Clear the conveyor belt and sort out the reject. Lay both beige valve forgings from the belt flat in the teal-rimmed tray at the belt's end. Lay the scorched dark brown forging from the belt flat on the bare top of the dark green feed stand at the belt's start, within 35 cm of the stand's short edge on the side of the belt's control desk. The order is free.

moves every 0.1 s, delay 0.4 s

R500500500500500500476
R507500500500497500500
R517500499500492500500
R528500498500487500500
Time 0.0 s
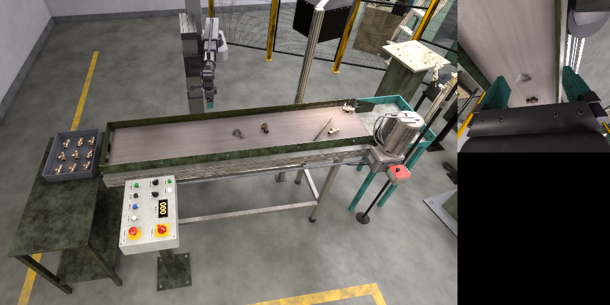C548 R470787609500600500486500599093e470738634

R538500498500483500500
R543500498500481500500
R544500498500480500500
R543500498500480499500
R543500498500480499500
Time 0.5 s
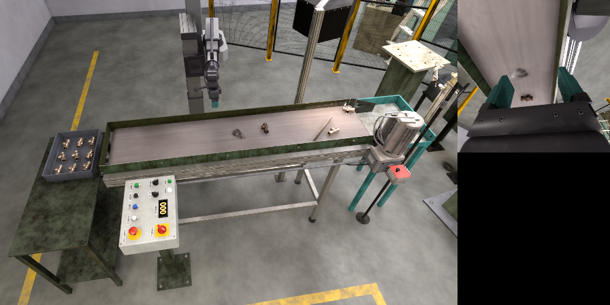C548 R479787609500600500472500596075e476738634

R544500497500480499500
R544500497500480500500
R544500498500480500500
R544500498500480499500
R544500498500480499500
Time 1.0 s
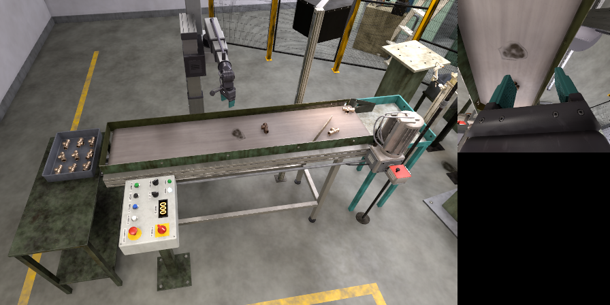C548 R503787607500600500438500578069e498738632

R544500498500480500500
R544500498500480500500
R543500497500480499500
R543500497500481499500
R543500498500481499500
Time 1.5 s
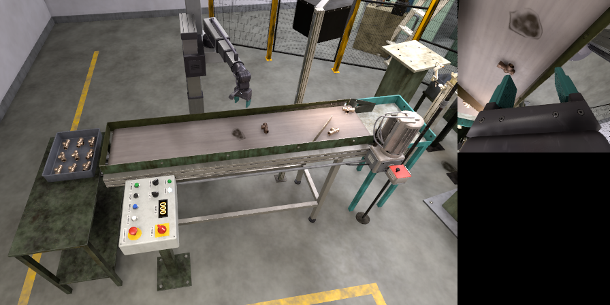C548 R526787606499600500414499551069e518738630

R544500498500480500500
R543500498500480500500
R537500498500483499500
R528500498500487499500
R516500499500493500500
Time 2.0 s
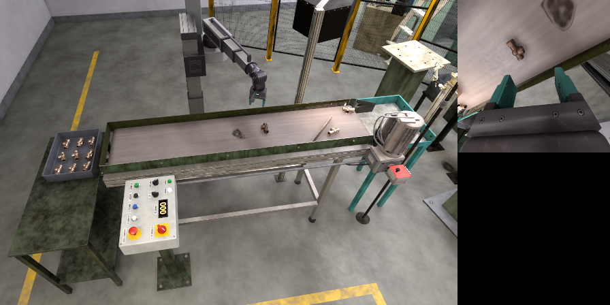C548 R549787605500600500401500517069e538738627

R507500500500497500500
hold
hold
hold
R499502500
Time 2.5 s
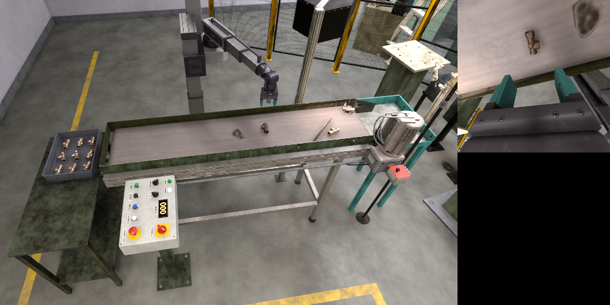C548 R561787604499600500400499497069e549738625

R500507500e499507500
R500513500e500514500
R500520500e500519500
R500526500e499522500
R500530500e500524500
R500530500e500523500
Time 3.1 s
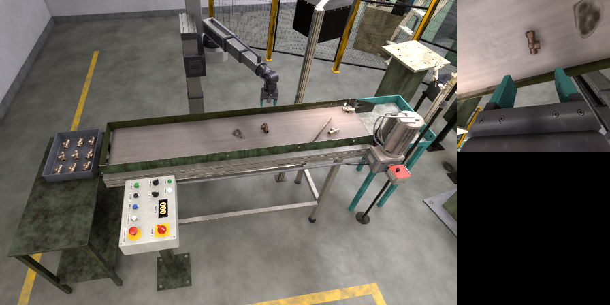C548 R561788604500600500400500497069e549739625

R500530500e500523500
R500531500e500523500
R500530500e500523500
R500530500e500523500
R500530500e500523500
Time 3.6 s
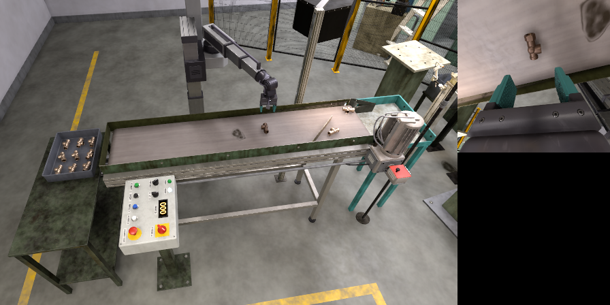C548 R561801604500600500400500497069e549753626

R500530500e500523500
R500529500e500523500
R500529500e500523500
R500526500e500523500
R500520500e500520500
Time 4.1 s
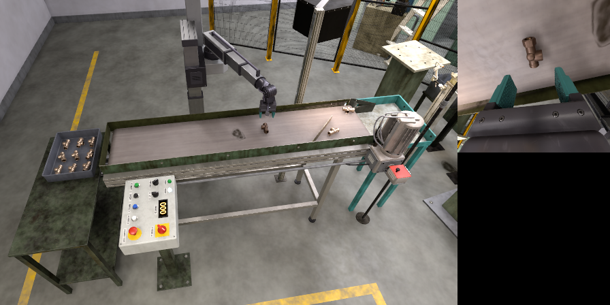C548 R561812604500600500400500497069e549763626

hold
R500502500
hold
hold
hold
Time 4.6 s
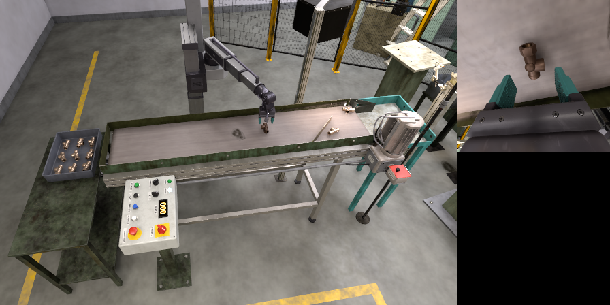C548 R561824604500600500400500497069e549775626

R500502500
R500507500e500507500
R500515500e500515500
R500523500e500521500
R500527500e500523500
R500528500e500524500
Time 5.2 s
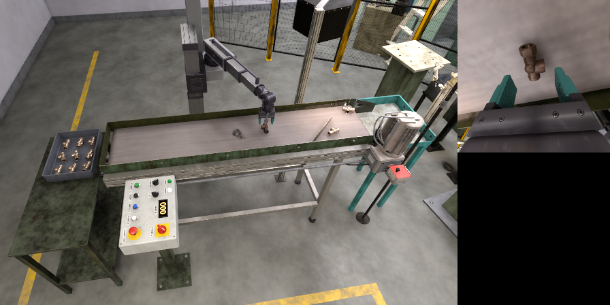C548 R561825604500600500400500497069e549777626

R500524500e500523500
R500517500e500517500
hold
hold
hold
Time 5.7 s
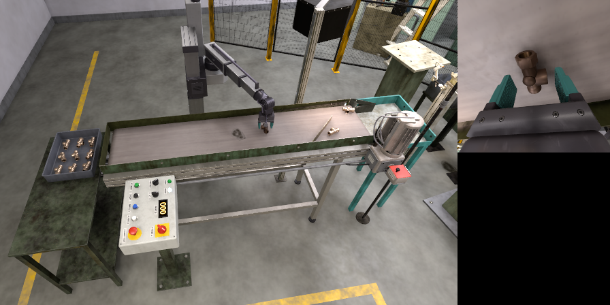C548 R561835604500600500400500497069e549786626

hold
hold
R500500500500500500460
R500500500500500500460
R500500500500500500460
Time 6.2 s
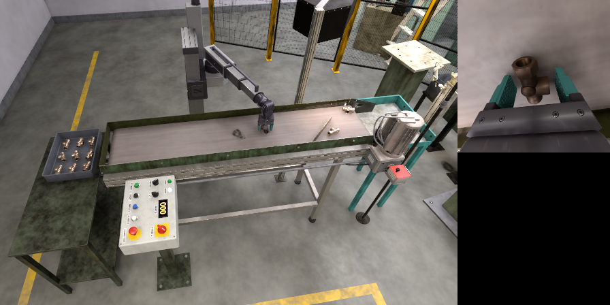C548 R561839604500600500400500497069e549790626

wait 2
R500500500500500500460
R500500500500500500460
R500500500500500500460
R500500500500500500490
R500500500500500500490
R500500500500500500490
hold
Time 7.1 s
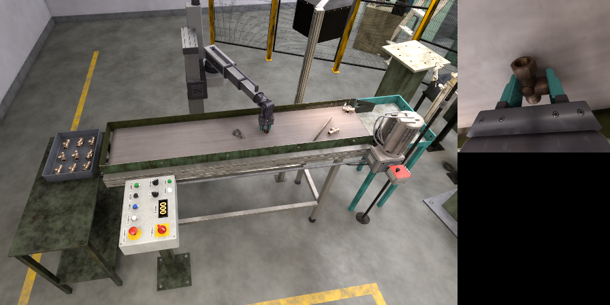C548 R561839604500600500400500497042e549790626

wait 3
R500498500
R500492500e500492500
R500484500e500484500
R500476500e500479500
R500470500e500477500
R500469500e500476500
R500470500e500477500
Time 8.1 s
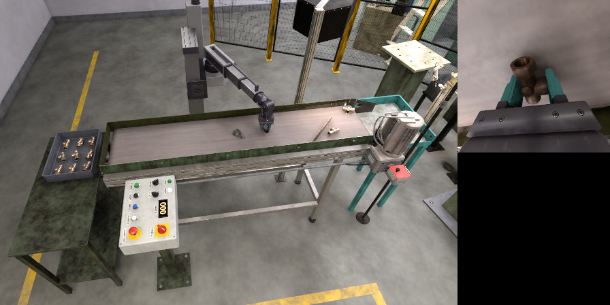C548 R561837604500600500400500497041e549789626

R500471500e500477500
R500475500e500477500
R500484500e500484500
hold
R500500500
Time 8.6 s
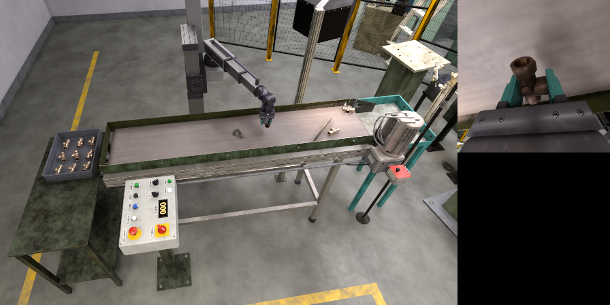C548 R561823604500600500400500497041e549775625

hold
hold
hold
B499500499
B495500498
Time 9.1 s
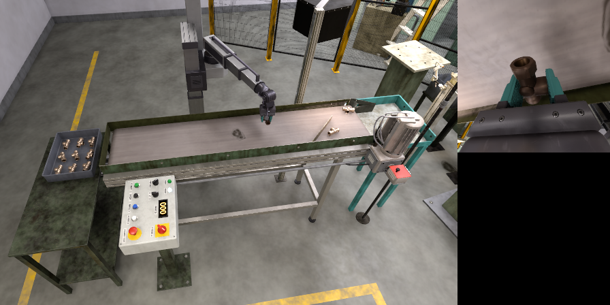C548 R561819604500600500400500497041e549771625

B490500495
B485500492
B481500490
B476499488
B472499485
B467499482
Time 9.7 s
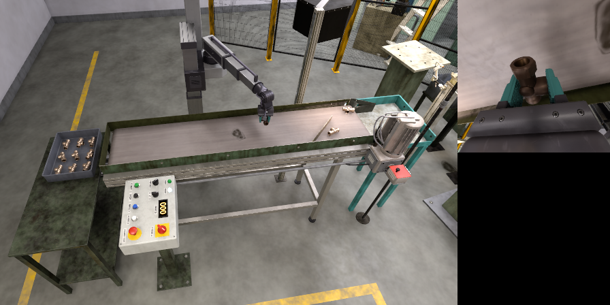C548 R557820602500600500400500498041e546771625

B462498480
B458498479
B454497477
B451495475
B447494473
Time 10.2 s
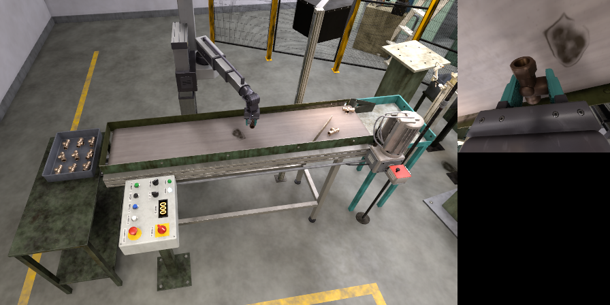C548 R530819594500600500400500504041e519771616

B443492471
B441490470
B438489468
B435488467
B433485467
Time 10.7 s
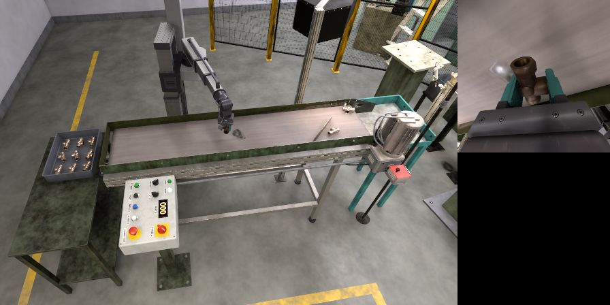C548 R485819581500600500401500514041e477771605

B432482466
B431480465
B431478464
B430477464
B431475464
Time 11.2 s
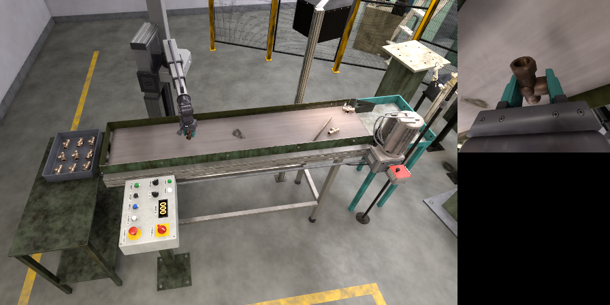C548 R433819569500600500403500525041e433771595

B432472464
B433470464
B435469465
B437468465
B440467466
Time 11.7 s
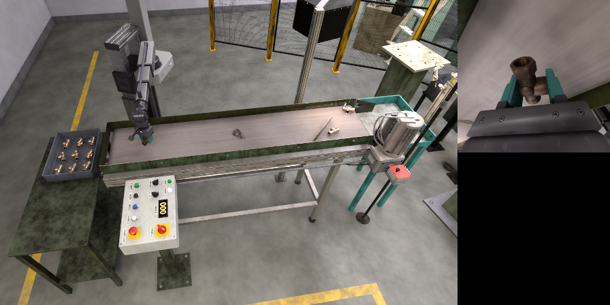C548 R363819557500600500408500540041e360771581

B442467467
B445467468
B449467470
B453468471
B456468472
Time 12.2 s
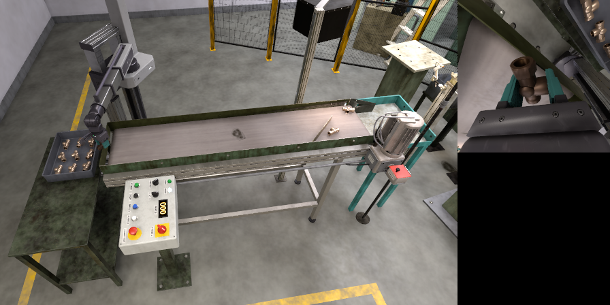C548 R306820549500600500414500551041e312771575

B459469474
B462471476
B467473478
B471475481
B474477483
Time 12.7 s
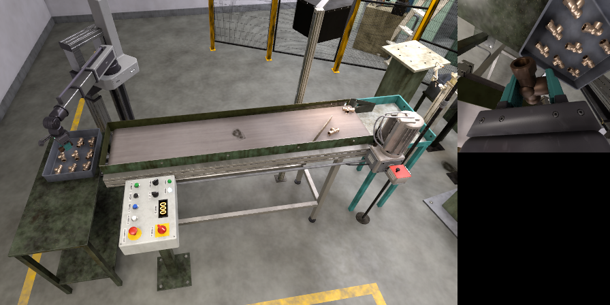C548 R253819545500600500420500560041e261771570

B478480484
B481483486
B485486489
B489489492
B492492494
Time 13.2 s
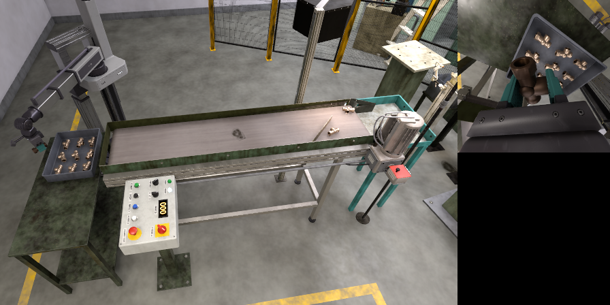C548 R217819543500600500425500566041e226771568

B495495497
hold
hold
hold
hold
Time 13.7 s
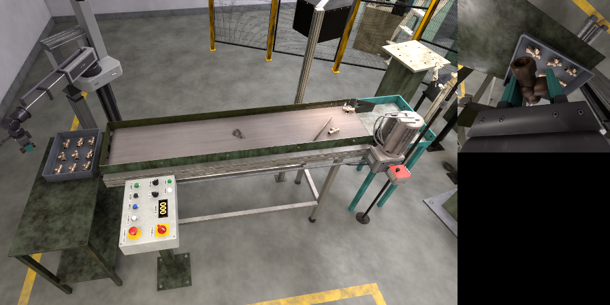C548 R202819543500600500427500569041e208771567

hold
R510499493500501500500
R521499484500503500500
R531500476500504500500
R537500472500505500500
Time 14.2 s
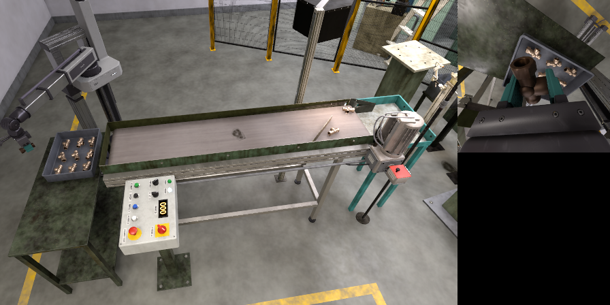C548 R202819543500600500427500568041e208771567

R540500470500505500500
R541500469500505500500
R541500469499505500500
R541500469499506500500
R541500470500506499500
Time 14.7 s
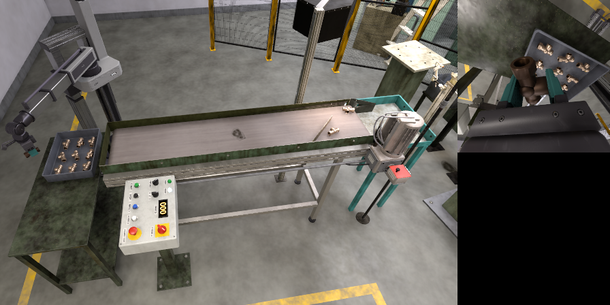C548 R215819533500600501432499573041e218770559

R541500469500506499500
R540500469500505500500
R541500469499505500500
R541500469499505500500
R539500470500505500500
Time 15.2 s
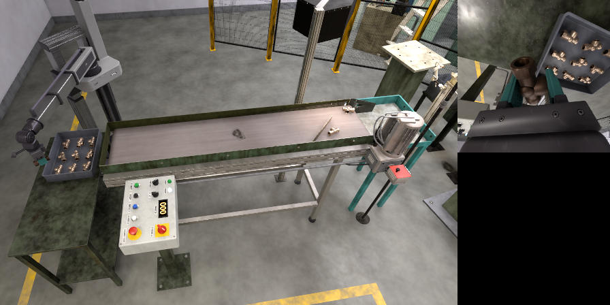C548 R237819517500600501439499580041e236770543

R531500476500504500500
R522500484499503499500
R512500493499502499500
hold
hold
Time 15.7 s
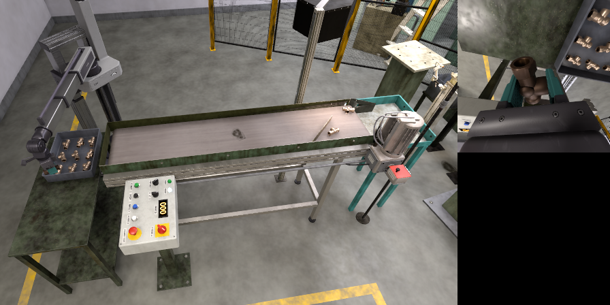C548 R257819501499600501447499585041e254770527

R499500500
hold
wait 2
R500502500e500503500
R500506500e500507499
R500511500e501512500
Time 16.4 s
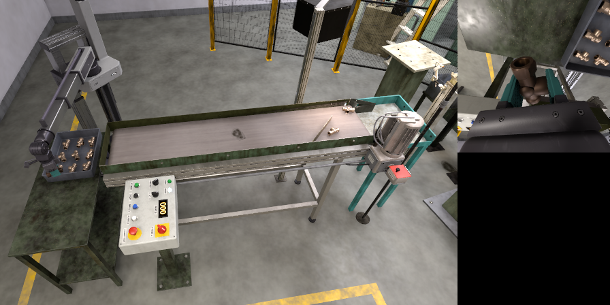C548 R261819498500600500449500586041e259770523

R500516500e500517500
R500520500e500520500
R500524500e500522500
R500527500e500523500
R500530500e500523500
R500529500e500523500
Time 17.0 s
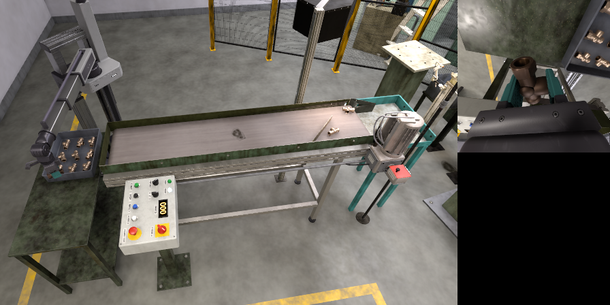C548 R261824498500600500449500586041e259777523

R500529500e500523500
R500530501e500523500
R500530501e500523500
R500529500e500523500
R500529500e500523499
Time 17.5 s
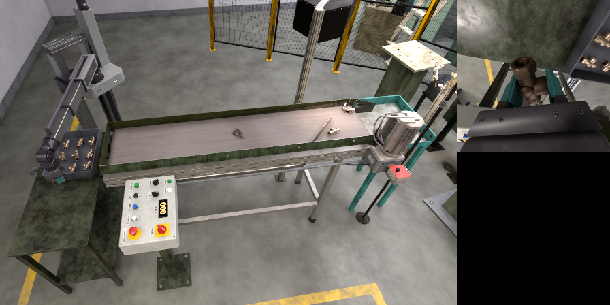C548 R261837498500600500449500586041e259789523

R500529500e500523499
R500529500e500523499
R500529500e500523499
R500529500e500523499
R500529500e500523500
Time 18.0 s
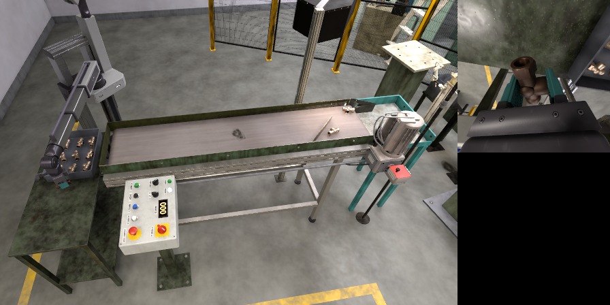C548 R261848498500600500449500586041e259799523

R500529500e500523499
R500530500e500523500
R500529500e500523500
R500529500e500523500
R500529500e500523500
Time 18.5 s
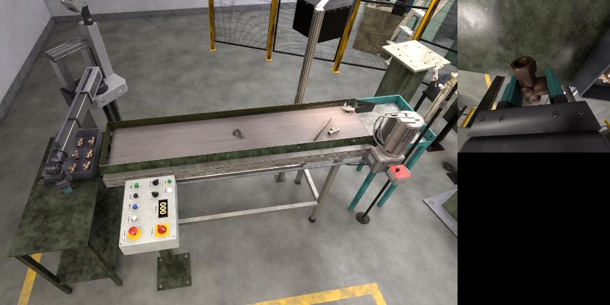C548 R261860498500600500449500586041e259812523

R500529500e500523500
R500530500e500523500
R500529500e500523500
R500528500e500523500
R500525500e500523500
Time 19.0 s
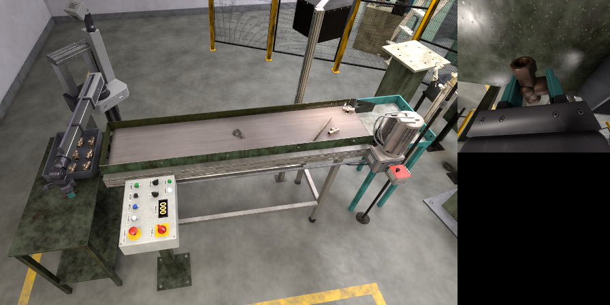C548 R261873498500600500449500586041e259824523

R500520500e500521500
R500514501e500514500
R500507501e500507500
hold
hold
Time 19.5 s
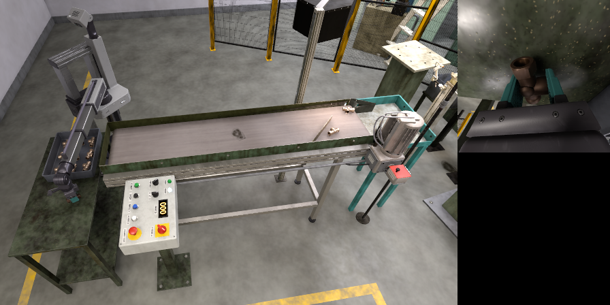C548 R261887498500600500449500586041e259839523

R500501499500500500520
hold
hold
hold
hold
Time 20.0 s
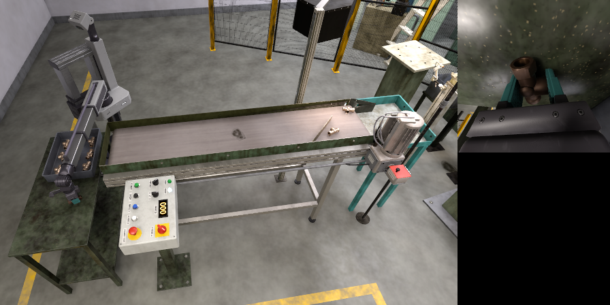C548 R261889498500600500449500586041e260841523

hold
hold
hold
hold
R500497500
R500492500e500492500
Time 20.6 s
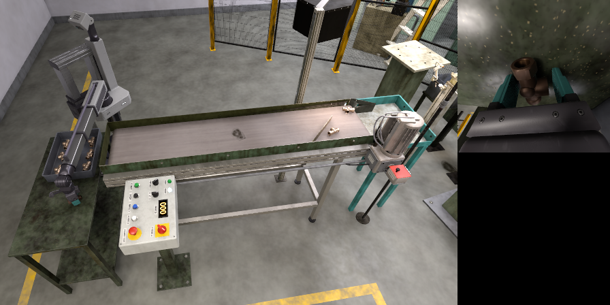C548 R261889498500600500449500586061e259841523

R500487500e500487500
R500483500e500483500
R500479500e500480500
R500475500e500477500
R500472500e500477500
R500469500e500477500
R500471500e500477500
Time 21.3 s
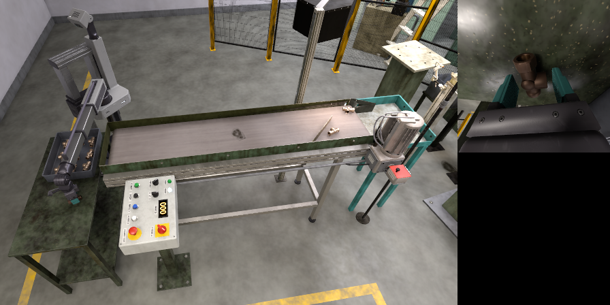C548 R261885498500600500449500586061e259836523

R500470500e500477500
R500471500e500477500
R500469500e500477500
R500469500e500477500
R500470500e500477500
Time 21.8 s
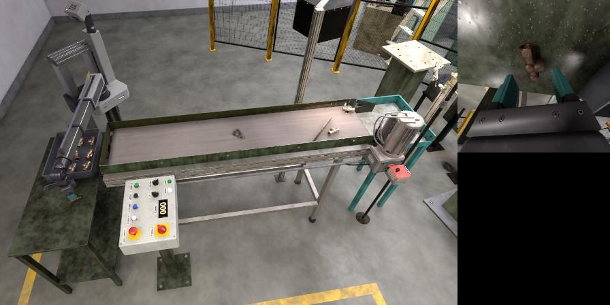C548 R261871498500600500449500586061e259821523

R500470500e500477500
R500469500e500477500
R500470500e500477500
R500470500e500477500
R500470500e500477500
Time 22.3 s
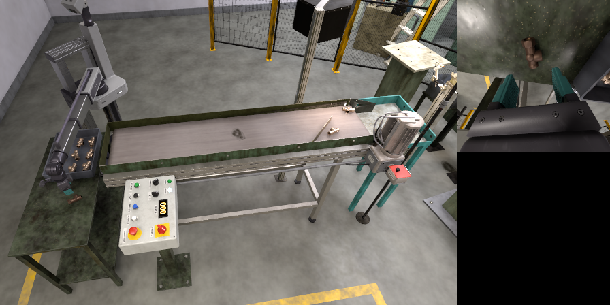C548 R261860498500600500449500586061e259811523

R500470500e500477500
R500470500e500477500
R500471500e500477500
R500471500e500477500
R500470500e500477500
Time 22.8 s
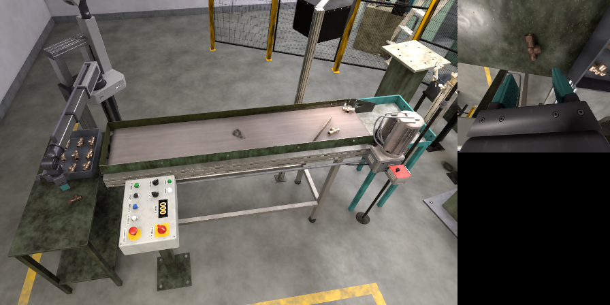C548 R261847498500600500449500586061e259799523

R500470500e500477500
R500470500e500477500
R500470500e500477500
R500472500e500477500
R500476500e500477500
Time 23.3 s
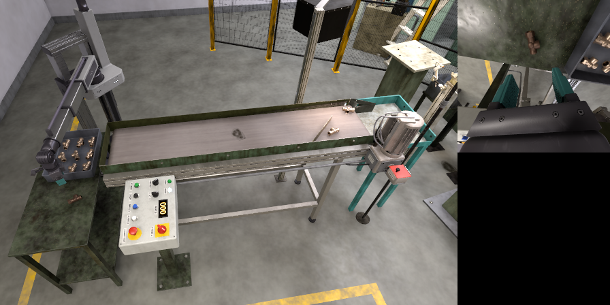C548 R261834498500600500449500586061e259784523

R500482500e500482500
R500489500e500489500
hold
hold
hold
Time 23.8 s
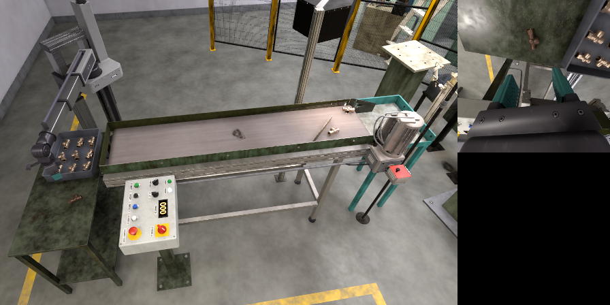C548 R261822498500600500449500586061e259774523

R492500511500501500500
R484500524500502500500
R476499537500503500500
R472499544500503500500
R470500547500504500500
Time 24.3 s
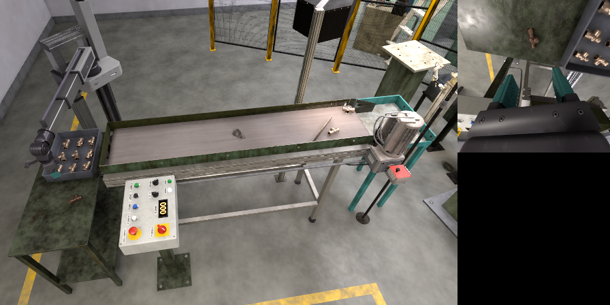C548 R261820498500600500449500586061e259771523

R469500547500504500500
R470500547501504500500
R469500547501504500500
R470500547500504500500
R469500548500504501500
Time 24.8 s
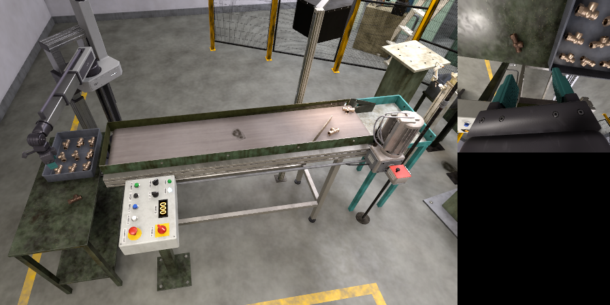C548 R249819516500600500454500589061e249771541

R469500547501504501500
R469500547501504500500
R469500547500504500500
R470500547500504500500
R470500547501504500500
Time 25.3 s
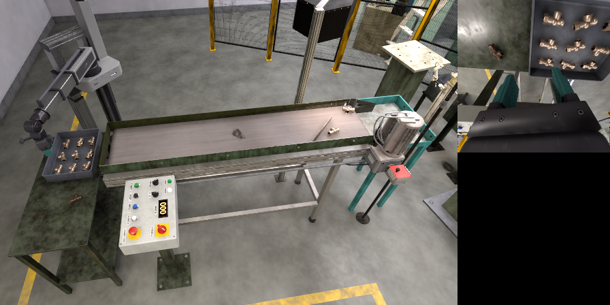C548 R234819541500600500460500592061e235771566

R469500547501504500500
R469500548500504501500
R469500547500504501500
R469500547501504500500
R469500547501504500500
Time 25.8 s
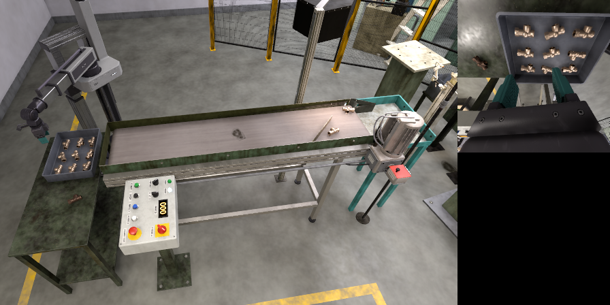C548 R216819568501600500467500595061e220771595

R469500547501503501500
R470500547500504501500
R469500547500504500500
R469500547501504500500
R468500547501504501500
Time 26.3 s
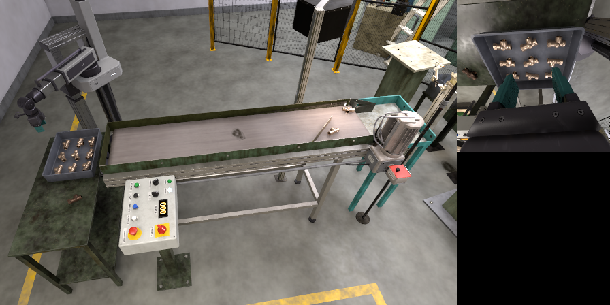C548 R202819590501600500474500596061e210771614

R469500547501504501500
R469500547500504501500
R469500546500504500500
R469500547501504500500
R469500547501504501500
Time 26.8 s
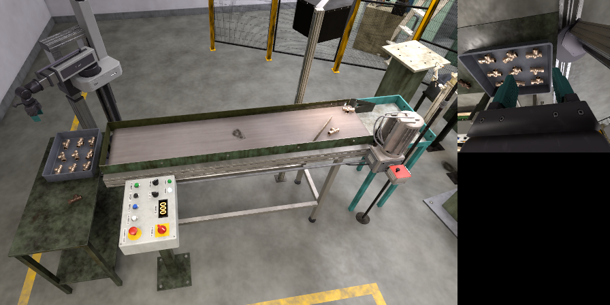C548 R186819615500600500480500598061e199771636

R469500547501504501500
R469500545501503501500
R475500536501503501500
R482500525
R490500513
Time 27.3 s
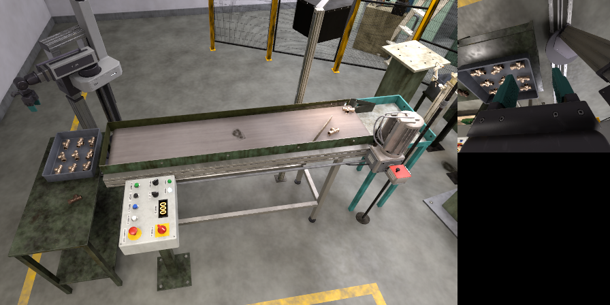C548 R171819639501600500488501599061e188771657

hold
hold
hold
R500500500
hold
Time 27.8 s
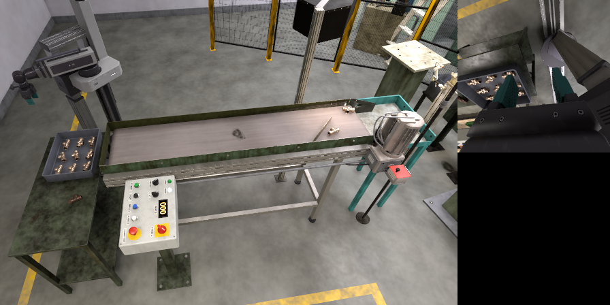C548 R160819656500600500492500600061e181771670

hold
B502502500
B505505500
B508509500
B512512500
B516515500
B518518500
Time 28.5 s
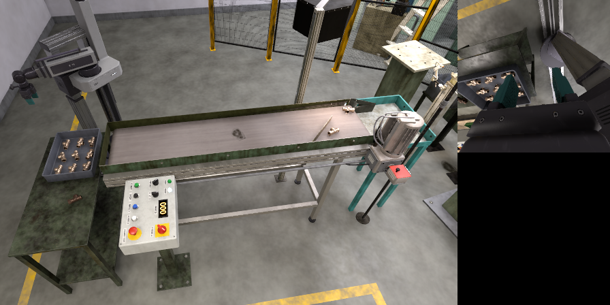C548 R160820656500600500492500600061e182771670

B521521500
B524525500
B528528500
B531530500
B533533500
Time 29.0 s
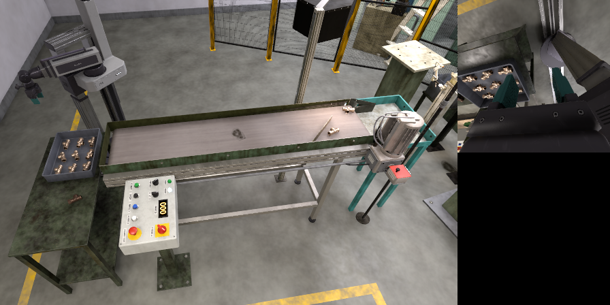C548 R170820657500600500492500600061e191771671

B535536500
B537538500
B541540500
B543543500
B544545500
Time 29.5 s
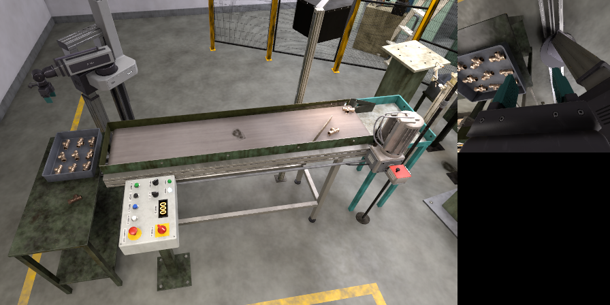C548 R192820660500600500492500600061e213771674

B546546500
B548548500
B549549500
B550550500
B551551500
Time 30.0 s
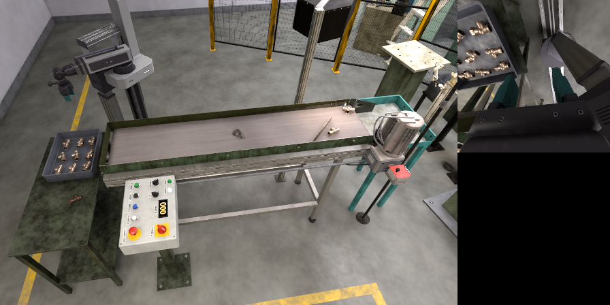C548 R224819666499600500492500600061e244771679

B552552500
B552552500
B553553500
B552553499
B552553499
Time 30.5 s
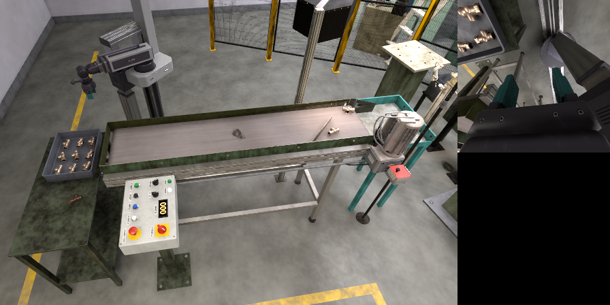C548 R266819671500600500492500600061e291771686

B552551500
B551551500
B550551500
B549549500
B548548500
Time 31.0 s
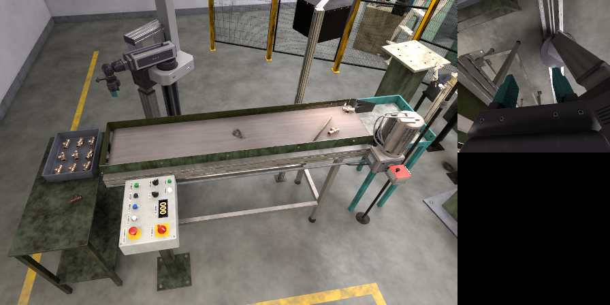C548 R302819677499600500492500600061e323771691

B545546500
B544545500
B542542500
B541541500
B539539500
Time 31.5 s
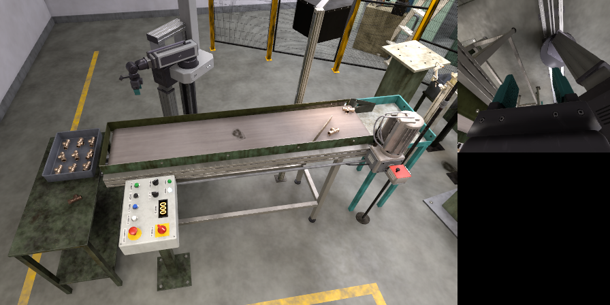C548 R341819683499600500492500600061e361771697

B536536500
B533534500
B530531500
B528527500
B525524500
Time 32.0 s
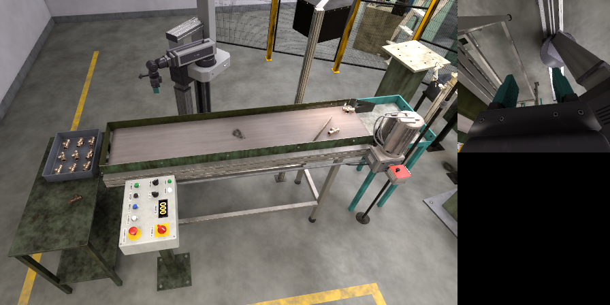C548 R373819688499600500492500600061e394771702

B521522500
B518519500
B515515500
B512512500
B509508500
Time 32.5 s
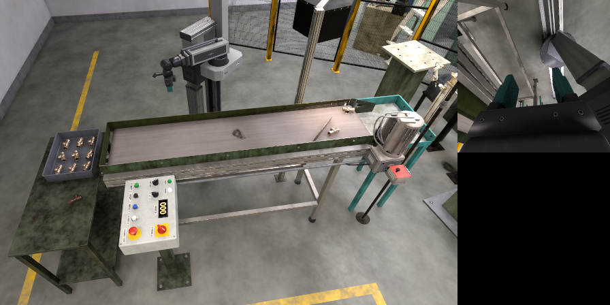C548 R396820691499600500492500600061e417771705

B505505500
B502503500
B502502500
B505505500
B509509500
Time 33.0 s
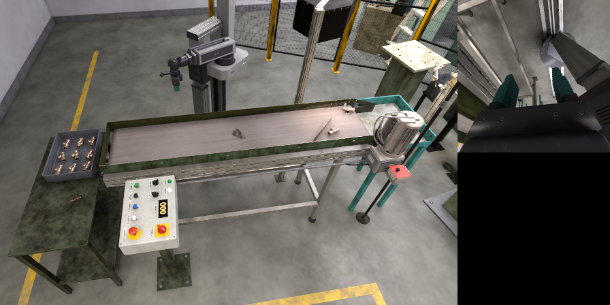C548 R407819693499600500492500600061e428771707

B512512500
B516515500
B519519500
B521523500
B525525500
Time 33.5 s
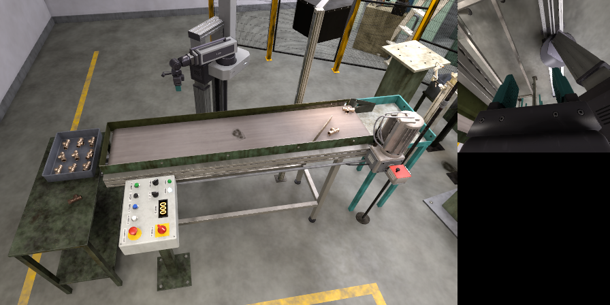C548 R410820693500600500492500600061e431771707

B528527500
B531531500
B533534499
B536537499
B538538500
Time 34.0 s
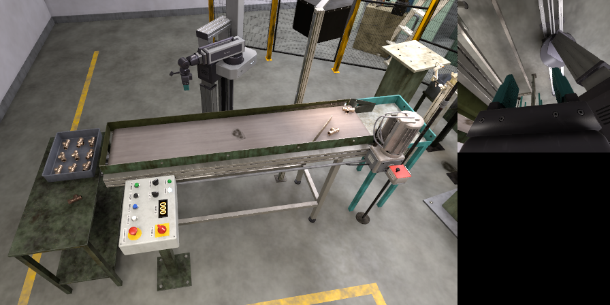C548 R425819696500600500492500600061e446771709

B540540500
B543543500
B544545500
B546547500
B548548500
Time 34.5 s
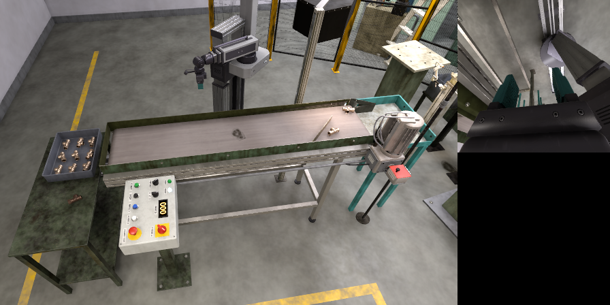C548 R452820699500600500492500600061e473771713

B549549500
B550550499
B551551499
B551552500
B552553500
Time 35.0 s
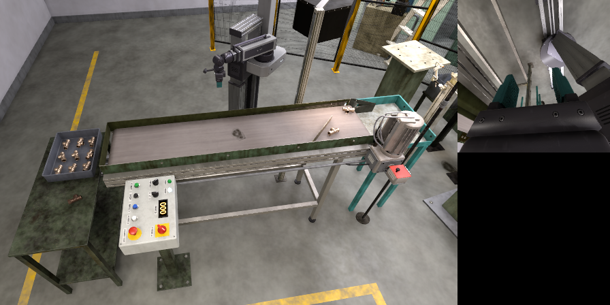C548 R491820705500600500492500600061e515771720

B552553500
B552553500
B551551500
B551551500
B550551500
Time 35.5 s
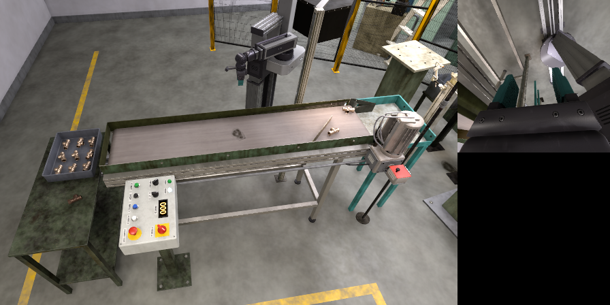C548 R526819711500600500492500600061e547771724

B550551499
B548549499
B547548500
B546546500
B544544500
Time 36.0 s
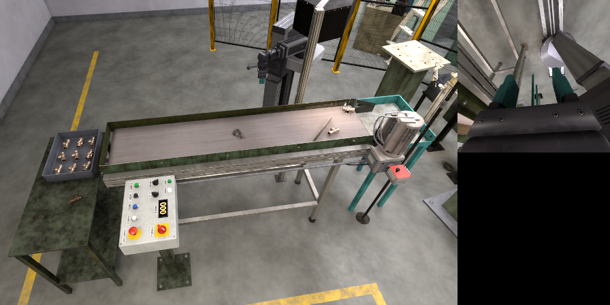C548 R566820716500600500492500600061e587771730

B541542500
B539540500
B537538500
B535536500
B533533500
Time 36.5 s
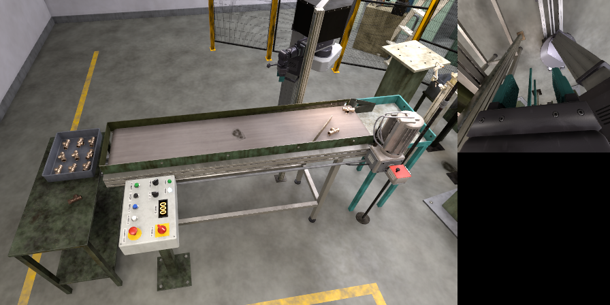C548 R603819722499600500492500600061e623771736

B530530499
B526527499
B523524500
B519519500
hold
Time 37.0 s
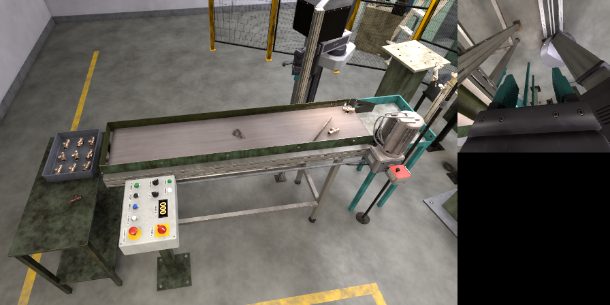C548 R633819727499600500492500600061e656771741

hold
hold
hold
hold
hold
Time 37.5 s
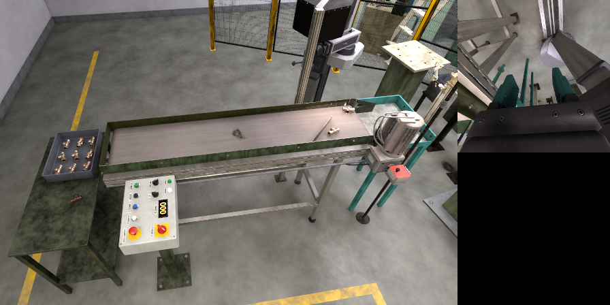C548 R647819729499600500492500600061e667771743

hold
hold
R510500490500499500500
R520500479500498500500
R530500467500496500500
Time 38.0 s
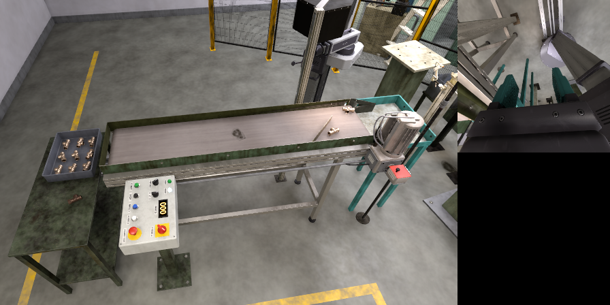C548 R646819729500600500492500600061e667771743

R535500460500495500500
R537500455500495500500
R536500453499495499500
R533500452499495499500
R531500450499495499500
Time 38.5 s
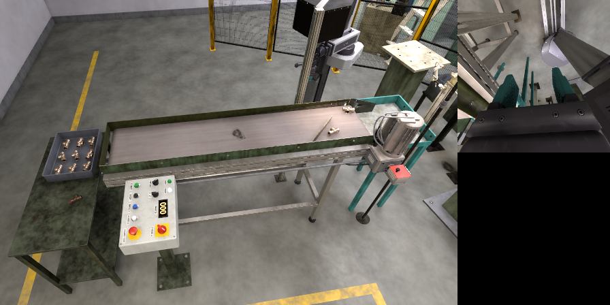C548 R655819719499600501489499599061e675771733

R528500448500494500500
R525500447500494500500
R522500446499494499500
R520500444499494499500
R516500443499495499500
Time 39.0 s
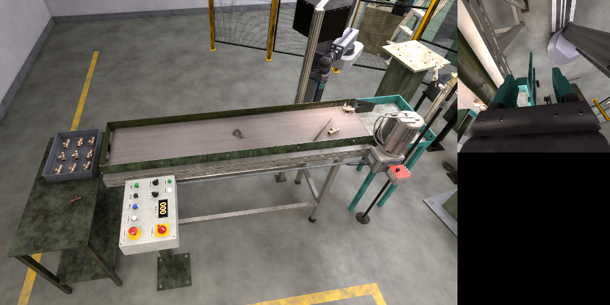C548 R670819697499600501481499598061e685771717

R513500443499495499500
R509500442499494500500
R506500441499494500500
R503500440500494500500
R499500441500495500500
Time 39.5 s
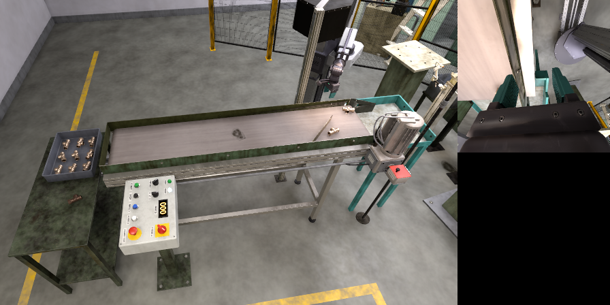C548 R681819669499600501471499596061e691771691

R496500441499495500500
R493500442499495499500
R490500442499495499500
R488500442500495500500
R486500444500495500500
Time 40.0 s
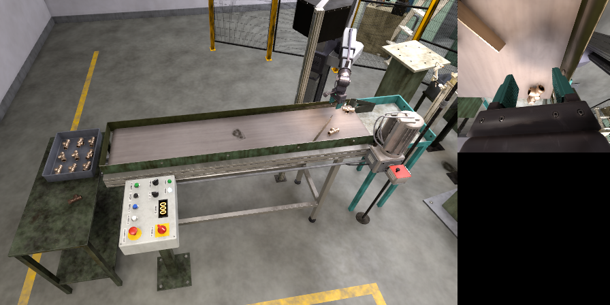C548 R683819636499600501461499592061e691771657

R485500447499495500500
R486500457499496500500
R489500470499497500500
R494500485
hold
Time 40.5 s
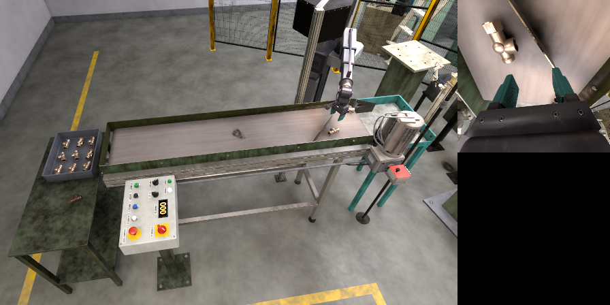C548 R678819609500600501453499588061e686771633

hold
R500500500
hold
hold
R503500501500501500508
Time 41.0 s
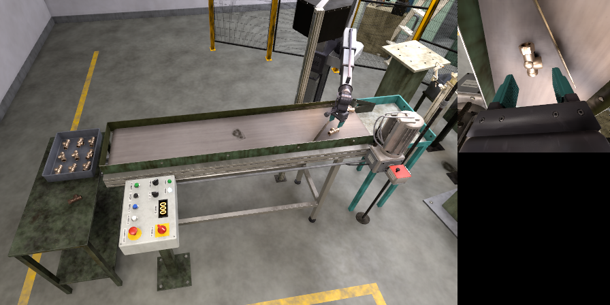C548 R674819596500600500449500586061e681771620

R505500501
R504500501500501500500
hold
R500500500
hold
hold
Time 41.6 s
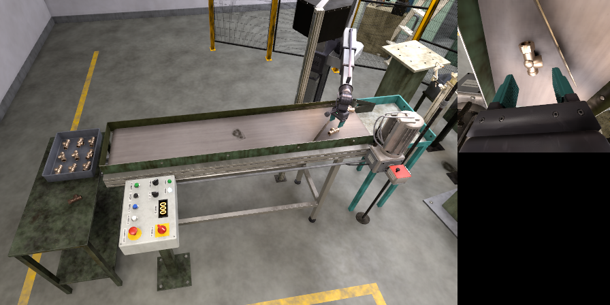C548 R675819596500600500450500587061e682771620

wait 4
R500505500e501505499
R500513500e501513499
R500521500e500520499
R500527500e500523500
R500530500e500524500
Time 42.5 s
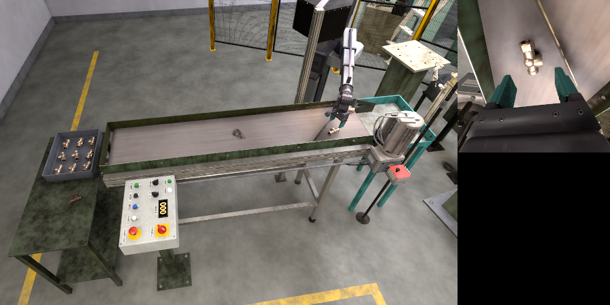C548 R675820596500600500451500587069e682771620

R500529500e500523499
R500529500e500523499
R500526500e500523499
R500519500e500519499
hold
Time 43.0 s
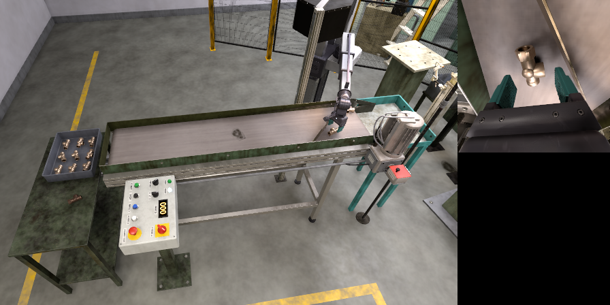C548 R675832596500600500451500587069e682783620

R500501500
hold
hold
hold
R500500500500500500460
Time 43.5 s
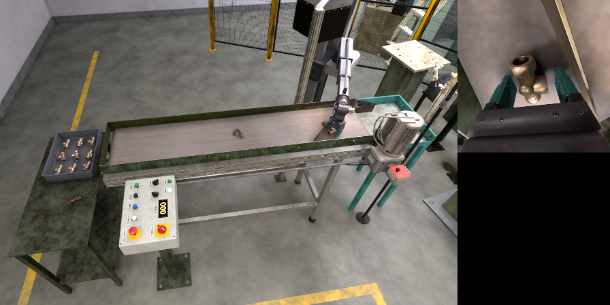C548 R675839596500600500451500587069e682790620

R500500500500500500460
R500500500500500500460
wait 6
R500500500500500500460
R500500500500500500460
R500500500500500500460
R500500500500500500490
R500500500500500500490
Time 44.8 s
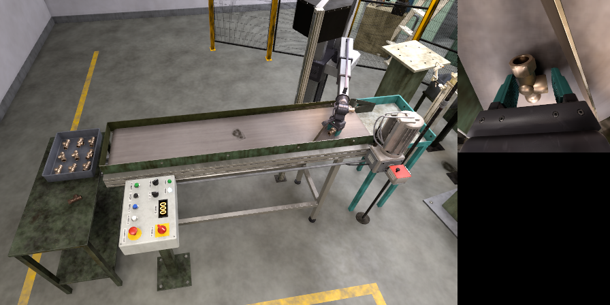C548 R675839596500600500451500587054e682790620

R500500500500500500490
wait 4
R500498500
R500493500e500493499
R500484500e500485499
R500476500e500479499
R500471500e500476500
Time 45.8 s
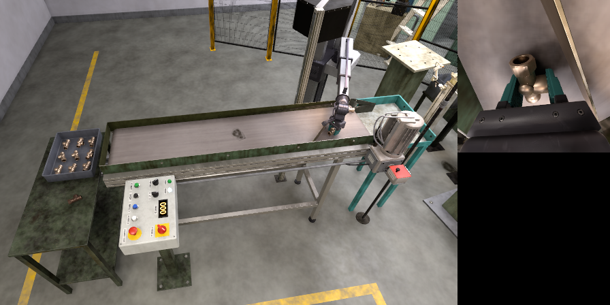C548 R675839596500600500451500587041e682790620

R500469500e500476500
R500470500e500477500
R500474500e500477500
R500482500e500482500
hold
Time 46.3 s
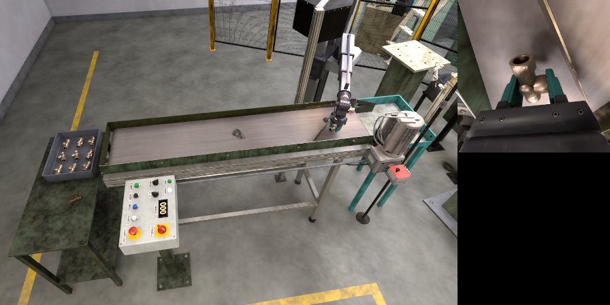C548 R675830596500600500451500587041e682782620

R500499500
hold
hold
R512500506
R525500512
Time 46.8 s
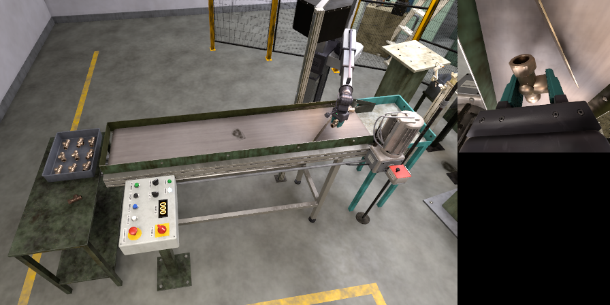C548 R675821596500600500451500587041e682772620

R539500518
R547500521
R550500522
R550500522
R550500522
R550500522
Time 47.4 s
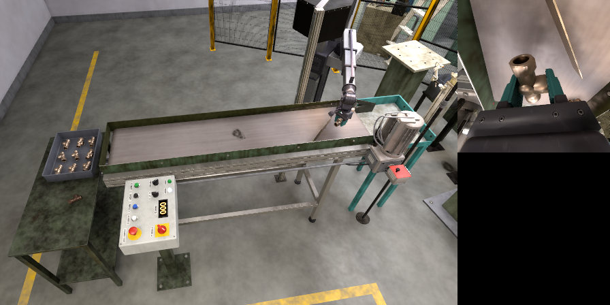C548 R684821600500600500451500587041e691773624

R550500521
R551500522
R550500522
R550500522
R550500521
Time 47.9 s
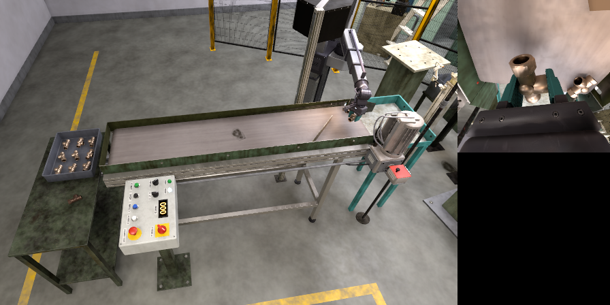C548 R713821613499600500451500587041e718773639

R551500522
R551500522
R551500522
R550500522
R550500522
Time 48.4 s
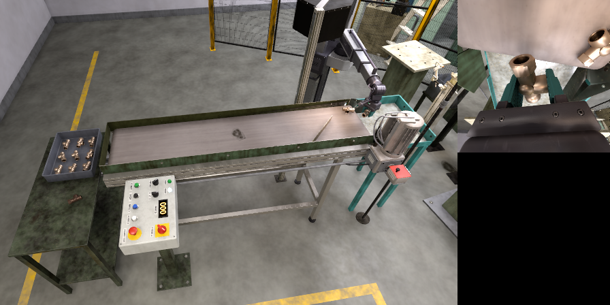C548 R736821623499600500451500587041e736773648

R550500522
R549500521
R539500517
R527500512
R514500505
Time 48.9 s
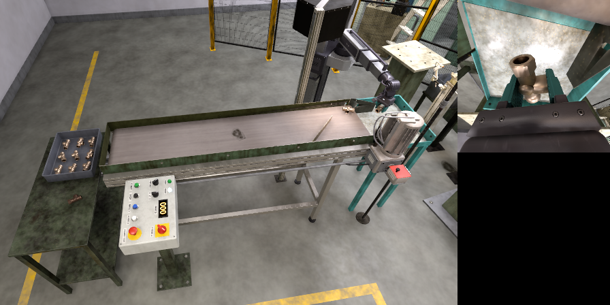C548 R765821635499600500451500587041e763773661

hold
hold
hold
hold
hold
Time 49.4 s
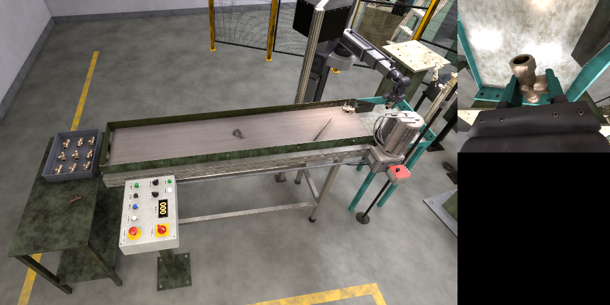C548 R781821641500600500450500587041e773773665

hold
R500503501e501504500
R500509501e501509500
R500515500e501516500
R500521499e500520499
R500526500e500522499
R500529500e500523500
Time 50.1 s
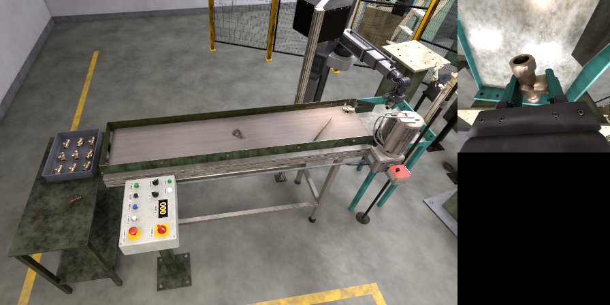C548 R781823642500600500451500587041e773774665

R500529500e500523500
R500530500e500523500
R500529500e500523500
R500530500e500523500
R500529500e500523500
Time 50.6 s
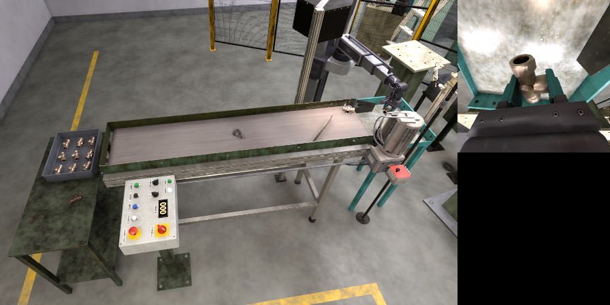C548 R781833641500600500451500587041e773783665

R500530500e500523500
R500529500e500523500
R500529500e500523500
R500529500e500523500
R500529500e500523500
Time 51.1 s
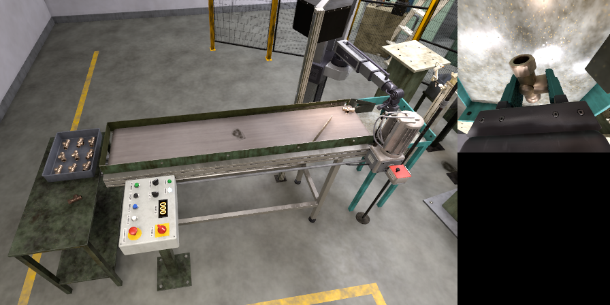C548 R781846641500600500451500587041e773796665

R500529500e500523500
R500526500e500523500
R500521501e500522500
R500513501e500514500
hold
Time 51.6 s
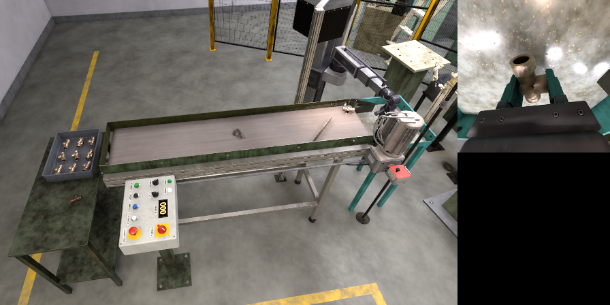C548 R781858641500600500451500587041e773808665

R500499500
hold
hold
hold
hold
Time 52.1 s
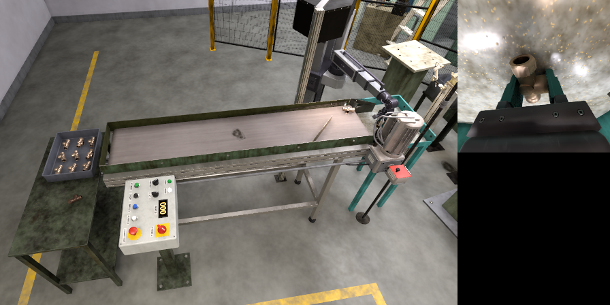C548 R781865641500600500450500587041e773816665

R500501500500500500528
hold
hold
hold
hold
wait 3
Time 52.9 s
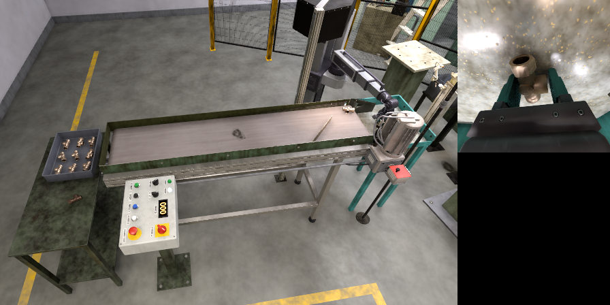C548 R781865642500600500451500587055e773816665

hold
R500496500e500496500
R500490500e500490500
R500484500e500484500
R500478500e500480500
R500473500e500478500
R500469500e500476500
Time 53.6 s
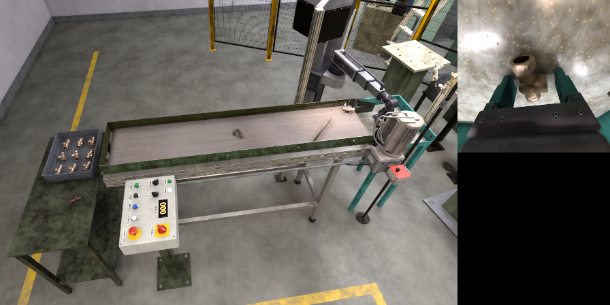C548 R781864641500600500451500587069e773816665

R500469500e500477500
R500470500e500477500
R500471500e500477500
R500470500e500477500
R500470500e500477500
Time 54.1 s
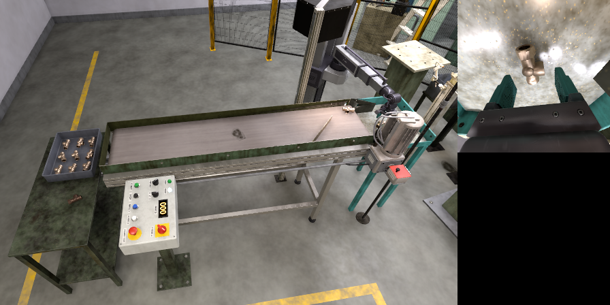C548 R781852641500600500451500587069e773803665

R500470500e500477500
R500470500e500477500
R500470500e500477500
R500471500e500477500
R500470500e500477500
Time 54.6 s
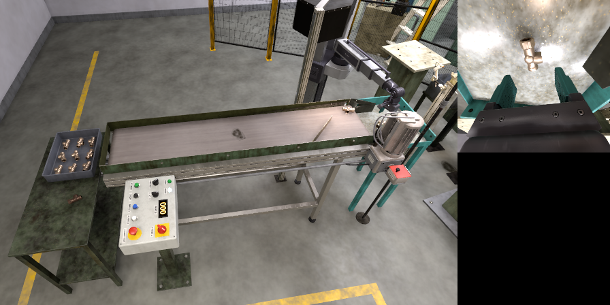C548 R781840642500600500451500587069e773793665

R500471500e500477500
R500474500e500477500
R500479500e500479500
R500487500e500487500
hold
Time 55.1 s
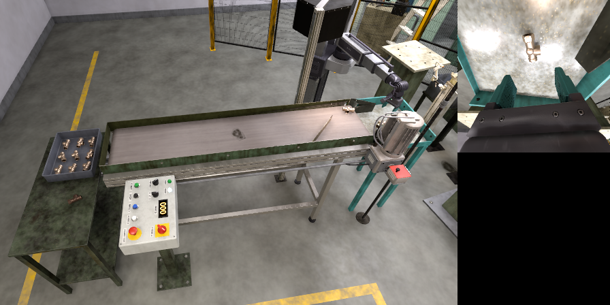C548 R781827642500600500451500587069e773778665

R500500500
hold
hold
R487500501500504500500
R473500503500509500500
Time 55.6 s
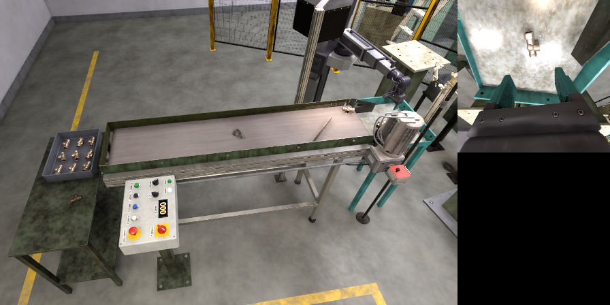C548 R781821642500600500451500587069e773772665

R459499504500514500500
R452499505500517500500
R448500505500518500500
R446500505500518500500
R446500505500518501500
R446500505500518501500
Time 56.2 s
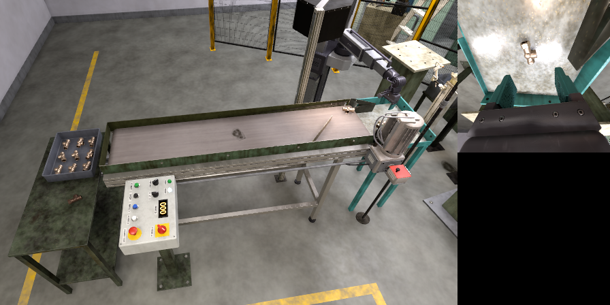C548 R771821643500600500461500592069e765772667

R447500505500518501500
R447500505500518501500
R446500505500518501500
R448500505500518500500
R458500504500514500500
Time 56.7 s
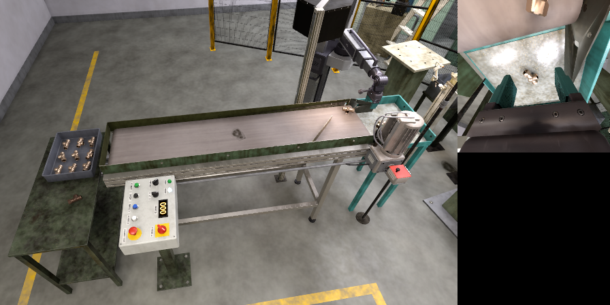C548 R743821645500600500492500600069e741772670

R471500503500510501500
R485500501
hold
hold
hold
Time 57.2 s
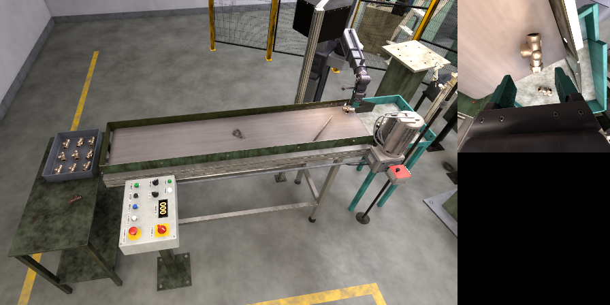C548 R718821648501600500523500597069e720772673

hold
R500501500
R500505500e500505499
R500513500e500513499
R500521500e500520499
R500527500e500523499
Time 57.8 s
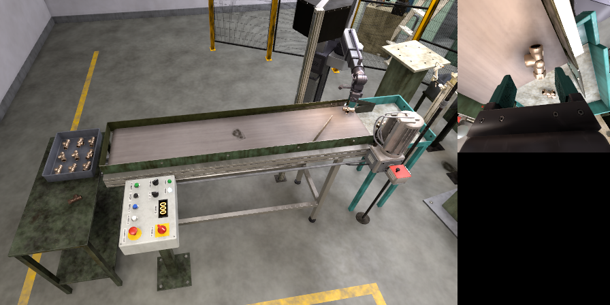C548 R714821648500600500527500596069e717772673

R500530500e499524499
R500530500e499523499
R500528500e500523499
R500523500e500523499
R500514500
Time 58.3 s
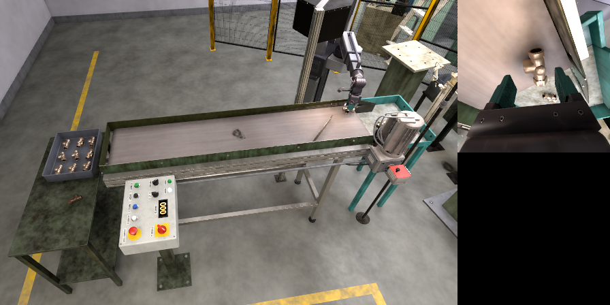C548 R714828648500600500527500596069e717779673

hold
hold
hold
hold
R500500500500501500460
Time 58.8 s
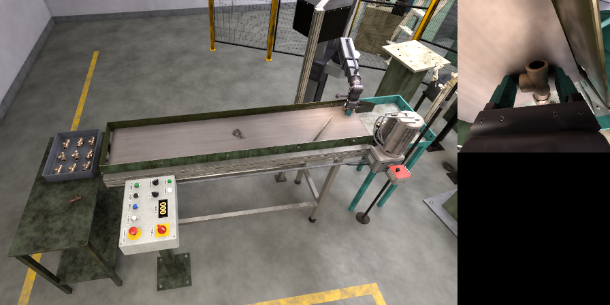C548 R714839648500600500527500596069e717791673

R500500500500501500460
R500500500500500500460
hold
R500500500500500500460
R500500500500500500460
R500500500500500500460
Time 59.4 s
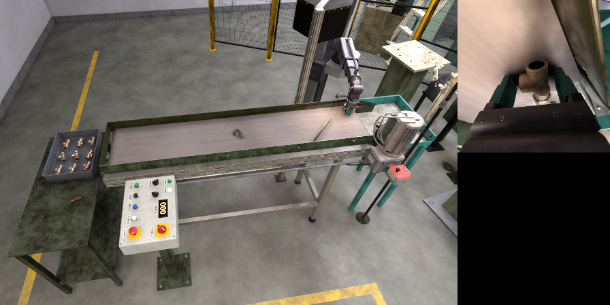C548 R714839648500600500528500596069e717790673

R500500500500500500490
R500500500500500500490
R500500500500500500490
hold
hold
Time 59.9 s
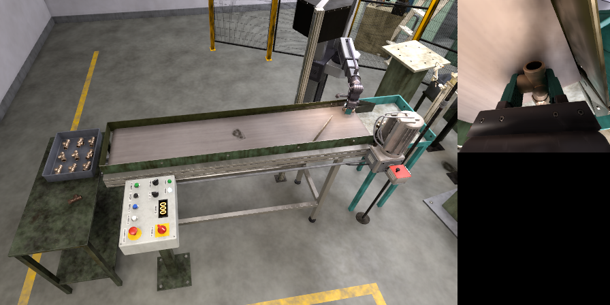C548 R714839648500600500527500596042e717790673

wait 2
R500498500
R500492500e500491499
R500483500e500484499
R500478500e500479499
R500479500e500480499
R500487500e500487499
R500495500
hold
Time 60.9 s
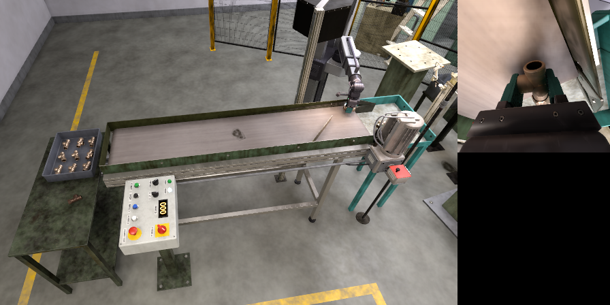C548 R714835648500600500527500596041e717787673

hold
R512500496
R526500491
R540500487
R547500485
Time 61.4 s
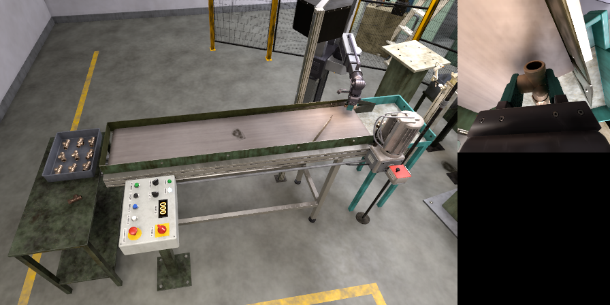C548 R714830648500600500527500596041e717781673

R551499483
R551500482
R552500482
R552500483
R551499483
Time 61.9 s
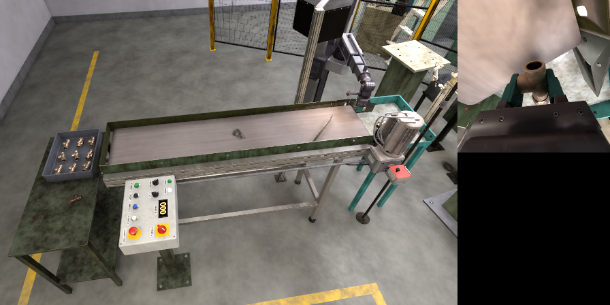C548 R733830642499600500527500596041e734781667

R551499483
R551500483
R551500483
R552500482
R551500482
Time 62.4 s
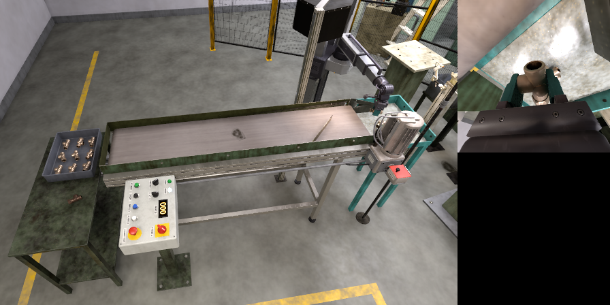C548 R760830632499600500527500596041e756781657

R551500483
R549500484
R540500487
R528500490
R514500495
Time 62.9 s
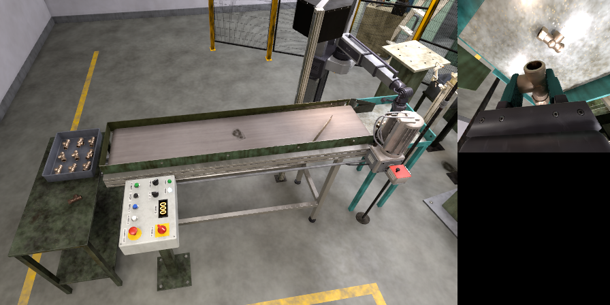C548 R784830624499600500527500596041e774781649

hold
hold
hold
hold
R500501500
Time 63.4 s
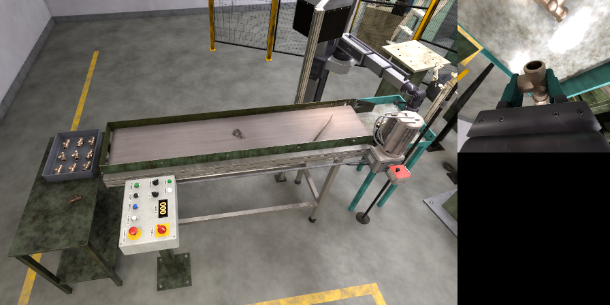C548 R799830619499600500527500596041e790781642

R500504500e500505499
R500510500e500510499
R500517500e500517499
R500523500e500521499
R500529500e500524499
R500530500e500524499
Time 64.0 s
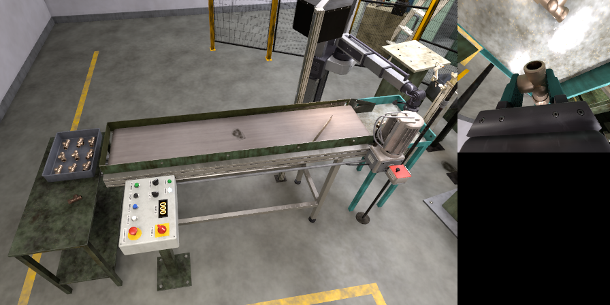C548 R799832619500600500527500596041e790783642

R500528500e500523499
R500529500e500523499
R500529500e500523499
R500530500e500523499
R500529500e500523499
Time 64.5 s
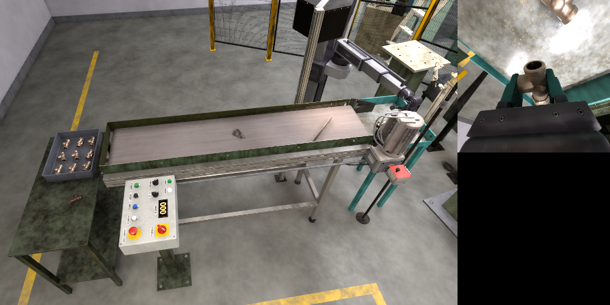C548 R799844619500600500527500596041e790795642

R500529500e500523500
R500529500e500523500
R500527500e500523500
R500522500e500523500
R500514500e500515500
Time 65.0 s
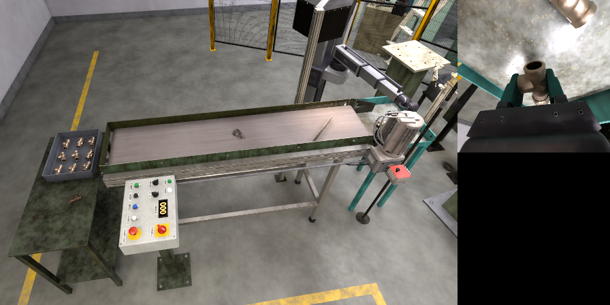C548 R799855619500600500527500596041e790805642

hold
hold
hold
hold
R500500501500500500528
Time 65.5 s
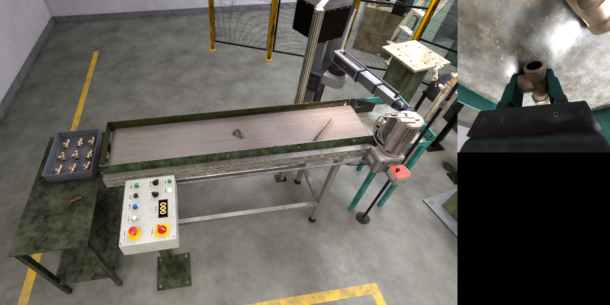C548 R799865619500600500527500596041e790816642

hold
hold
hold
hold
hold
hold
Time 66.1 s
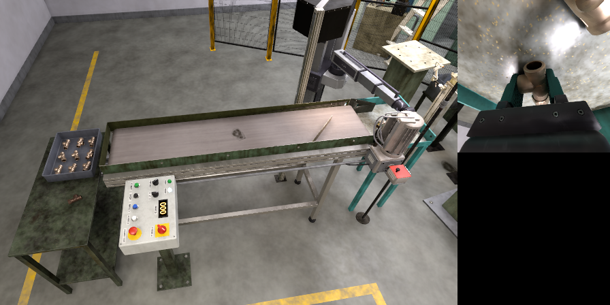C548 R799865619500600500527500596046e790816643

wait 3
R500499500
R500494500e500494499
R500486500e500486499
R500478500e500480499
R500472500e500477499
R500469500e500476499
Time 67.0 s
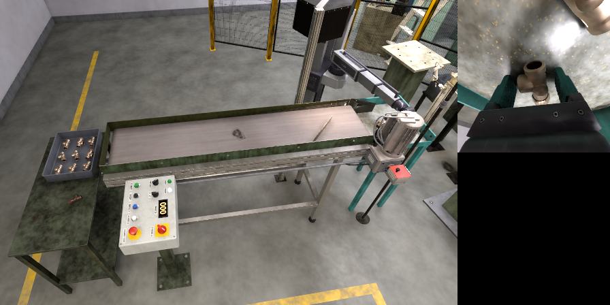C548 R799865619500600500527500596069e790816643

R500470500e500477499
R500470500e500477499
R500470500e500477499
R500471500e500477499
R500471500e500477499
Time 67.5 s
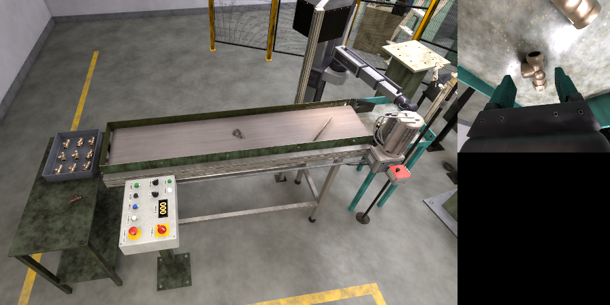C548 R799855619500600500527500596069e790806642

R500474500e500477499
R500481500e500481499
hold
hold
hold
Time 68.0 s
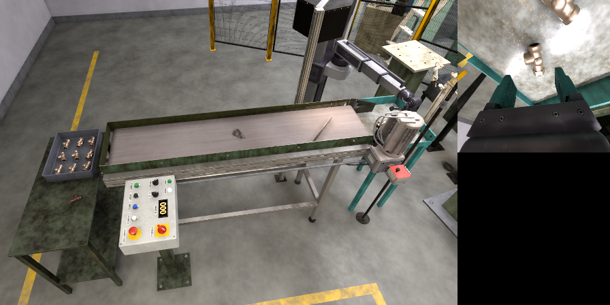C548 R799841619500600500527500596069e790791642

hold
hold
hold
hold
hold
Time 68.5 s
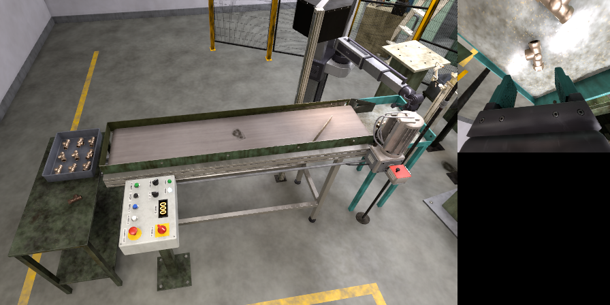C548 R799838619500600500527500596069e790789642

hold
hold
hold
hold
hold
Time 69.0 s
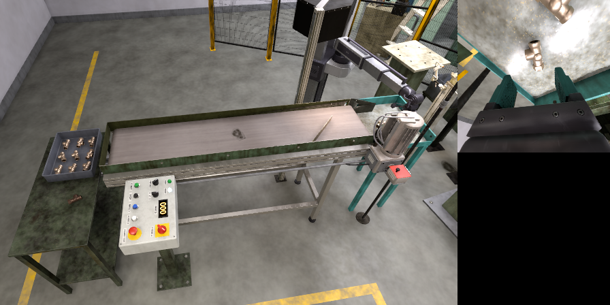C548 R799838619500600500527500596069e790789642

hold
hold
hold
hold
hold
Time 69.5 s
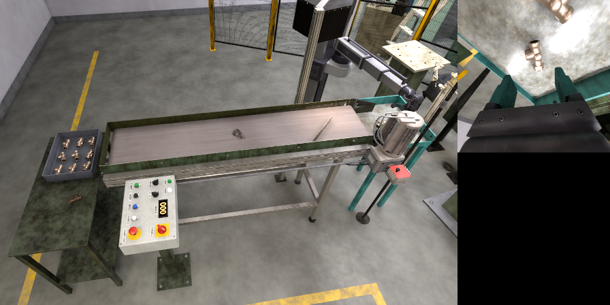C548 R799838619500600500527500596069e790789642

done
